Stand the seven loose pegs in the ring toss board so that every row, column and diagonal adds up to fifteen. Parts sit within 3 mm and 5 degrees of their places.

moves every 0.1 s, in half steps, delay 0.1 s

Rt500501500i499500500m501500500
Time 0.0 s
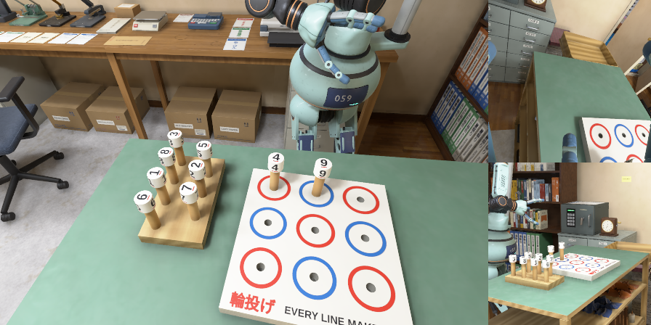C545 R565567407586525456452510413142t500418647i571541647m429541647e556480453

R493500495504500501500t500512500i490494500m510494500
R484502488509498507500
R473502478516498512500t500510499i491495499m509495499
R459504467523498517500t500506499i491495499m509495499
R445504455530498524500t500505500i490495500m510495500
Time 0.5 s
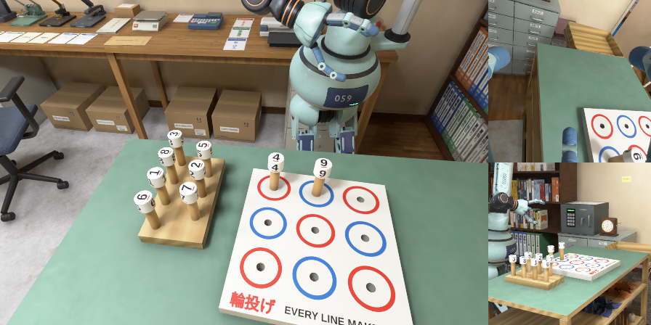C545 R561568404585534460453515413121t500432647i559534647m441534647e556480453

R434504447535500534500t500505500i490494500m510494500
R425504440536502539500t500507500i489494500m511494500
R420504436537506545500t500508500i491494500m509494500
R420506436533508550500t500508500i496497500m504497500
R420506436528510553500t500508500i497498500m503498500
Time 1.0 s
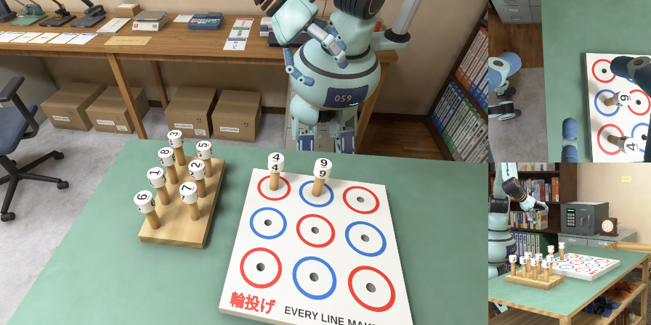C545 R541570389566571476444525421090t500442646i544525647m456525647e558481449

R420508436522514554500t500508500
R420510436516516556500t500503500i489494499m511494499
R420512436512516557500t500503500i499500500m501500500
R423516438506516556500t500508499i492496499m508496499
R422518436500516557500t500502500i504503500m496503500
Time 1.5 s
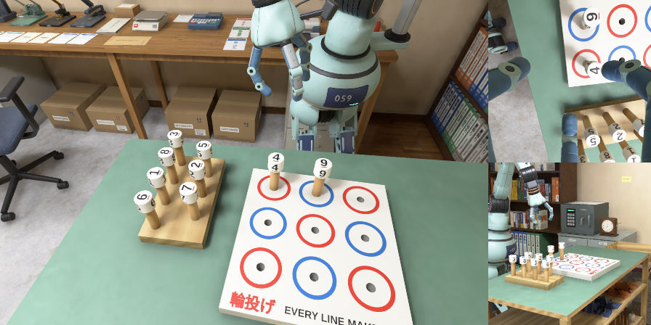C545 R515574371516598485425502434074t500452646i538522646m462522646e560484441

R423520438494514555500
R423524440489514552500
R423526440485512551500
R423528442480510547500
R428530445479508541500
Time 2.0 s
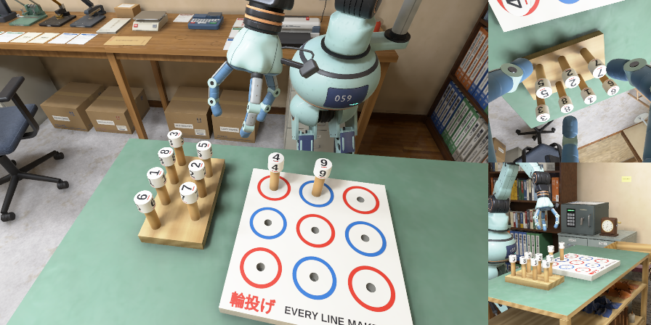C545 R495579355472594478425465444080t500452646i541524646m459524646e560488435

R435530454478506533500
R446526461482502527500
R460518471487500520500
R471514480490500514500
R484512490493500507500
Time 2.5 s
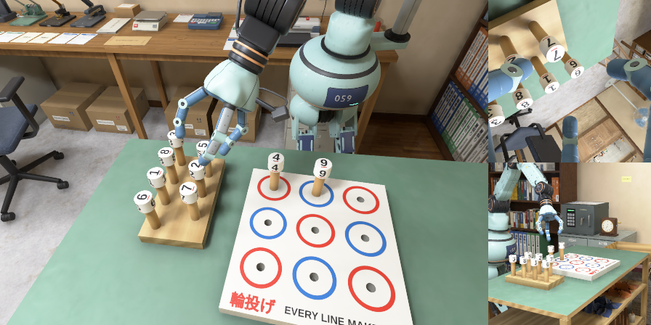C545 R479584344450580466435439454080t500452646i541524646m459524646e556495428

hold
hold
R500500502
hold
Rt500505500i496497500m504497500
R499506506
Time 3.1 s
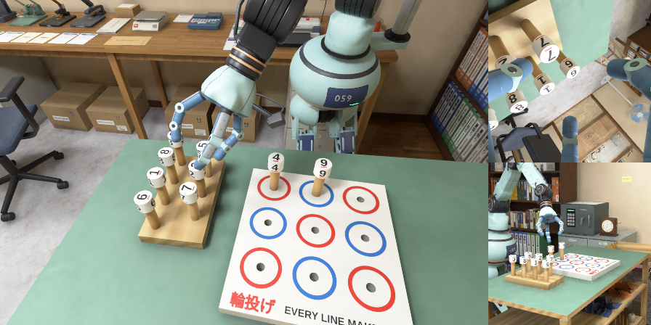C545 R478585343448578464436437456080t500452646i541524646m459524646e555496427

R497514510t500505500i496497500m504497500
R493528509502500498500t500505500i496497500m504497500
R488544504505500493500t500505500i496498500m504498500
R485558496507500491500t500505500i496498500m504498500
R483562492505500491500t500505500i496498500m504498500
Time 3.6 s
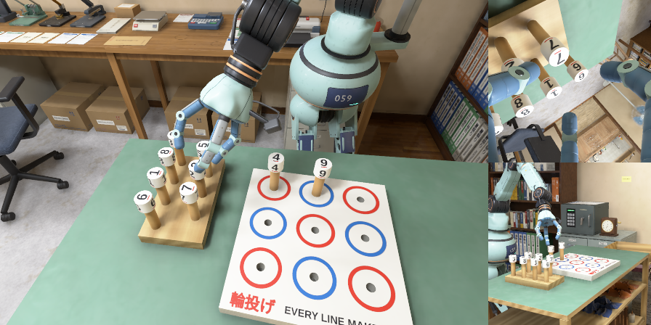C545 R476592345451580466434440454064t500461647i535520646m465520646e552500425

R480558489505500493500t500505500i496498500m504498500
R480550487503500495500t500505500i496498500m504498500
R482542486501500496500t500505500i496498500m504498500
R482534488t500505500i496498500m504498500
R484528490500500500500t500505500i496498500m504498500
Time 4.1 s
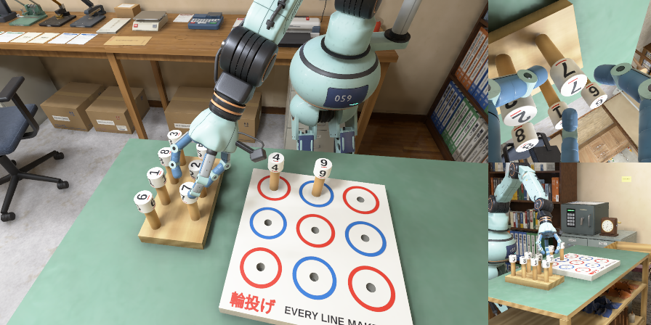C545 R471606341455584469431446452050t500469647i529517646m471517646e545511419

R489522491t500505500i496498500m504498500
R493516495t500505500i496498500m504498500
R495510497t500505500i497498500m503498500
Rt500505500i497497500m503497500
Rt500505500i497497500m503498500
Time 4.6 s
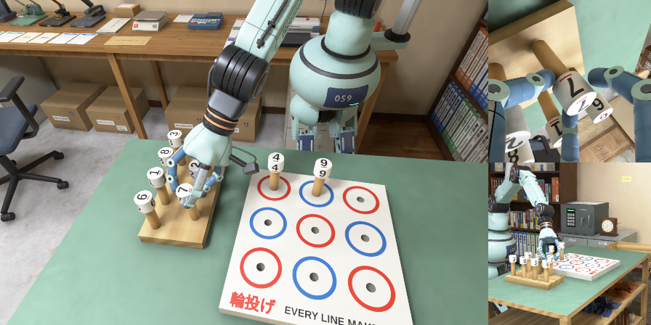C545 R469611340455584469431445452037t500477647i524514646m476514646e544515417

Rt500505500i496498500m504498500
Rt500502499i497499499m503498499
Rt500507497i491495496m509494496
Rt500511495i485491493m515491493
Rt500512494i484491492m516491492
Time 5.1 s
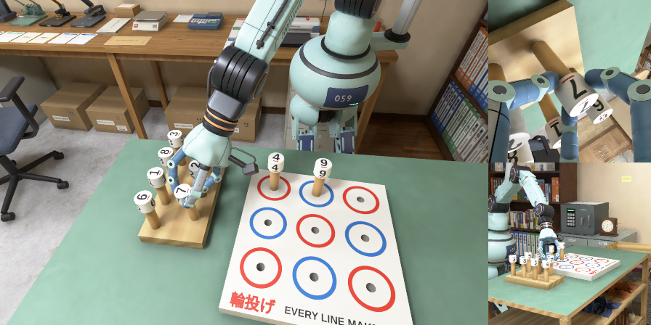C545 R469611340455584469431445452031t500480646i522512646m478512646e544515417

Ri485492493
R500498500
R500490500
R500476500m515492493
R500460500
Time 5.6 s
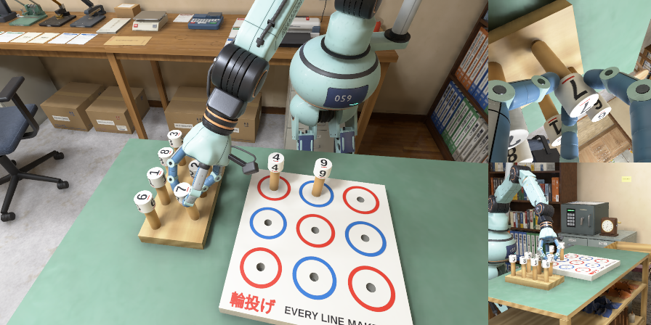C545 R469609340455584469431445452030t500480646i521512646m479512646e544514418

R504450499
R520446497500494500500
R542448494498488500500
R570460492498480500500
R591472489498472502500
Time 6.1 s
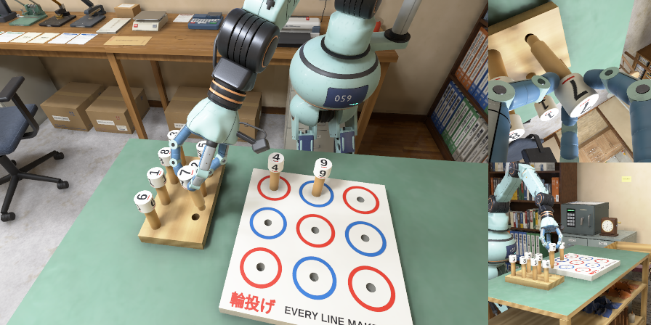C545 R475596339457583465435445448030t500481646i521512646m479512646e548507421

R597484487496468503500
R597490487496464501500
R591494489496464501500
R587496490496464501500
R585498488496464501500
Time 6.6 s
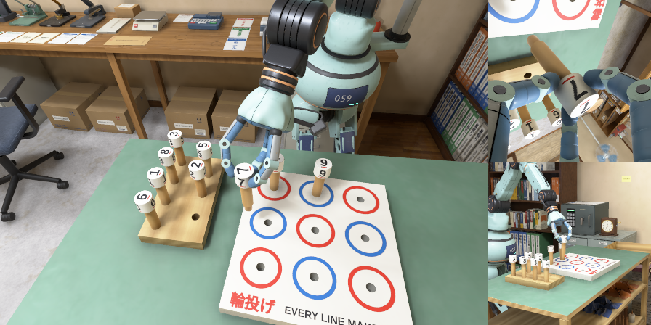C545 R501593335468581451455441433030t500481646i521512646m479512646e559495426

R583500488496464501500
R583502488496462501500
R585504488496462501500
R585504488496462501500
R587506488496464501500
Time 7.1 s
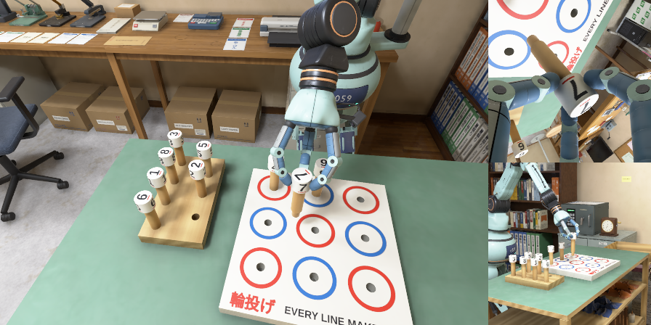C545 R527594331488579439483438423030t500481646i521512646m479512646e566491429

R593510485496464503500
R597514485496464503500
R593518487496468501500
R579522489496476501500
R561526491498484500500
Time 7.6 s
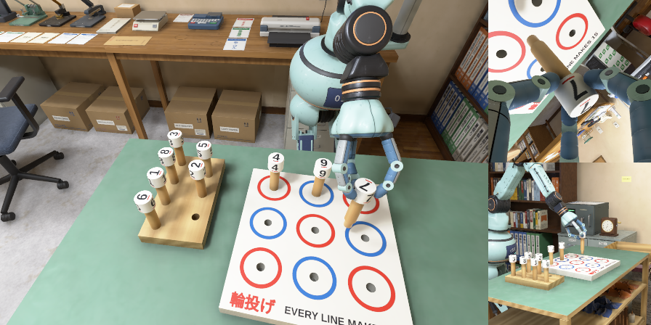C545 R552598327504576435506435424030t500481646i521512646m479512646e572491427

R544530496500490500500
R524528499
R506524499
hold
R500504500
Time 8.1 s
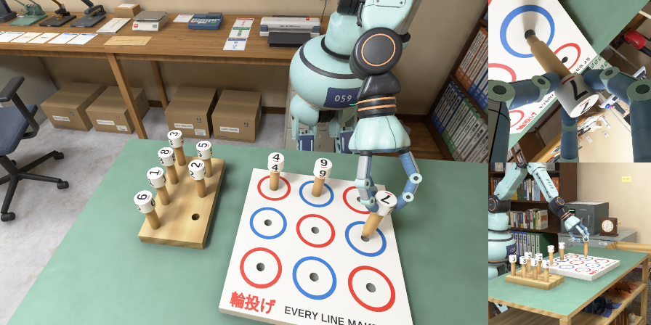C545 R558604327507576436510435424030t500481646i521512646m479512646e573494424

hold
R500500500
hold
R502502498
R504504497i484493493m516493493
R504508499
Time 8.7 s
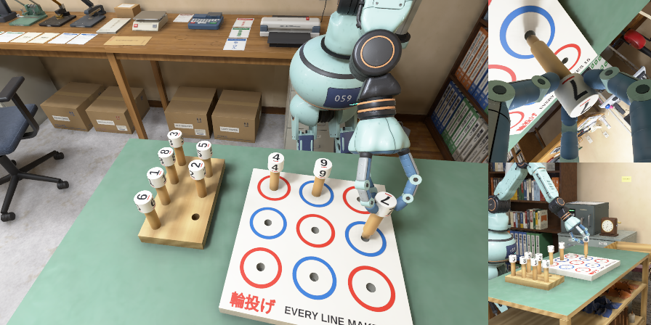C545 R558604326507576436510435424030t500481646i521512646m479512646e573494423

R502510500
R500510500
R500510500
R500512500
R500512500
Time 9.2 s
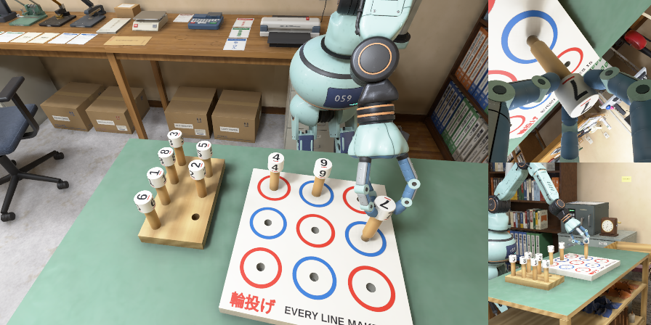C545 R558607326507576436510435424030t500481646i521512646m479512646e573495422

R500512500
R500512500
R500510500
R500510500
R500510500
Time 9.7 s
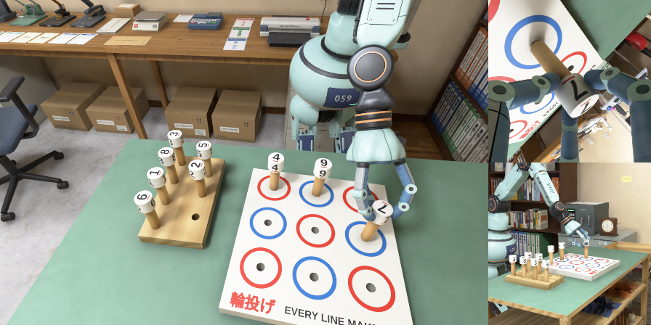C545 R558610326507576436510435424030t500481646i521512646m479512646e572497420

R500508500
R500504500
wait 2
Rt500505498i492496497m508496497
R500500502t500499500i499500500m501500500
R500498502t500498500i502501500m498501500
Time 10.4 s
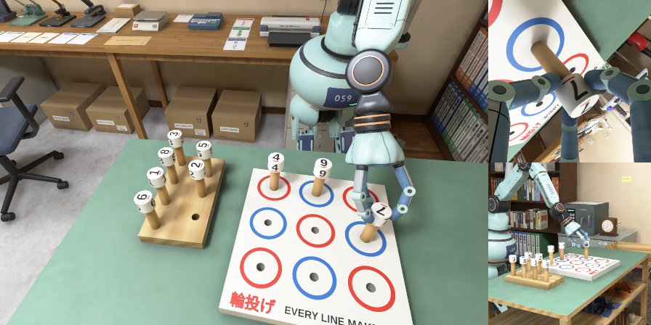C545 R558612326507576436510435424031t500481646i522513646m478513646e572498419

R498498502t500496500i503502500m497502500
R499492506t500487500i509505500m491505500
R499484510t500479500i516509500m484509500
R499472518i511506500m489506500
R494462529t500491500
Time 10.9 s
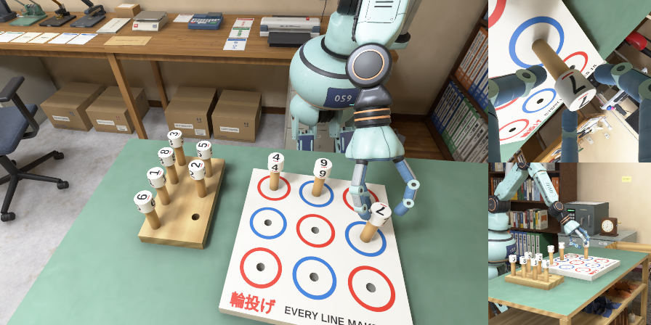C545 R558609328507576436509435424061t500462646i534519646m466520646e572496421

R479450537500502500500m499501500
R461446540500506500500
R439452539500514500500
R418460536500520500500
R407470531502524500500
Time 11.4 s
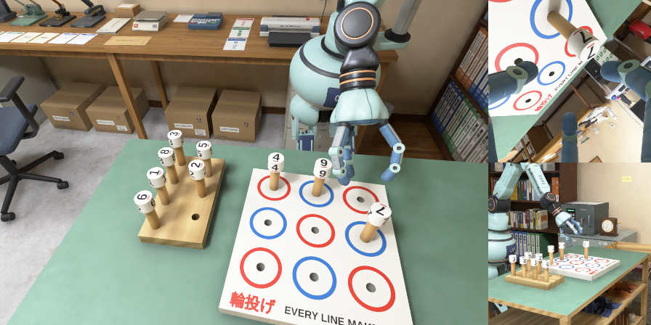C545 R545595339501576435502435424069t500458646i537521646m463521646e571486434

R407478525502526500500
R402480522500528500500
R400484520500530500500
R398490520502534500500
R398492518502534500500
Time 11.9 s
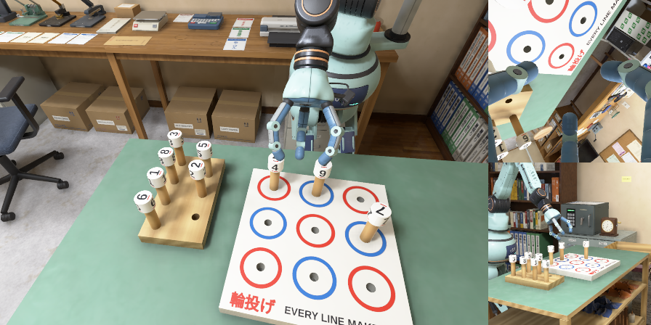C545 R518590346485577438481436426069t500458646i537521646m463521646e565485437

R398494518500534500500
R402498518500534500500
R400500518502534502500
R399502516502534502500
R399504516500532500500
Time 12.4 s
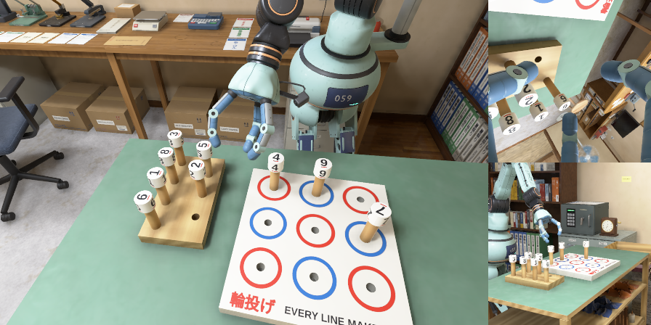C545 R492590351468577445461437433069t500458646i537521646m463521646e559488436

R402510518500530500500
R403512517500526500500
R411514516500522500500
R424516517500518502500
R439514514500514502500
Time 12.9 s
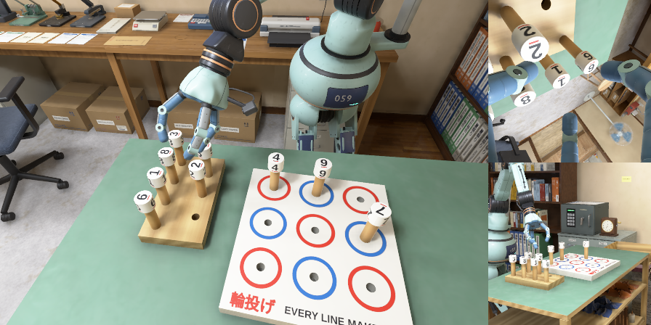C545 R465593356456578455445437445069t500458646i537521646m463521646e546497432

R457510510
R473508508500504500500
R486504504
R496502501
hold
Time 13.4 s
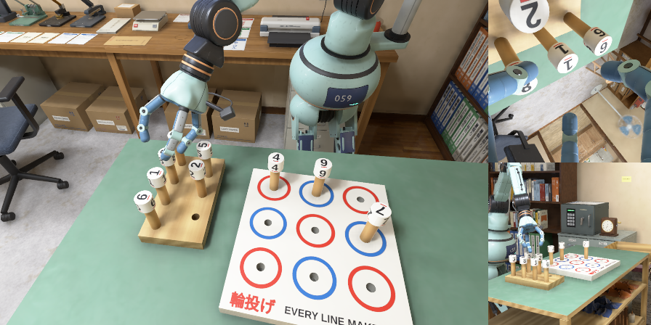C545 R458595357454578457443437447069t500458646i537521646m463521646e542500432

hold
R497508496t500504500i496498500m504497500
R493520493502500498500
R486534486505500495500t500504500i496498500m504498500
R481542480509500493500t500504500i496498500m504498500
R479546479509500491500t500504500i496498500m504498500
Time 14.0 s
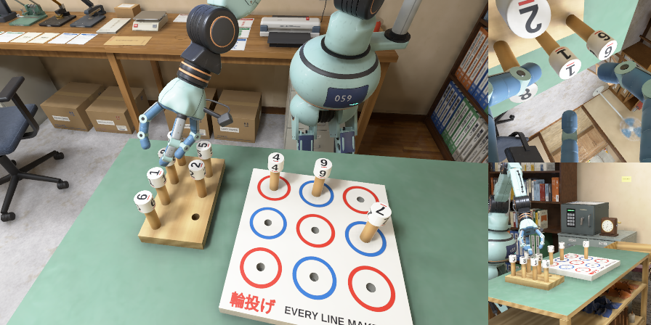C545 R456599356455579458442439446061t500461646i533519646m467519646e540504430

R479544481507500491500t500504500i496498500m504498500
R482538484t500504500i496498500m504498500
R486528488t500504500i496498500m504498500
R490520489t500504500i496498500m504498500
R495512493t500504500i496498500m504498500
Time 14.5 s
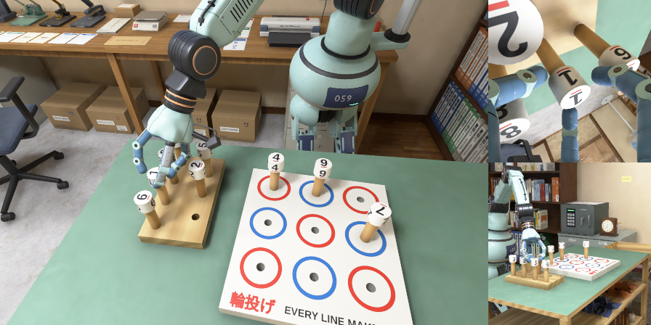C545 R451610351460584463439446443048t500468646i528516646m473516646e533516425

Rt500504500i496498500m504498500
Rt500504500i496498500m504498500
Rt500504500i496498500m504497500
Rt500504500i497497500m504497500
Rt500504500i496497500m504497500
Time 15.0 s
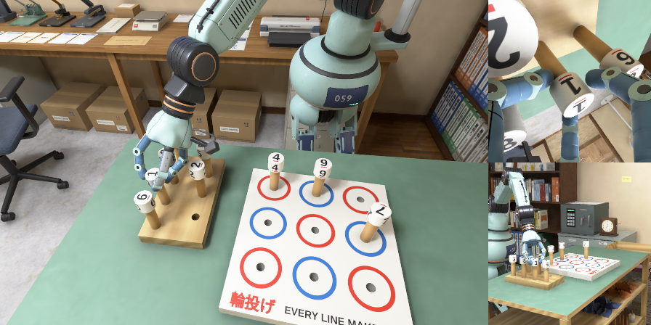C545 R451611350460584462439445443036t500474646i522513646m478513646e532517424

Rt500501500i498498499m503498499
Rt500506498i491495496m509495496
Rt500511495i485492492m515491492
R500498500t500513494i484492492m516491492
R500490500t500512495
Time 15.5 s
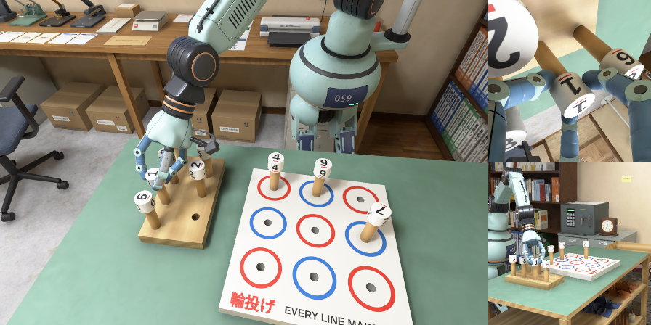C545 R450611350460584462439445443030t500476646i520511646m480511646e532517424

R500478500m515492493
R500460500
R502448500
R519444489
R539448476500498500500
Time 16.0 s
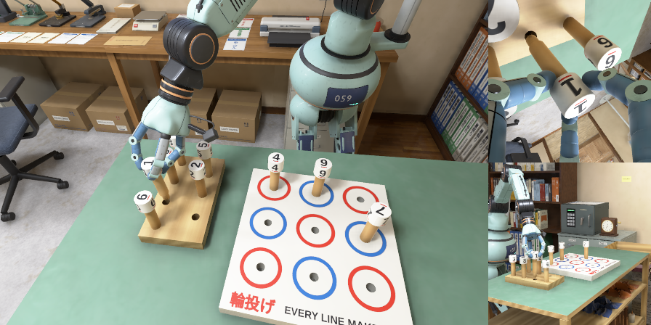C545 R451602350460584462439445443030t500477646i519511645m480511646e534513426

R565460463500494500500
R584474452500494500500
R590484449500492500500
R594490447500490500500
R592494449500490500500
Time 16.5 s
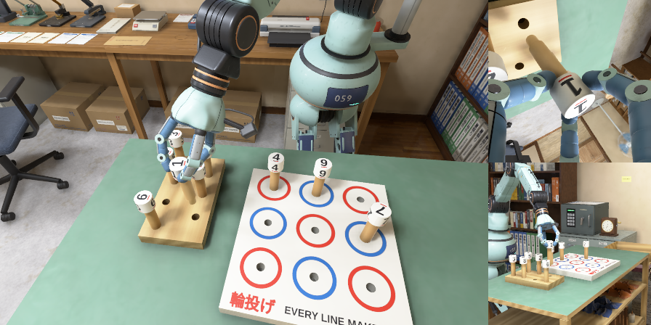C545 R471594339462583460443445440030t500477646i519511645m481511646e545506424

R596496446498490500500
R594498447498490500500
R594500447498490500500
R592504449500490500500
R594508449500490500500
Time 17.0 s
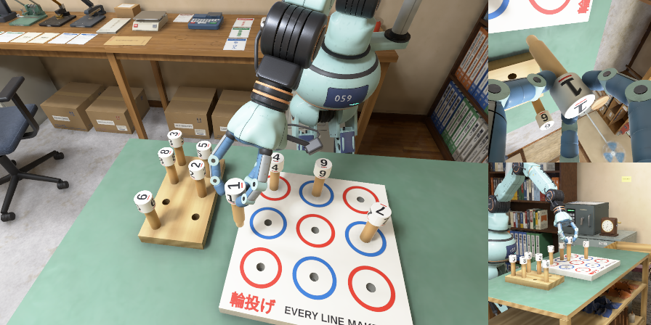C545 R499593323465583456449444435030t500477646i519511645m481511646e558504419

R596510446498490500500
R592512449498492500500
R586518452498492500500
R575522457500494500500
R562526465500496500500
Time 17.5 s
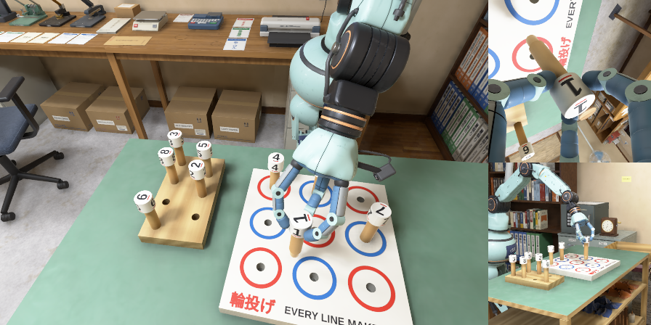C545 R521597310468582452454443432030t500477646i519511645m481511646e566506414

R545530476
R522528487498498500500i486493494
R508524497
R500514500
R500504500
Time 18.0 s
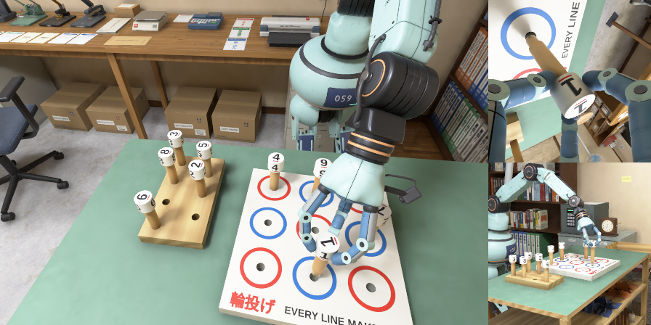C545 R529604305469582452455442432030t500477646i519511646m481511646e570511409

hold
hold
hold
R498502502496500501500
R498506502494500503500
R498508502496500503500
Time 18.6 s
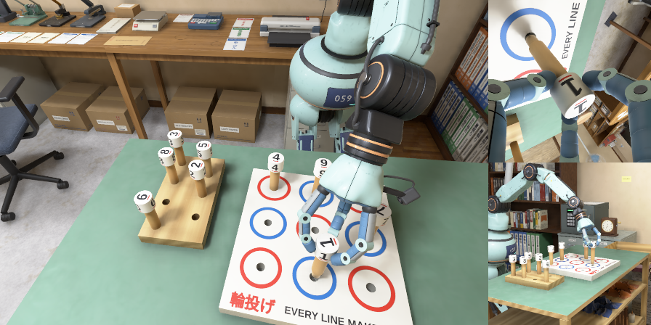C545 R529604306468581450456441433030t500477646i519511646m481511646e570511409

R500508500
R500510500
R500512500
R500512500
R500512500
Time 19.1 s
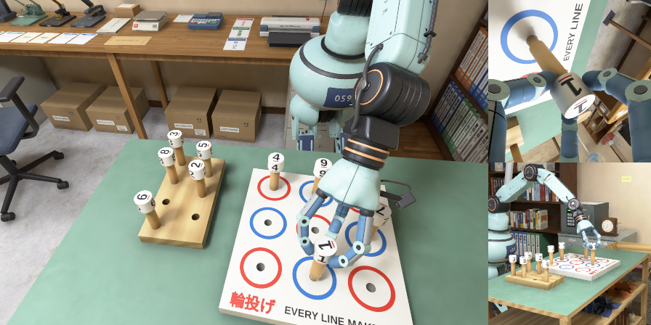C545 R528607306468580449456440433030t500477646i519511646m481511646e570512409

R500512500
R500512500
R500510502i485494494
R500510502
R500512500
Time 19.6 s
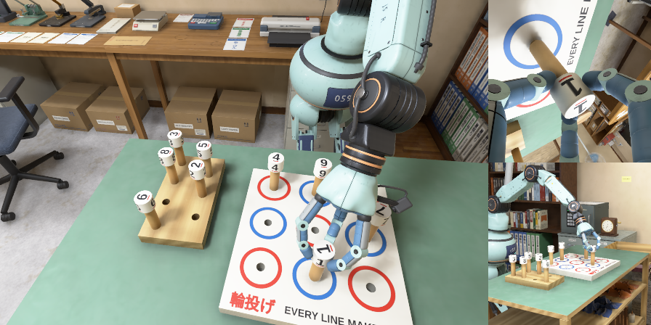C545 R529610306468580449456440433030t500477646i519512646m480511646e569514408

R500510500
hold
hold
Rt500505498i493496497m508496497
R500500502t500501500i499500500m501500500
Rt500498500i502501500m498501500
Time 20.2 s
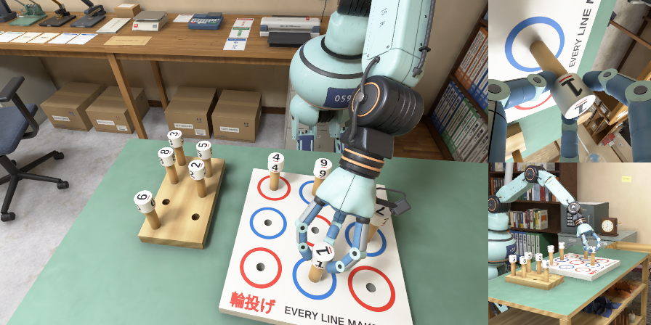C545 R529611306468580449456440433031t500477646i520512646m480512646e569514407

R502498502t500496500i503502500m497502500
R503492504t500489500i510505500m491505500
R505484507t500482500i516509500m484509500
R508476511t500486500i513507500m487507500
R510468517t500493500i508504500
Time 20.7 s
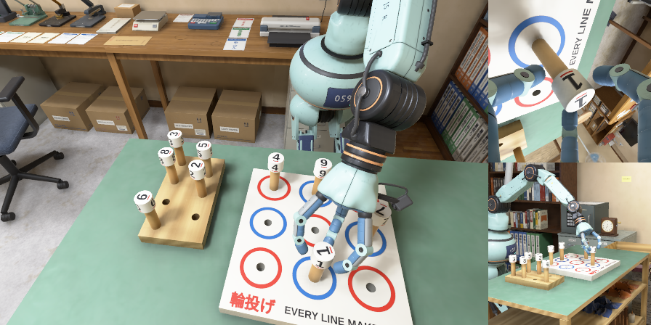C545 R529609307468580449456440433060t500461646i532519646m468519647e570513408

R513460520
R513458522
R503472524502500500500
R489486524506500499500
R472494532510498497500
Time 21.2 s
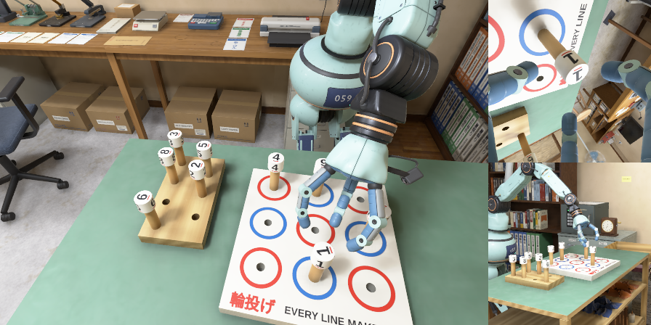C545 R531600313468580450456440433069t500458646i537521646m463521646e572504414

R460490546511498494500
R448486564511496492500
R439484573511496492500
R434482578511496490500
R433482582507494491500
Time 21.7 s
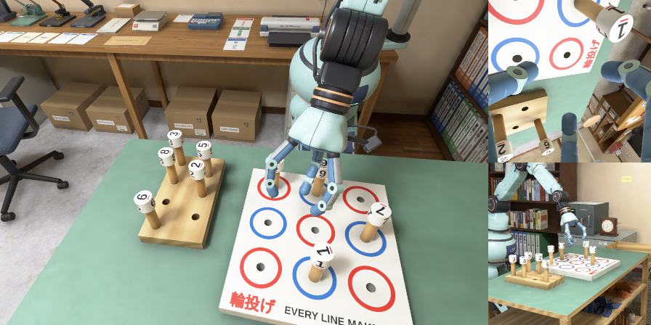C545 R517597331475587458455451426069t500458646i537521646m463521646e565496423

R433484582503494492500
R434486580499494494500
R435488582495494497500
R433492584494496499500
R435496582492498501500
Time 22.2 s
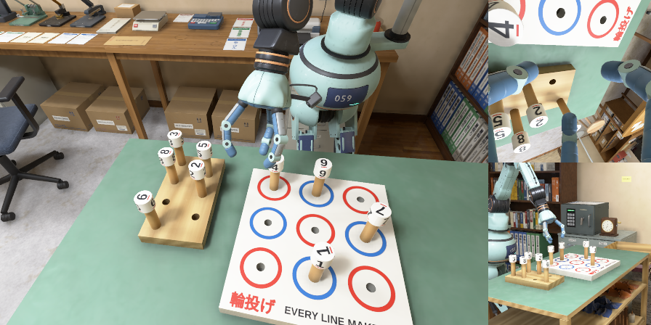C545 R499593354481587454456451424069t500458646i537521646m463521646e557489435

R435500582491498505500
R437504581491500509500
R440506577491502511500
R451508565491504511500
R461508552493504511500
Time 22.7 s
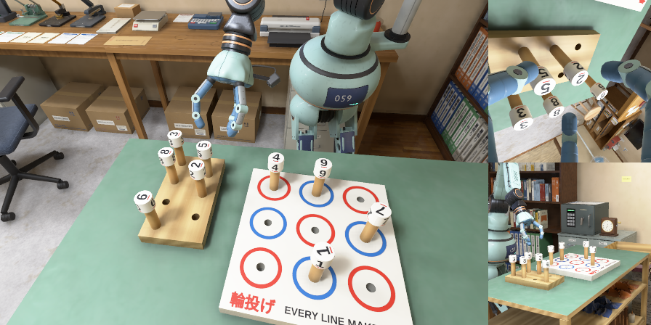C545 R484594373476582448460442429069t500458646i537521646m463521646e553486443

R473506536497502508500
R481504525499502506500
R491502511
R497500505
R500500500500500502500
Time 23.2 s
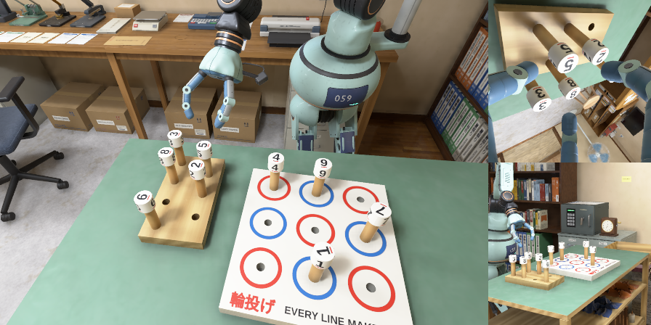C545 R479595380470579446461438431069t500458646i537521646m463521646e550485446

hold
hold
R499508496502500498500t500504500i496498500m504498500
R497520490504500497500
R491534481508500497500t500504500i496498500m504498500
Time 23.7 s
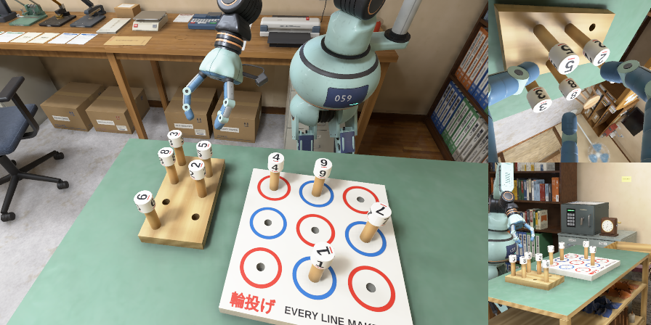C545 R478597379471580447461439430064t500461646i534520646m465520646e549487445

R488544473509500495500t500504500i496498500m504498500
R488548471509500495500t500504500i496498500m504498500
R489544475509500495500t500504500i496498500m504498500
R489534481t500504500i496498500m504498500
R492530483t500504500i497498500m504498500
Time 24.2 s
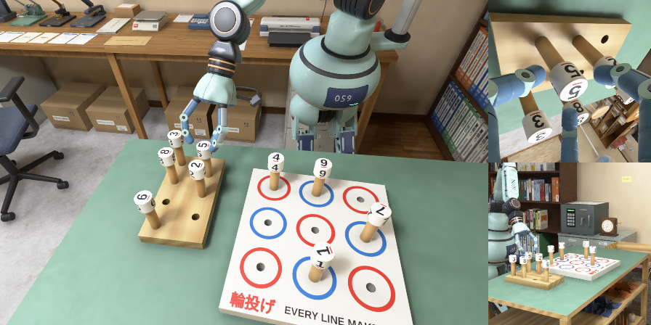C545 R475607373474585453459447426053t500466646i529517646m470517646e544494438

R494522489t500504500i497497500m504498500
R497512492t500504500i497498500m504498500
Rt500504500i496498500m504498500
Rt500504500i496498500m504497500
Rt500504500m504497500
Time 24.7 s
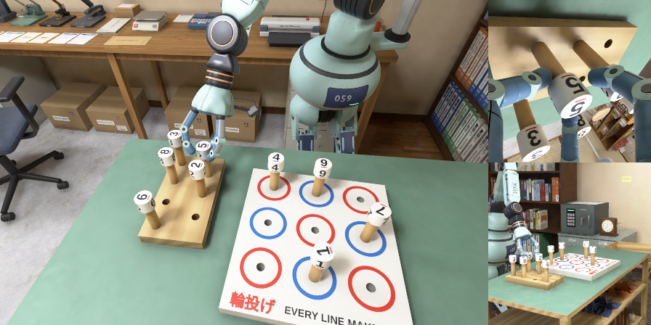C545 R474611371474585453459447426039t500473646i524514646m477514646e541498435

Rt500504500i497498500m504497500
Rt500504500i497498500m504498500
Rt500499500i496498500m501500500
Rt500504498i495497498m506497497
Rt500509496i489494495m512493494
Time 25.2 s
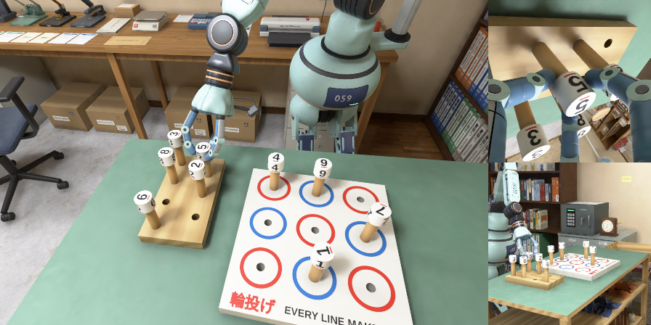C545 R474611371474585453459447426034t500475647i521512647m479512647e541498435

hold
R500490500
R500478500
R500464500
R502452498
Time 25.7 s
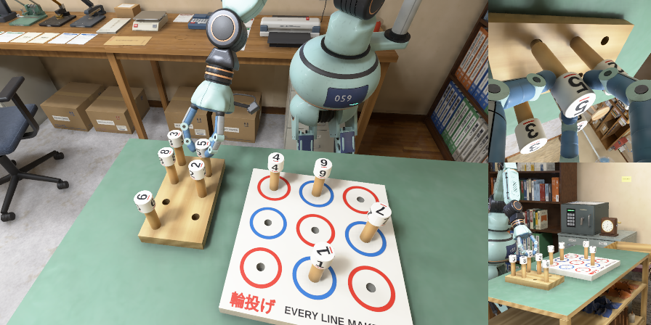C545 R474607371474585453459447426031t500476646i520512646m480511646e543496437

R513442490500496500500
R529444480500490500500
R553458462500480500500
R572472450498472500500
R581482442496468501500
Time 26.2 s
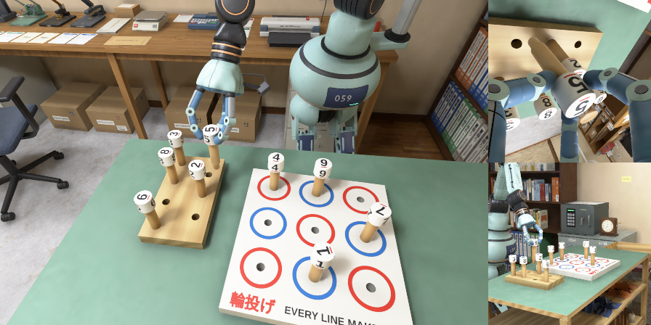C545 R483595365479584451467446422031t500476646i520512646m480511646e549490439

R583488444496466499500t500509497i490494495m511493495
R579494447498464498500
R577498447496462501500t500510496i488493494m513492494
R575502447496462501500t500511496i487493494m515492493
R575504445496464499500i486492494m516492493
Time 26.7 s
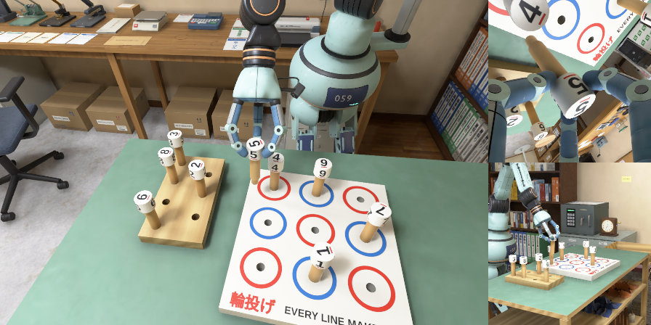C545 R505593350496583444494444417030t500477646i520511645m480510646e555490436

R581508442496464499500t500509496i489494495m513493494
R579512445496466499500t500508497i490495496m511494495
R575516447498470498500t500509496i488494495m513493494
R568522452498476500500t500511496i487493494m515492493
R552528465498484500500t500509496i488494494m513493494
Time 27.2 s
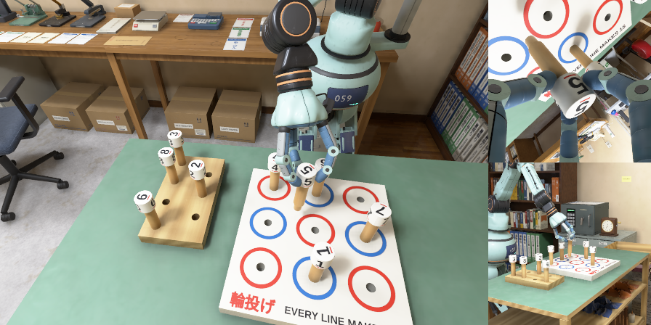C545 R528597333514581444520442421030t500477646i520511646m480511646e558495427

R537532477498490500500t500508497i490495496m511494495
R520530487t500507497i491495496
R506524497
R500512500
hold
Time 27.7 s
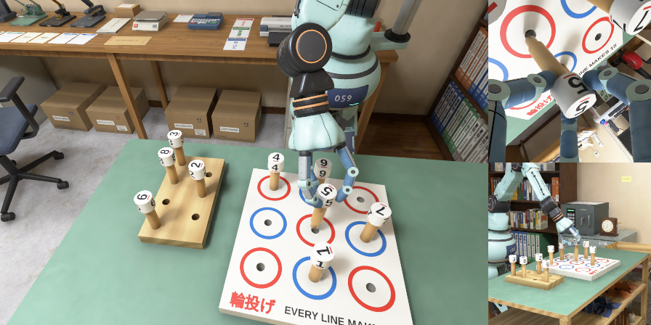C545 R533604330517581444524441423030t500477646i520511646m480511646e559499423

hold
R500502500500500498500
R500504502497500494500
R500506502495500493500
R500508502
R500510500
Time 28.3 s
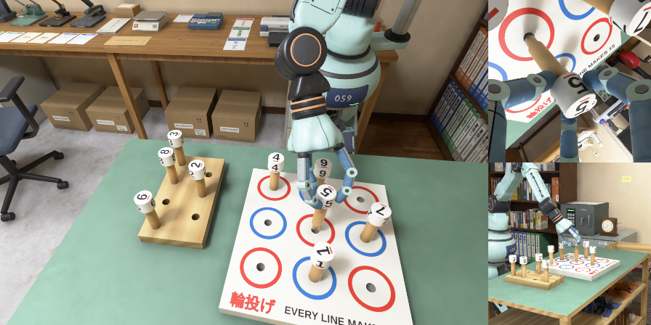C545 R534604330519579442522439424030t500477646i520511646m480511646e558500422

R500510500
R500512500
R500512500
R500512500
R500512500
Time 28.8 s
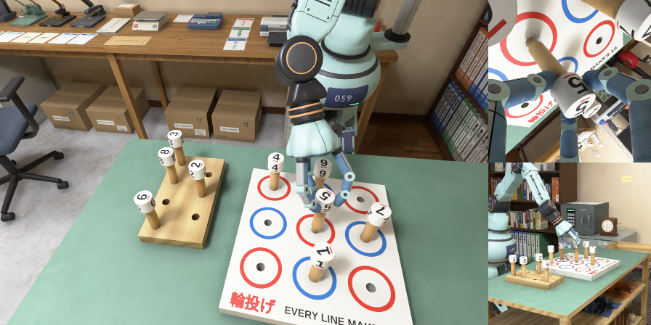C545 R534607330520579442522439424030t500477646i520511646m480511646e557501421

R500512500
R500510500i490496496m510494496
R500510500
R500512500
R500510500
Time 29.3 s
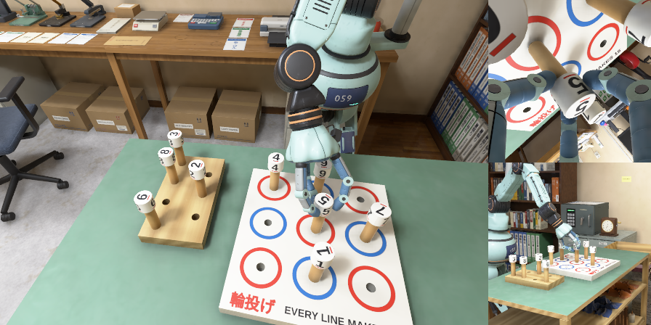C545 R534611330520579442522439424030t500477646i520511646m480511646e556503420

hold
hold
R500500502t500505498i493496497m508496496
Rt500502499i498499499m503498499
R498498502t500499500i501501500m499500500
R498496502t500497500i503502500m497501500
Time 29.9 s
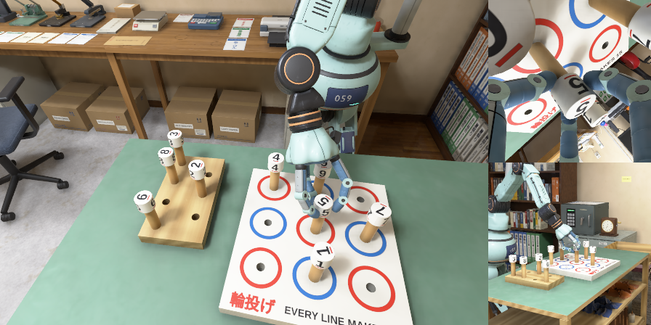C545 R534612330520579442522439424031t500477645i521512646m479511646e556503420

R499492504t500495500i504502500m496502500
R497486506t500482500i514508500m484510500
R494474515t500484501i514507501m486509500
R491462523m490507500
R480452533500504500500
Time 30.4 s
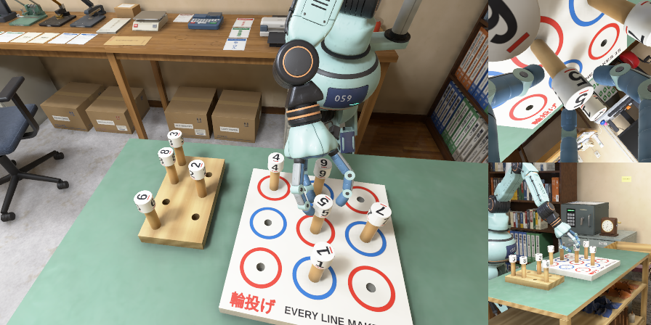C545 R532607333520579442522439424064t500459646i534520646m465519646e557499423

R467448539500508500500i502501500
R446452544500514500500
R428458546500524500500
R419468546500530502500
R419478542500534502500
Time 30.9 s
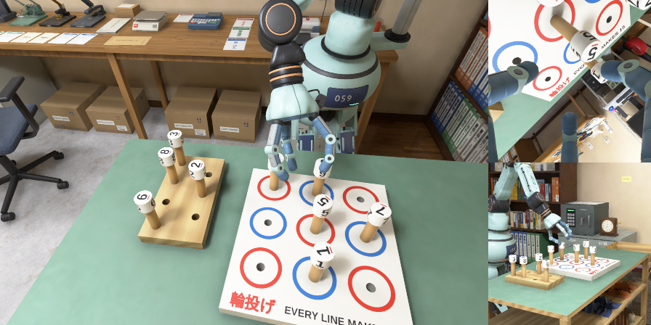C545 R521596343513579440513438422069t500458646i537521647m463521646e556492432

R419486540500536502500
R418492538500536502500
R418496536500534502500
R416500538500534502500
R418504538500532502500
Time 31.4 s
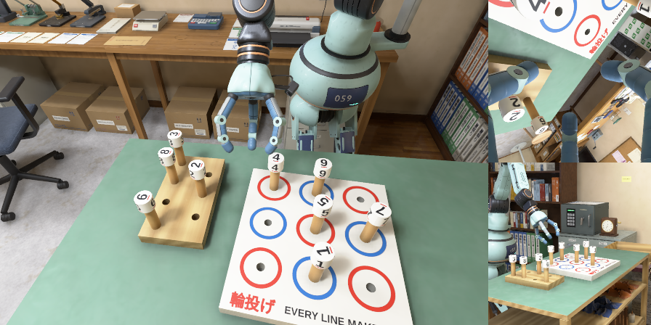C545 R496592355490578439486438423069t500458646i537521647m463521646e552489439

R422508535500530502500
R431510530500524502500
R447510524500516502500
R464508517500510502500
R478508513
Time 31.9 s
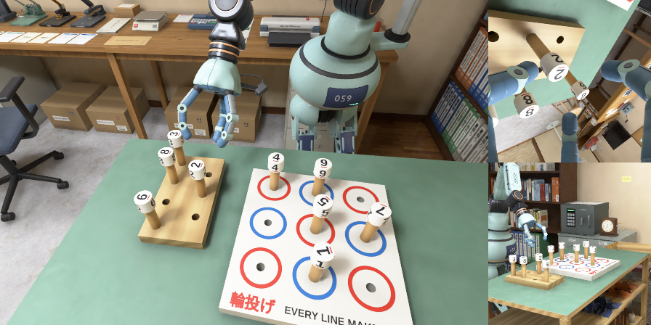C545 R479594363477578442471438427069t500458646i537521647m463521646e547491439

R489504508500502500500
hold
hold
hold
hold
R499510494t500505500i496498500m504498500
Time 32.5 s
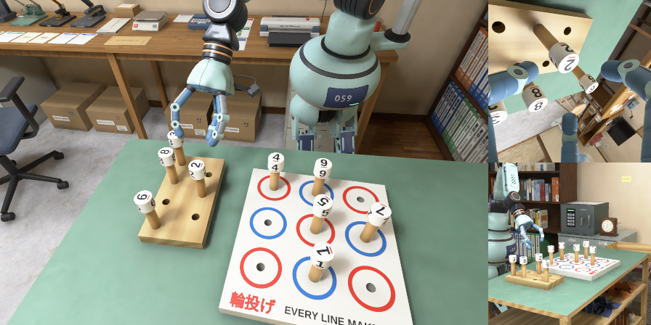C545 R475595365476578443469438428069t500458646i537521647m463521646e546492440

R496520488504500499500
R493534479508500497500t500505500i496498500m504498500
R490544473511500494500t500505500i496498500m504498500
R488546471511500494500t500505500i496498500m504497500
R490544473510500497500t500505500i496498500m504497500
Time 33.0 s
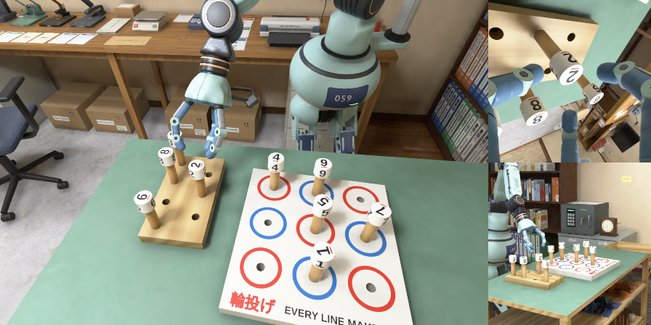C545 R474601361478582447468442425058t500464647i533519647m468519646e542497435

R493536477t500505500i496498500m504498500
R494528483t500505500i496497500m504498500
R494520489t500505500i496497500m504498500
R497512492t500505500i496498500m504498500
R499506496t500505500i496498500m504498500
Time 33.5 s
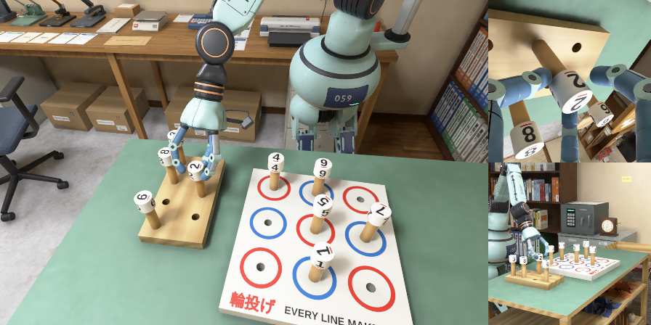C545 R472611355479584451467446422042t500473647i526515647m474515646e538506429

Rt500505500i496498500m504498500
Rt500505500i496498500m504498500
Rt500505500i496498500m504497500
Rt500502499i497498499m503498499
Rt500506497i491494496m509494496
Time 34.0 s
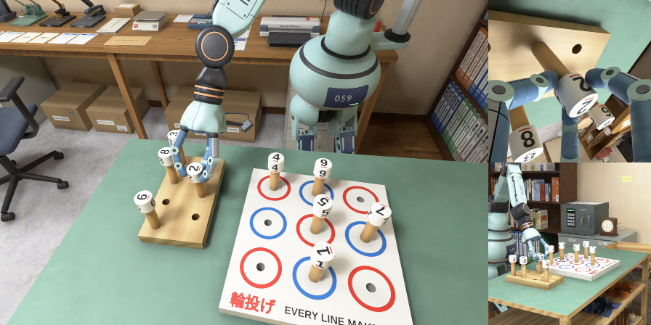C545 R472611355479584450467446422033t500479647i522513647m478513647e538506429

Rt500511494i485491492m515491492
Rt500513494i483491492m516491492
R500498500
R500488500i485492493
R500476500
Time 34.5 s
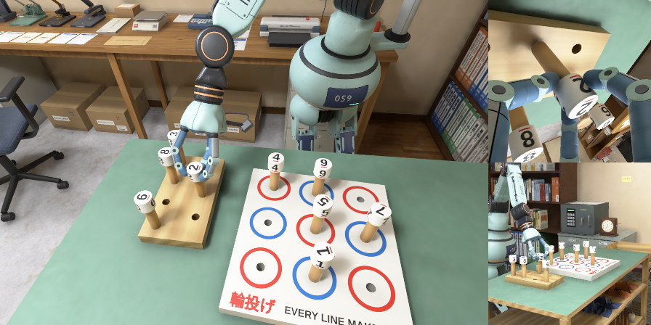C545 R472611355479584450467446422029t500480646i521512646m479512646e538505429

R500458500
R502444500
R518434500500496500500
R538426495498492500500
R563432487498488500500
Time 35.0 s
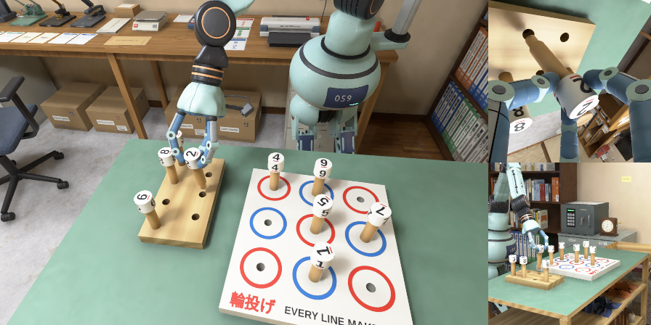C545 R474597355480584450469446422029t500480646i521512646m479512646e544497434

R584444478498486498500
R593454471498484498500
R596464466496480501500
R596470466496478501500
R601472468496478499500t500511495i484492493m516493493
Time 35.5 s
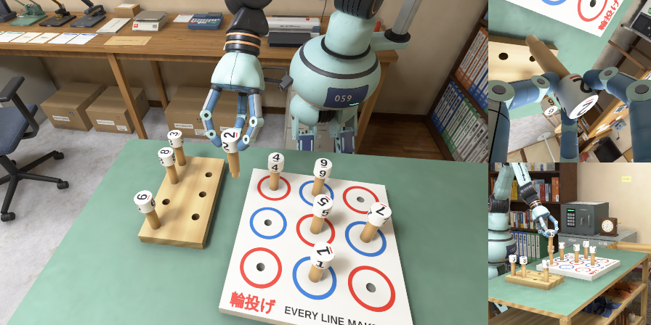C545 R498584348487582445481443420029t500480646i521512646m479512646e557488437

R600478476496478499500
R605480483494476499500
R605484498494478499500
R607488511496478499500
R604492522496478499500
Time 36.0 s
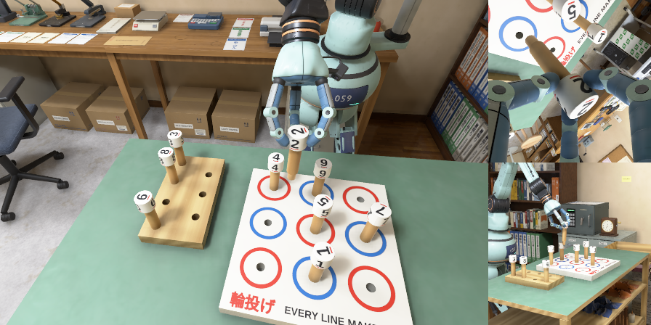C545 R523579343498580440496440420029t500480646i521512646m479512646e566483440

R605496526496478499500
R603504528496480501500
R602512524496482501500
R593528517498486498500
R578548509500490498500
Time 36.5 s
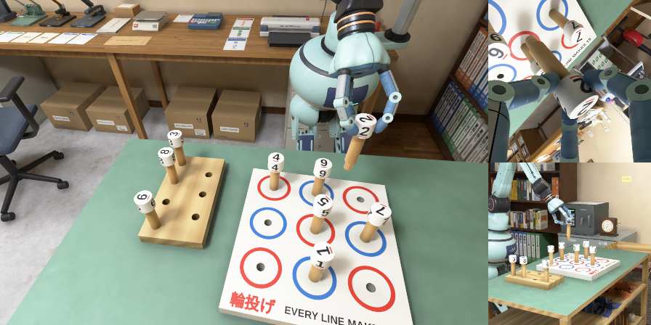C545 R552579349509577437511436424029t500480646i521512646m479512646e577477449

R547568504500494498500
R516582502
R502578500500498500500
R500562500
R500546502
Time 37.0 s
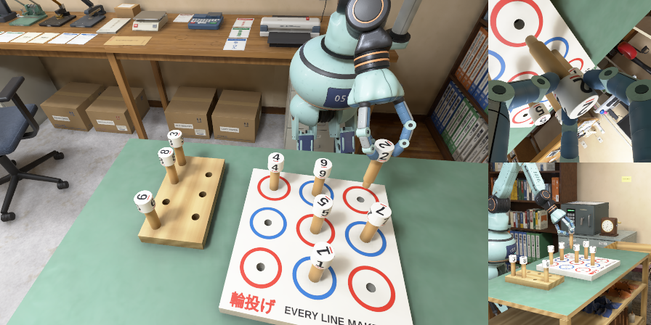C545 R563597350512577437514436424029t500480646i521512646m479512646e576481439

R500530502
R498514500
hold
R500500500
Ri484493493m517493493
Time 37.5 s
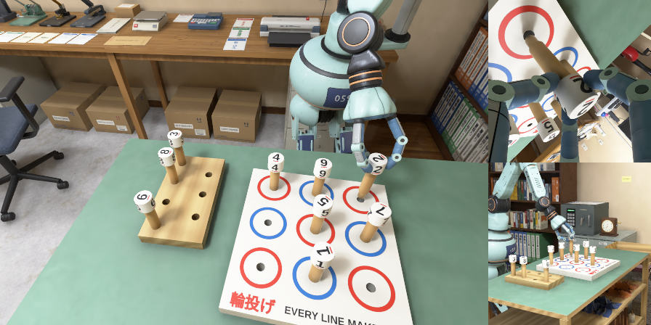C545 R563604350513577437514436425029t500480646i521512646m479512646e574485434

hold
R502502500498500500500
R502506500
R502510500498500498500
R502512500
R500512500
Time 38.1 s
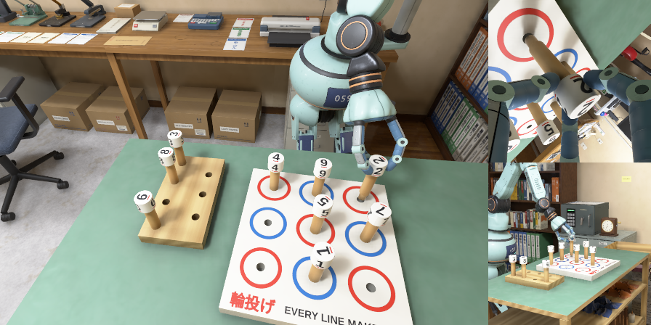C545 R563606350513576436514435425029t500481646i521512646m479512646e574485433

R500510500
R500510500
R500512500
R500512500
R500512500
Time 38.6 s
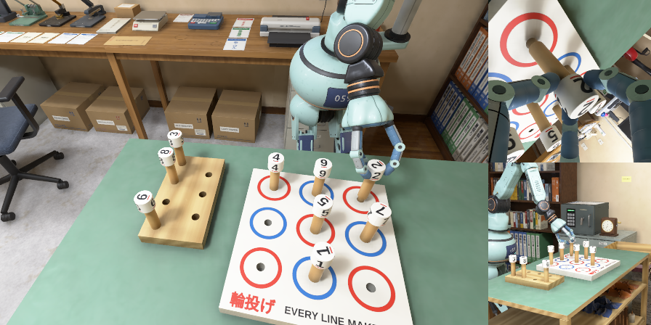C545 R563609350513576436514435425029t500481645i521512646m479512646e573487431

R500510500
R500510500
R500512500
R500510500t500510496i483493492m517493492
hold
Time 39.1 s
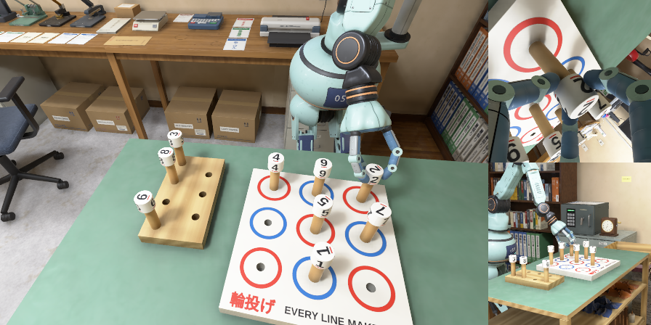C545 R563612350513576436514435426029t500481645i521512646m479513646e572489429

hold
R500500502t500507497i486494494m514494494
Rt500503499i495498498m506498498
R500498502t500499500i501500500m499500500
R500496502t500497500i502501500m498501500
R499492504t500495500i503502500m496502500
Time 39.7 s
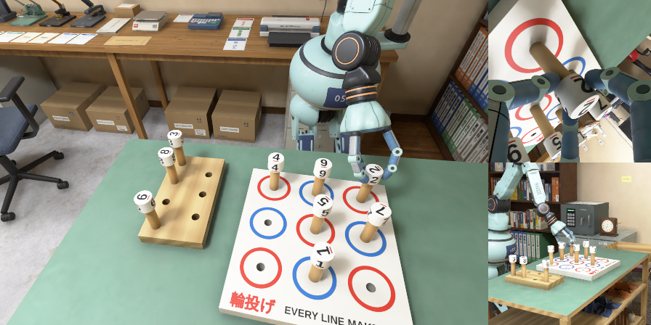C545 R563612350513576436514435426031t500480646i522513646m479513646e573489429

R497486510t500482500i513508500m486508500
R497472521t500480500i515509500m484509500
R492460527t500485500i510506500m490506500
R470456534500502500500m496502500
R447458538500506500500
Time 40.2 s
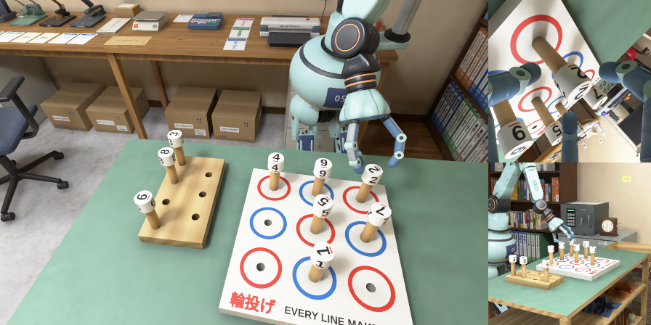C545 R562606355513576436514435426067t500459646i536521647m464521646e574484435

R425466539502512500500
R410474539502516500500
R404482536502518500500
R403484532502522502500
R403488530502524502500
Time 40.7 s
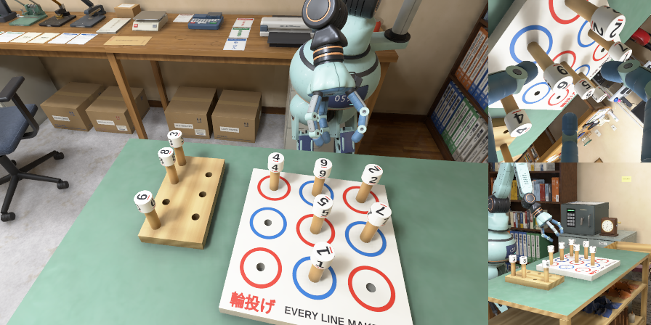C545 R542598365506576436505435424069t500457646i537521646m463521646e570480445

R401490532502526502500
R401492530502526500500
R401492530500528500500
R401494530500528502500
R403494528502528502500
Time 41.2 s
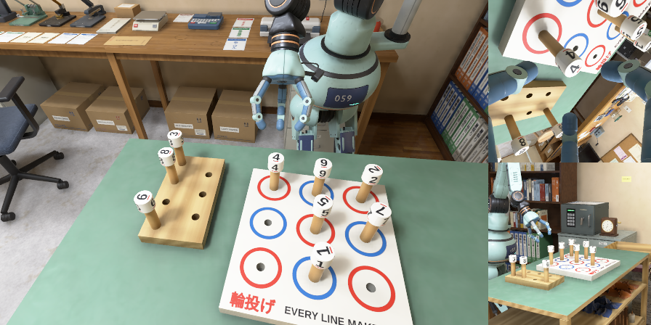C545 R515595374491577437487436424069t500457646i537521646m463521646e563480448

R403496528502528502500
R399498528502528502500
R401500530502524500500
R399500530502524502500
R403500528502522502500
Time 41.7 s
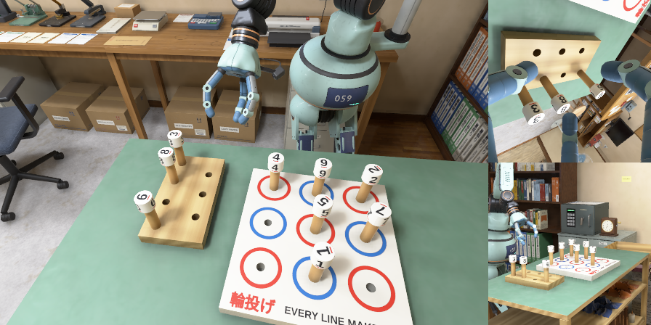C545 R488594382476578442469437429069t500457646i537521646m463521646e554483448

R409502527500518502500
R422502523500514502500
R436504519500512500500
R456502514500508500500
R471502510
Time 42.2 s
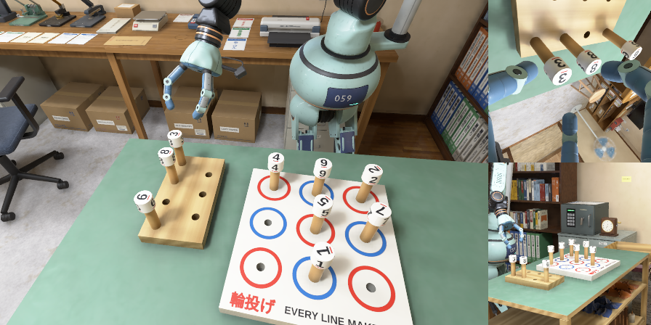C545 R465595389468578447458438434069t500457646i537521646m463521646e544488448

R485502506500502502500
R496500501
hold
hold
R499508496502500500500t500504500i496497500m504497500
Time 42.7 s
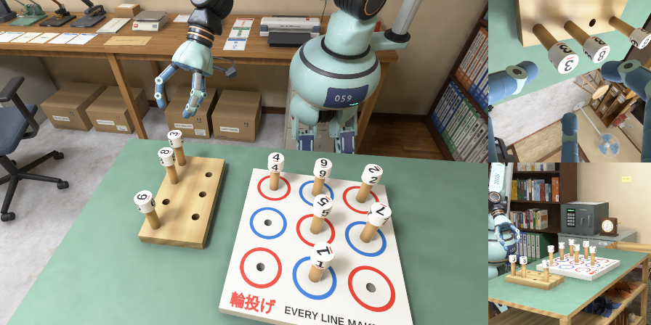C545 R461595390466578448457438434069t500457646i537521646m463521646e542489449

R495518491504500497500
R489532481507500495500t500504500i496498500m504498500
R485544476509500493500t500504500i496498500m504498500
R484548474509500495500t500504500i496498500m504498500
R487544476507500495500t500504500i496498500m504498500
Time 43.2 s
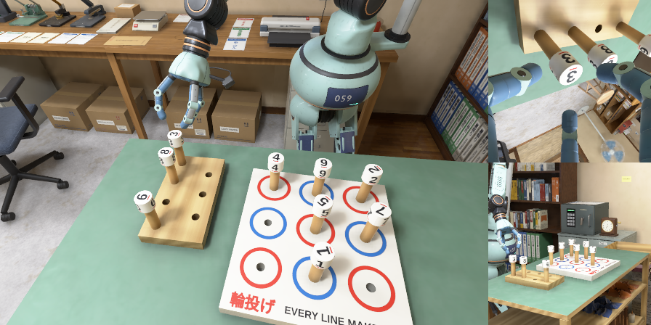C545 R459601387469582452455443431059t500462646i532519647m468519647e537494445

R487536480506500497500t500504500i496498500m504498500
R490528485t500504500i496498500m504498500
R494520489t500504500i496498500m504498500
R497512492t500504500i496497500m504497500
Rt500504500i496497500m504497500
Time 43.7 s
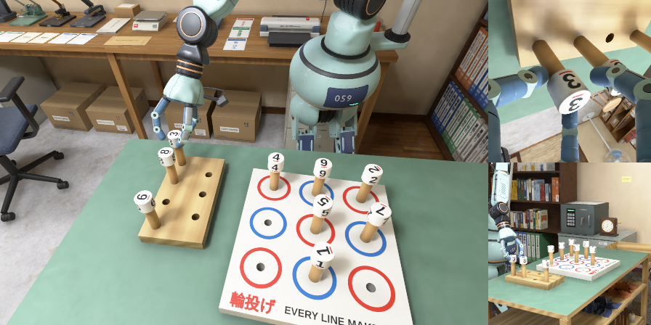C545 R456611382471585455454447429045t500469646i526515647m474515646e532502440

Rt500504500i496498500m504498500
R500500500t500504500i496498500m504498500
Rt500504500i496498500m504498500
Rt500504500i496498500m504497500
Rt500501500i499499499m501499499
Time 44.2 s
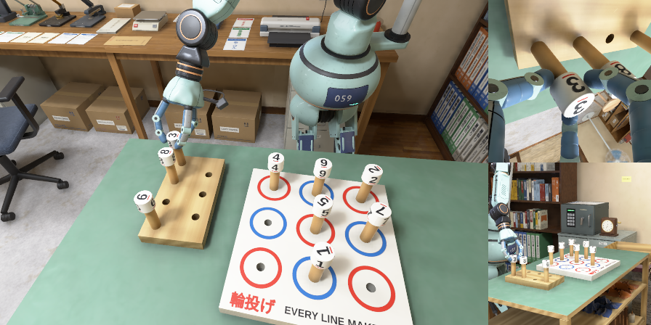C545 R455611382471585455454447429034t500474646i521512647m479512647e532502440

Rt500505498i493496496m507496496
Rt500510496i487492493m514492493
R500498500t500513495i484491492m516491492
R500490500t500512495
R500478500i485492493
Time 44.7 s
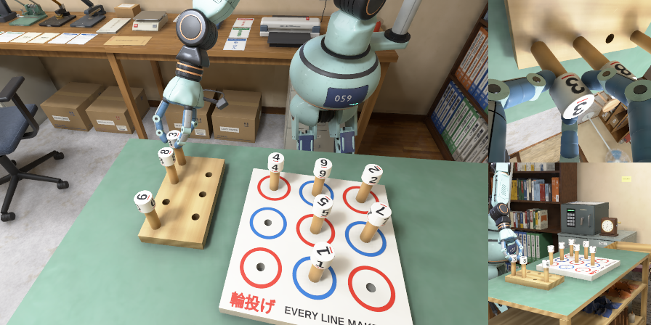C545 R455611382471585455454447429030t500476646i519511645m481511646e532502440

R500462500
R502448498
R514442488500494500500
R531446474498488500500
R552458454498478500500
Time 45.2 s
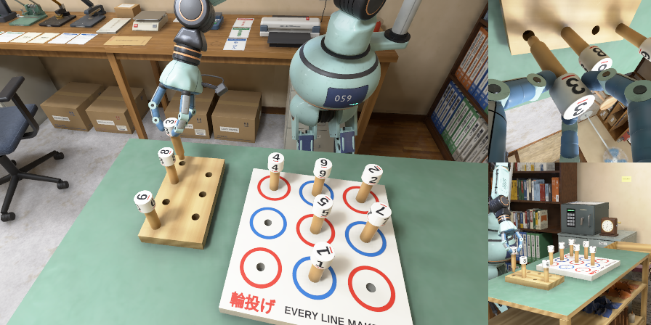C545 R457600381471584455455446428029t500477646i519511645m481511646e536496442

R568472440498470498500
R574484435498464498500
R570490440496462501500
R569496442496462501500
R567498442496462501500
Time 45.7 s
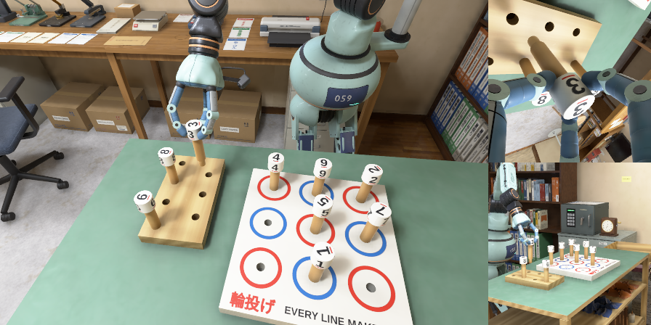C545 R476593364487583446480444419029t500477646i519511645m481511646e544493439

R563502443496462501500
R565504443496462499500
R570508440496462499500
R572512437496464501500
R568518440498468500500
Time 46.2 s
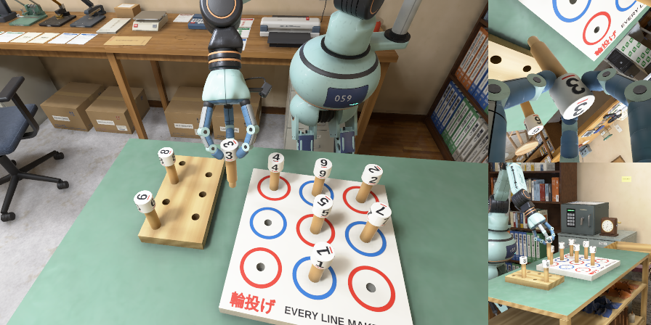C545 R493594349504582442506442419029t500477646i519511645m481511646e545496433

R565522443498472498500
R551528457498482498500
R536532471498490500500
R518530485498494500500
R507526495
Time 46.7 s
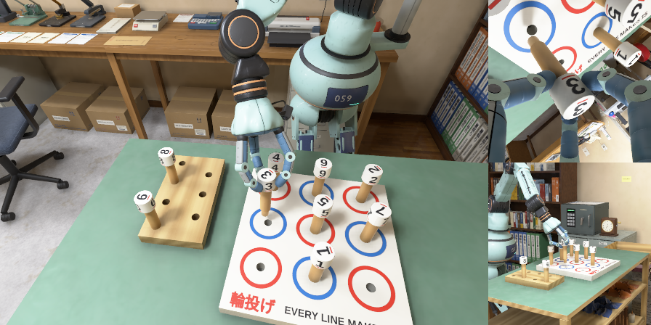C545 R509601336517581444523441423029t500477646i519511645m481511646e546504425

R500514500
hold
hold
R500500500
hold
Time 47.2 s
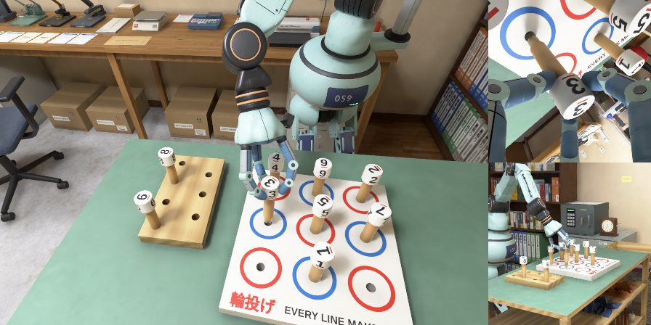C545 R509604336517581443524441423029t500477646i519511645m481511646e546505424

R502502498502500500500
R502504498504500501500
R502508498
R500510500
R500512500
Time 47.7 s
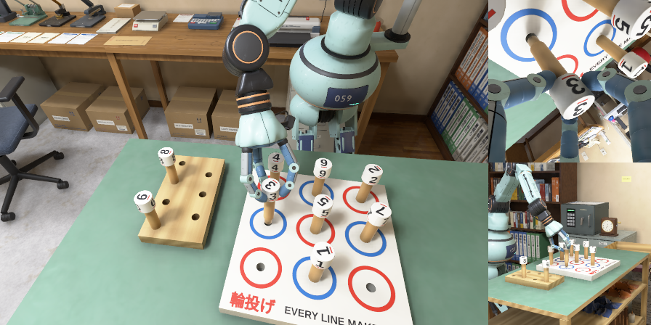C545 R509606335517582445524442422029t500477646i519511645m481511646e546506423

R500512500
R500510500
R500510500
R500510500i486492494m515492493
R500510500
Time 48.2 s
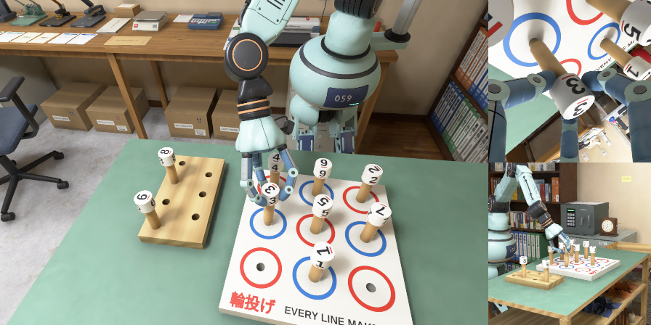C545 R509608335517582445524442422029t500477646i519511645m481511646e545507422

R500512500
R500512500
R500512500
R500508500
R500504500
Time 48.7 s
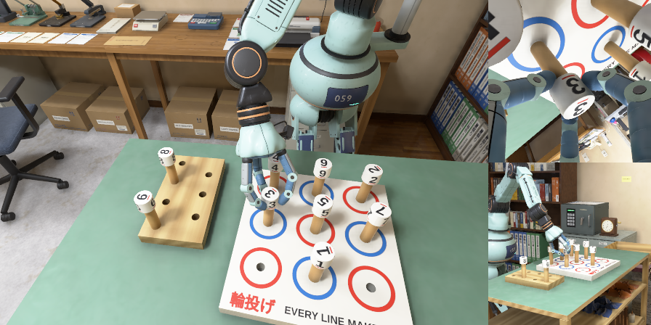C545 R509612335517582445524442422029t500477646i519511646m481511646e545508422

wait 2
Rt500506498i492495497m508495497
R500500502t500501500i499499500m501499500
R500498502t500498500i502501500m498501500
R498496502t500496500i503502500m497502500
R499492504t500491500i509505500m492505500
R497486508t500480500i516509500m484509500
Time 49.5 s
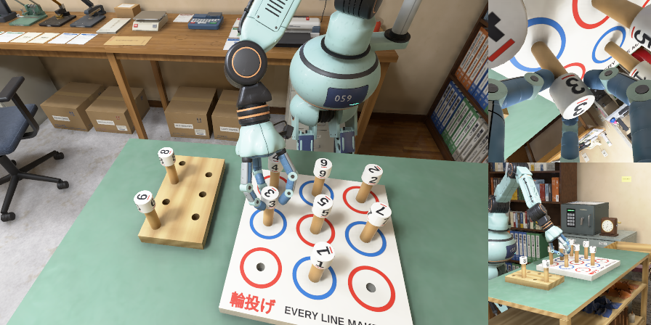C545 R509611336517582445524442422039t500471646i523514646m477514646e545508422

R494472517t500485500
R489460524t500492500
R476450534500506500500
R462450546500512498500m499500500
R443458552498520500500
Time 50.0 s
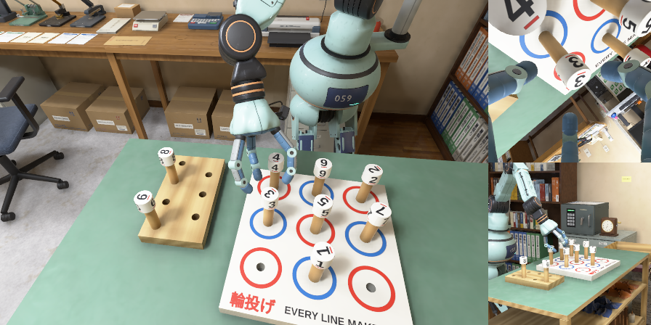C545 R505601342515582444521442421070t500457646i537521646m463522646e546502427

R431470554498530500500
R428478550498536500500
R434486546498536500500
R437492543498536500500
R439494541498536500500
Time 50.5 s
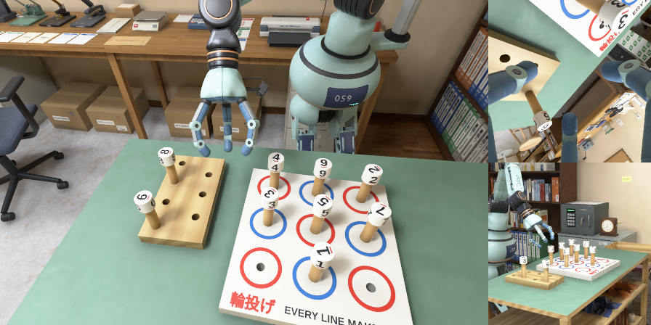C545 R487594356498580440498440420070t500457646i537521646m463521646e544495436

R439496541498536502500
R435496541498536502500
R433500544498536500500
R430502546498534500500
R437504541498528502500
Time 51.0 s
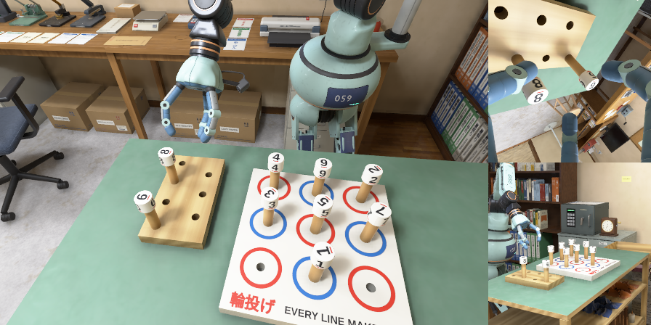C545 R469594368478579442472438426070t500457646i537521646m463521646e542493440

R448504533498520502500
R463504525500514500500
R476504515500508500500
R489504508
hold
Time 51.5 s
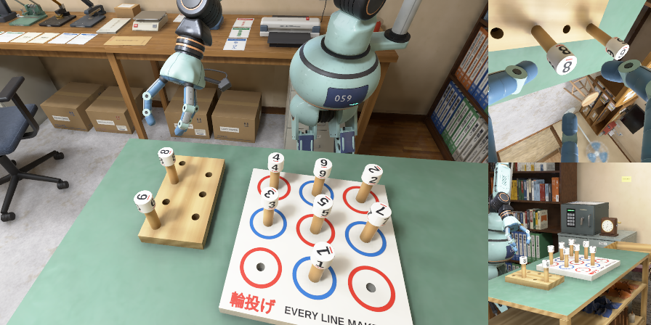C545 R458595375470578445462437432070t500457646i537521646m463521646e538495442

hold
hold
R497508496502500500500t500504500i496498500m504498500
R494518489504500497500
R489532479508500497500t500504500i496498500m504498500
R487544476509500495500t500504500i496498500m504498500
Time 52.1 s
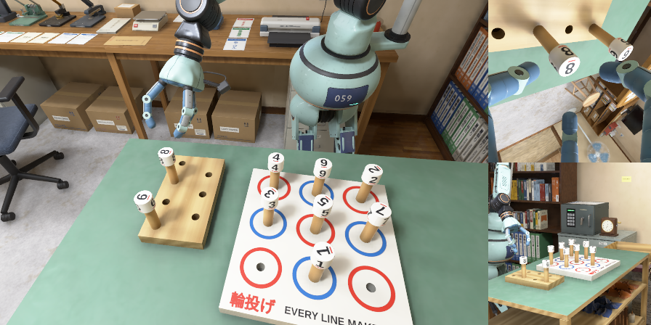C545 R457598373471579447461439431063t500460646i534520646m466520646e536498440

R484546474509500495500t500504500i496498500m504498500
R486544474509500495500t500504500i496498500m504498500
R489538477t500504500i496498500m503498500
R492530483t500504500i496498500m503498500
R494520489t500504500i496498500m503498500
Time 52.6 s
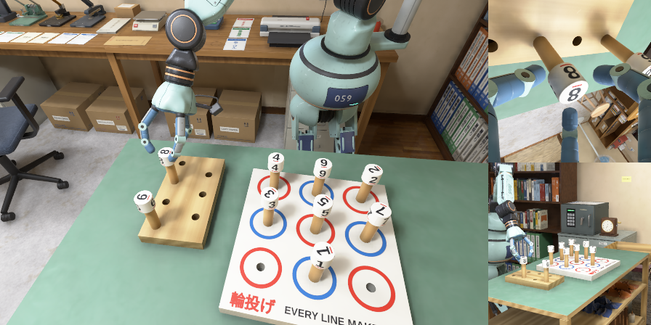C545 R454608368474584453459446426052t500466646i529517646m471517646e530507435

R497512492t500504500i496497500m503498500
Rt500504500i496497500m503498500
Rt500504500i496498500m503498500
Rt500504500i496498500m503498500
Rt500504500i496498500m499500500
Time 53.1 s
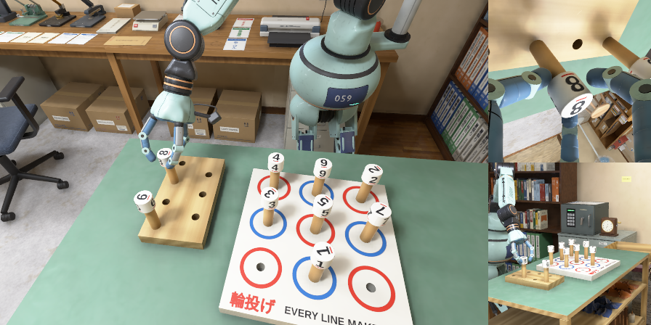C545 R453611366474584453459446426040t500472646i523513646m475514646e529510434

Rt500504500i496498500
Rt500504500i496498500
Rt500504500i496497500
Rt500501500i498498499m502499500
Rt500504498i494496497m508496498
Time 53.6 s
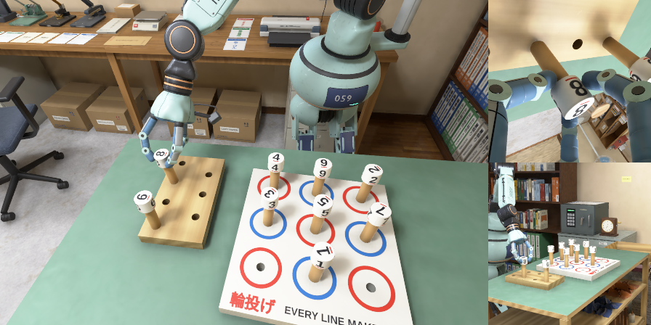C545 R453611366474584453459446427033t500477647i518511647m474515646e529510434

Rt500507497i490494495m512493496
Rt500509496i489494494m512493495
Rt500508497i490495495m511494496
Rm510495496
Ri490496496
R500492500
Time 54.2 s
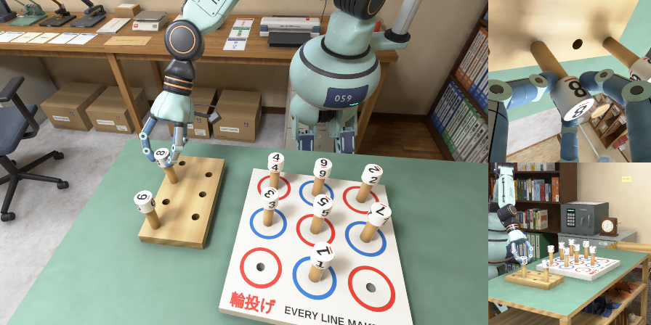C545 R453611366474584453459446427030t500478646i517509646m476513646e529510434

R500480500
R500464500
R500450500
R511442488500502500500
R526444472
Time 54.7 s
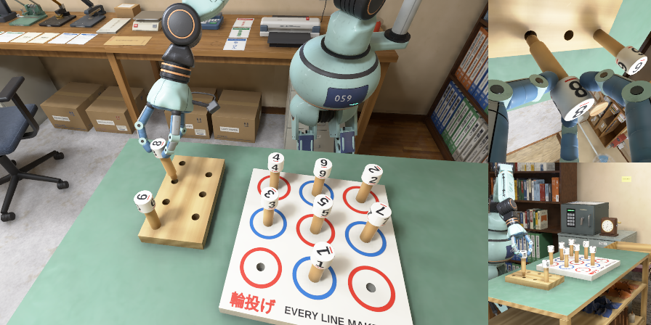C545 R453603366474584453459446427030t500479646i517510646m476513646e531506435

R548456451500504502500
R564472435498508502500
R572482425496508503500
R574488423498508502500
R576494423498510502500
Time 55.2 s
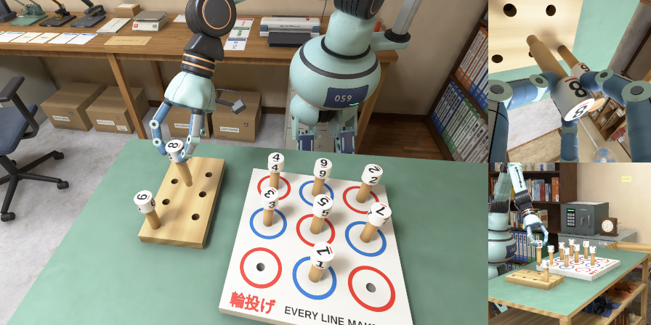C545 R468594350470583453456444430030t500479646i517510646m476513646e542501431

R576498423497510505500
R576502421497510505500
R576504421496510503500
R574510425496510503500
R574512425496508503500
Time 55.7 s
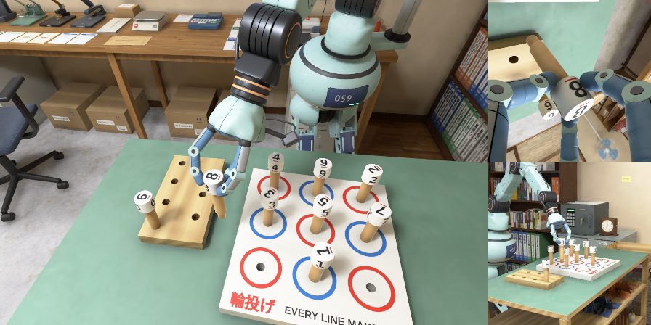C545 R488594329463581454452441435030t500479646i517510646m476513646e553502422

R571518430496508503500t500507497i490497496m510493496
R564522435
R548528451498504500500
R534532465
R520530481
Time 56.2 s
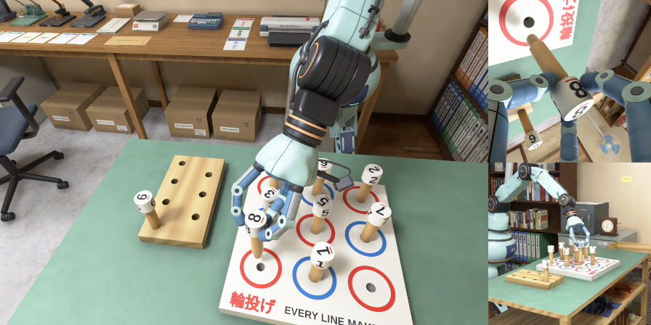C545 R504601311459579455449439439030t500479646i517511646m476513646e561512411

R507526493
R502514500
R500506502
hold
hold
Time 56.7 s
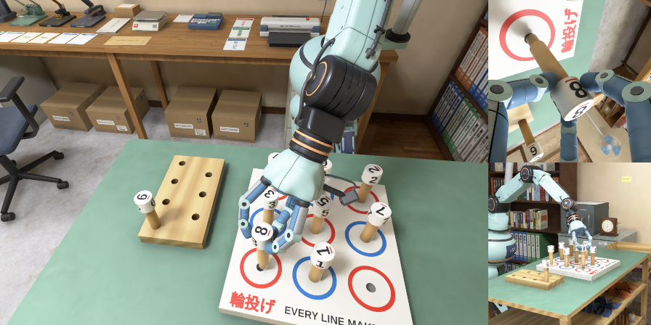C545 R505604311459579455449439439030t500479646i517511646m476513646e561514409

Rm511495496
R498502500501502504500
R498504500503502508500
R500506498503500506500
R500508500
R500510500
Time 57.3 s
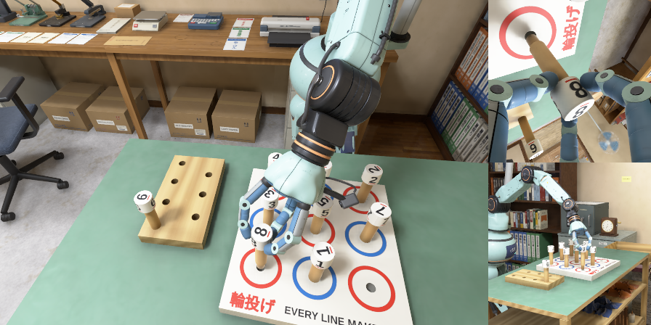C545 R505605310456578456451438439030t500479646i517511646m476513646e562515409

R500510500
R500510500
R500512500
R500512500
R500512500
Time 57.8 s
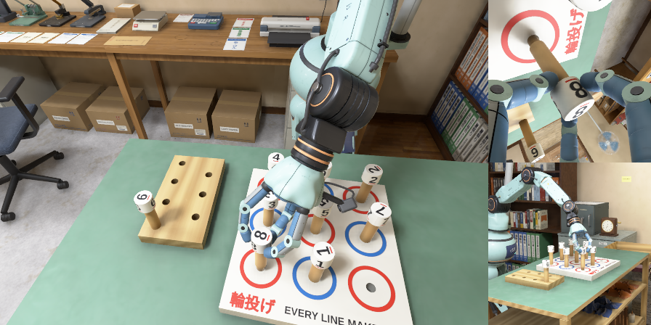C545 R505608310456578456451438439030t500479646i517511646m476513646e561517408

R500512500
R500512500
R500510500
R500508500
hold
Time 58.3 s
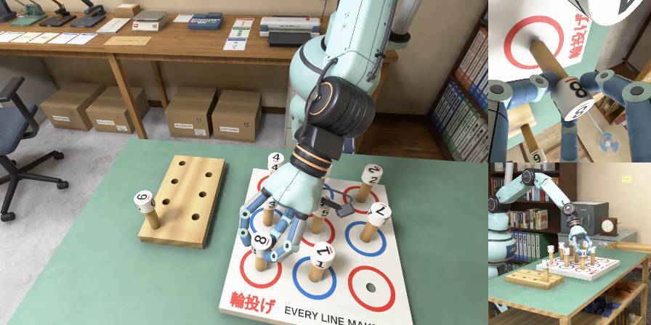C545 R505611310456578456451438439030t500479646i517511646m476513646e561518407

hold
R500500502t500505498i492496497m510495496
Rt500502499i497498499m504498499
R500498502t500499500i501500500m499500500
R502496502t500497500i502502500m498501500
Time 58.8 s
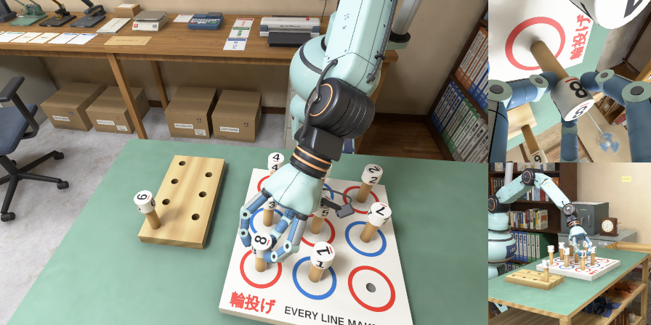C545 R505611311456578456451438439031t500478646i518511646m475514646e561518407

R505492503t500496500i504503500m496502500
R507484507t500484500i515509500m488508500
R514470514t500481500i517509500m486509500
R517458522t500486500m491506500
R502444532m498501500
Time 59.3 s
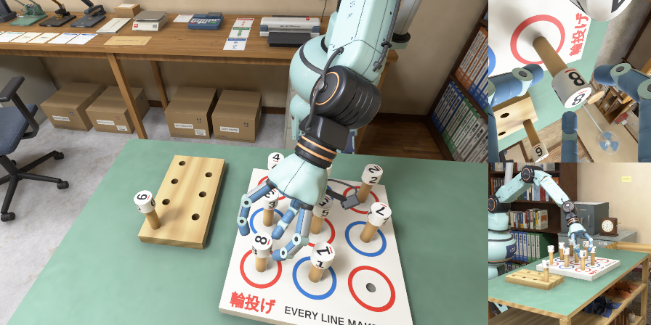C545 R508607313456578456451438439064t500460646i532519646m463521646e562515409

R479442541
R446450546500502498500
R420462547498502498500
R405474545498502498500
R401482544498502498500
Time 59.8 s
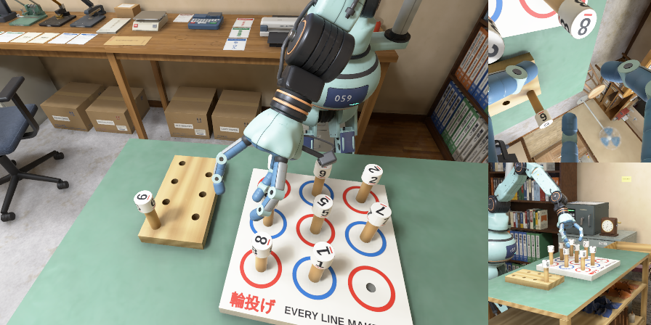C545 R495594325456578455450437440069t500457646i536521646m463521646e560503418

R399490542498502498500
R397496541498502498500
R402502538498502498500
R405506540498502498500
R418510536
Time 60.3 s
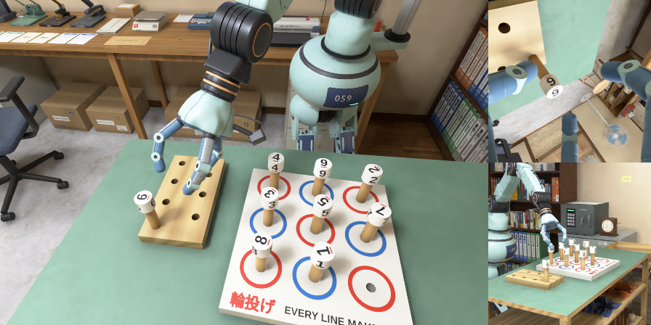C545 R468592336457578454448437442069t500457646i536521646m463521646e547505423

R437512529
R458510520
R472508514498502500500
R487504506
hold
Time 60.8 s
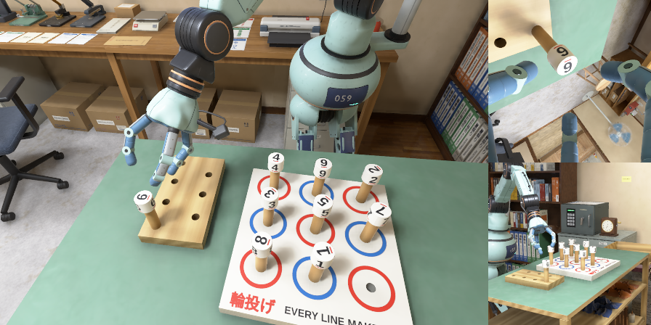C545 R455595342457578454447437444069t500457646i536521646m463521646e539509425

hold
hold
R497510496502500500500t500504500i496498500m504498500
R493520493504500497500
R486534486505500495500t500504500i496498500m504498500
R481542480507500493500t500504500i496498500m504498500
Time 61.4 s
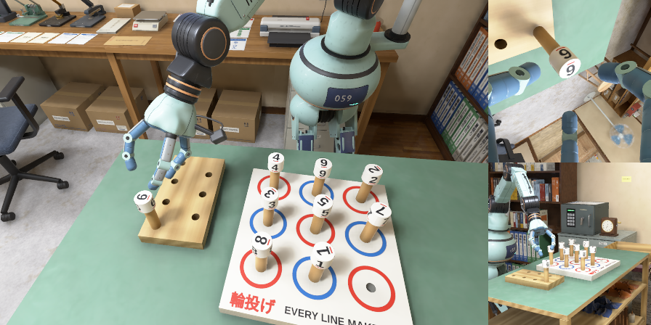C545 R454598341458579455446439443063t500460646i533520646m466520646e537512424

R481546478509500493500t500504500i496498500m504498500
R483544478507500493500t500504500i496498500m504498500
R485536482503500495500t500504500i496498500m504498500
R488528486t500504500i497498500m504498500
R490520489t500504500i497498500m504498500
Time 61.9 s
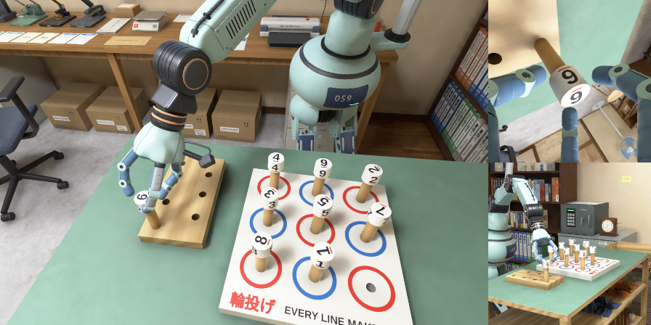C545 R449609336463584460442445439050t500467646i528517646m471517646e531527419

R495512493t500504500i497498500m504497500
R498506498t500504500i497498500m504497500
Rt500504500i497498500m504497500
Rt500504500i497498500m504498500
Rt500504500i497498500m504498500
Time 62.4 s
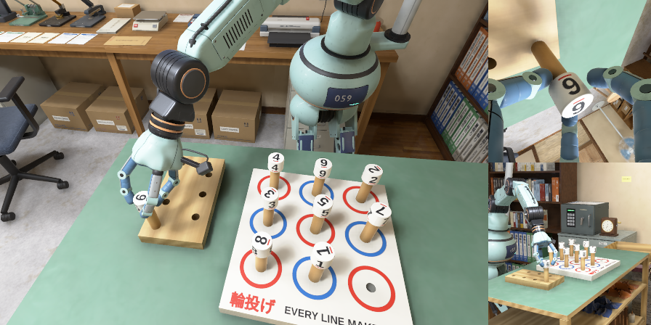C545 R448611335462584460443445439038t500473646i524514646m477513646e530531418

Rt500504500i497498500m504498500
Rt500499500i501501500m502499500
Rt500504499i495497498m506496498
Rt500509497i488493495m512493494
R500498500
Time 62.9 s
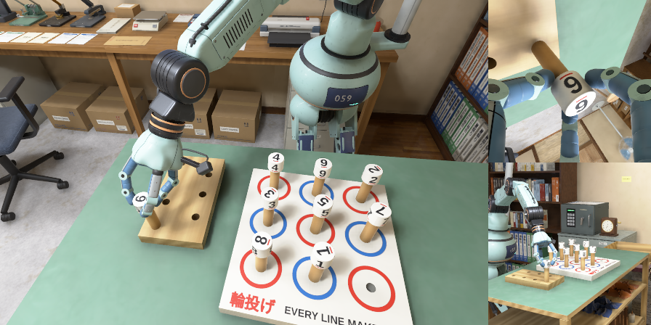C545 R448611335462584460443445439032t500475646i522512646m480511647e530531418

R500488500t500508497
R500476500
R500460500t500508496
R500444500t500509496i489494495
R500424500500496500500m511494495
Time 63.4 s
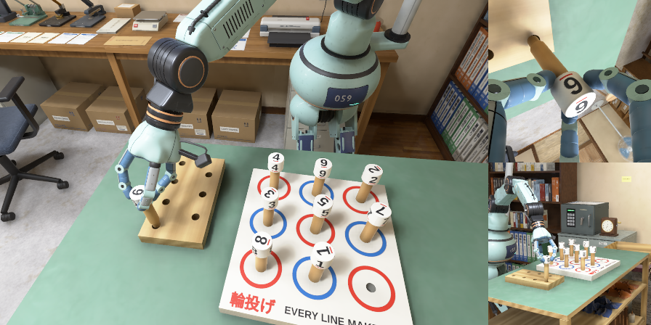C545 R448605335462583460443445439030t500477646i521512646m481511646e530529419

R504412497500494500500i488494495
R523414493500490500500m512494495
R546424485500484500500m512494494
R571440476500478498500t500509496i487493494
R589458471498476498500m513493494
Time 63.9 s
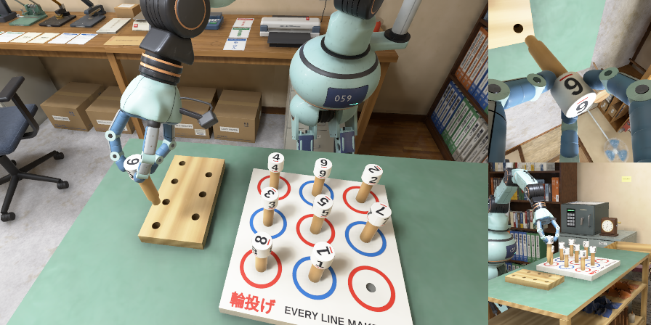C545 R458582331468583455451445433030t500477646i521512646m481511646e536516422

R599470468498474500500t500510496
R601474468498470500500t500511496i485492493m514492493
R601480468498468498500
R601486468498468498500
R601490468498466498500
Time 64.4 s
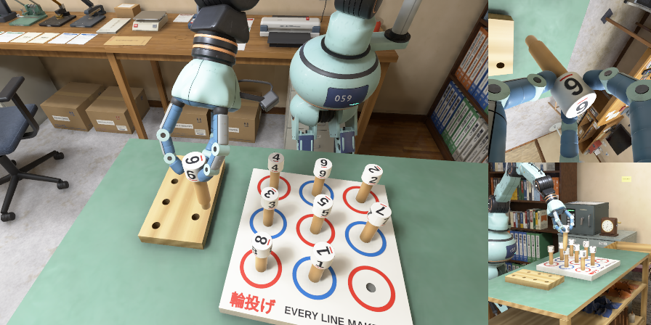C545 R485576322481582446471443423030t500477646i520512646m481510646e548504423

R599492468500466498500
R601494468500466498500
R601496468498466498500
R603500468498466498500
R600504466498468498500
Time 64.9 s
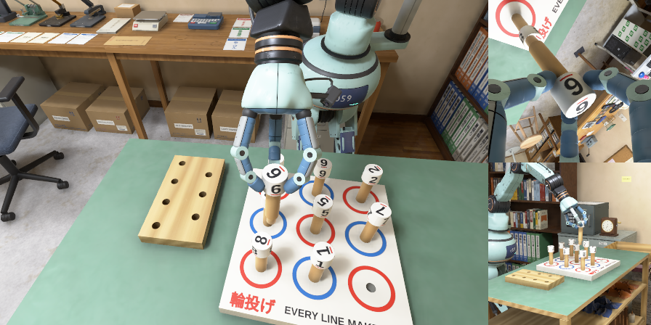C545 R511574314497582442493442419030t500477646i520512646m481510646e555501422

R600506466498470498500
R601510468498472500500
R601516468498474500500
R599524468498476498500
R589538471498480498500
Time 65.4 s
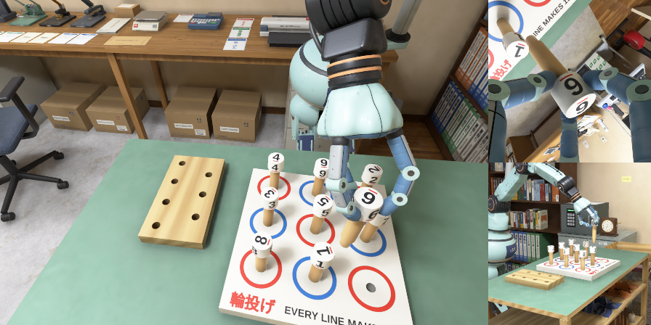C545 R538577305513581442515441421030t500477646i520512646m481510646e563502418

R575552475498484498500
R546570485500490498500m515493493
R520582495500496500500
R502576500
R498564500
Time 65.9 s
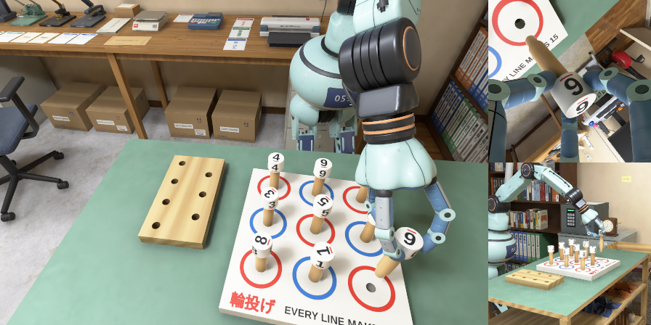C545 R552597300519580443522440423030t500477646i520512646m481511646e566511410

R500546500
R500532502
R500514502
hold
hold
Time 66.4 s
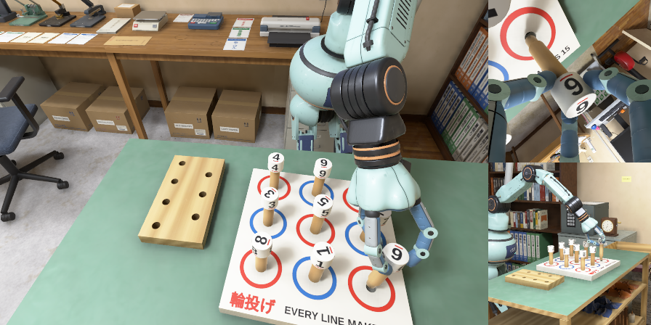C545 R552604301519580443522440423030t500477646i520512646m481511646e566514409

R500500498
R502502498498500500500
R502504498496500499500
R502506500
R500510502
R500512500
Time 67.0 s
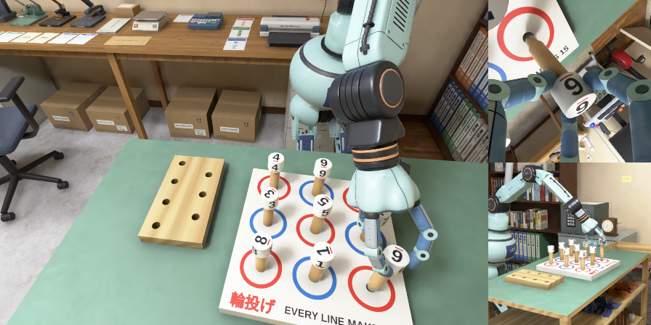C545 R552605300519579442522439424030t500477646i520512646m481511646e565514408

R500512500
R500512500
R500510500
R500510500
R500510500
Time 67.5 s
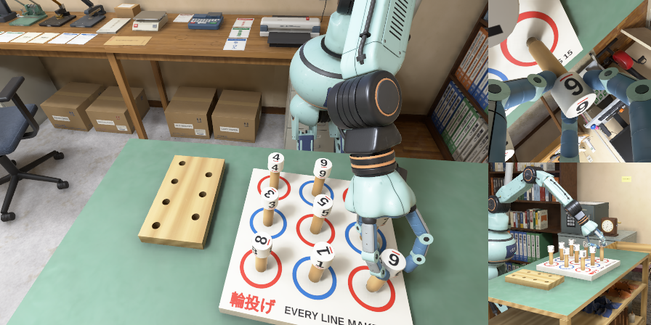C545 R552608300519579442522439424030t500477646i520512646m481511646e565516407

R500512500
R500512500
R500512500
R500510500
hold
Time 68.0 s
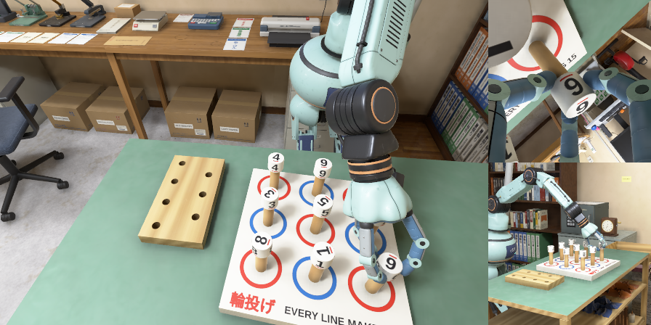C545 R552611300519579442522439424030t500477646i520512646m481511646e565517407

hold
R500500500t500508497i489494495m511495495
Rt500503499i496498499m504498499
R500498502t500499500i501500500m499500500
Rt500497500i502501500m497501500
R499492504t500495500i504502500m496502500
R497486508t500482500i515509500m483510500
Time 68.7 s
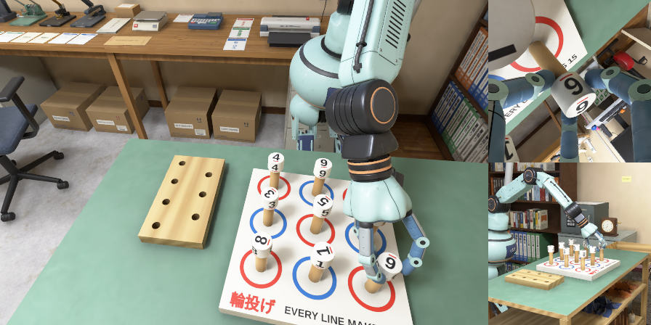C545 R552611301519579442522439424035t500474646i523513646m479512646e565517407

R494472517t500483500
R491460525t500489500i510506500m489507500
R489444536
R486434544
R489430554
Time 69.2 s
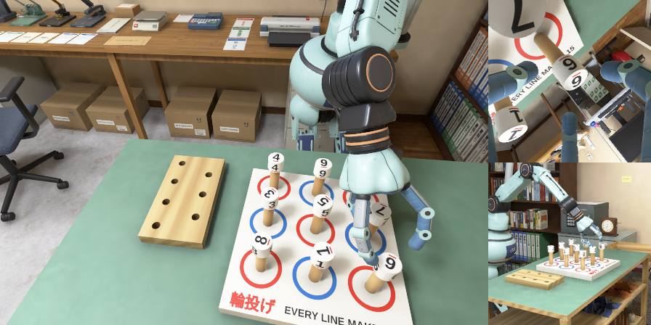C545 R550600307519579441522438424069t500457646i537521646m463521646e565509412

R492434562
R498444559
R501460550
R501476536
R501486524
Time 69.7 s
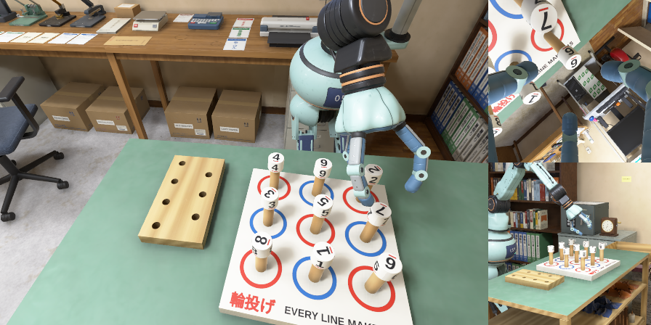C545 R549586322519579441522438424069t500457646i537521646m463521646e568493425

R502494512
hold
hold
hold
hold
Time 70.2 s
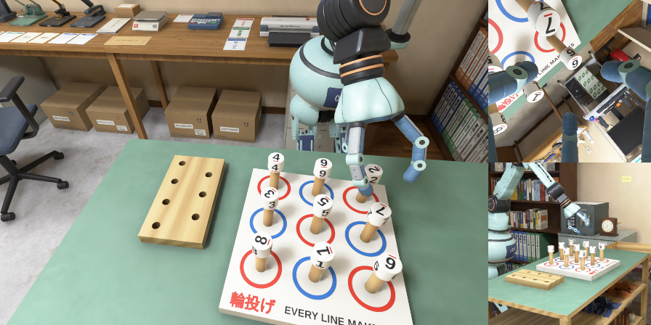C545 R550585324519579442522439424069t500457646i537521646m463521646e568491428

hold
hold
hold
hold
hold
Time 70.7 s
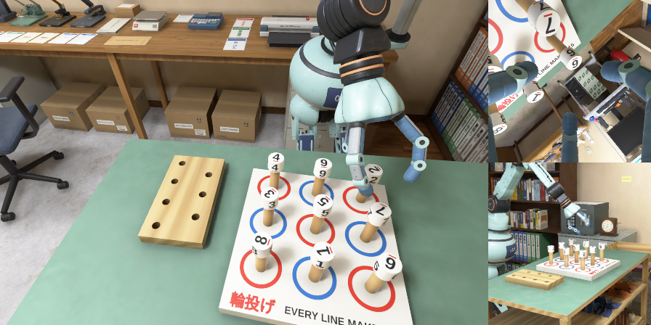C545 R550585324519579442522439424069t500457646i537521646m463521646e568491428

done
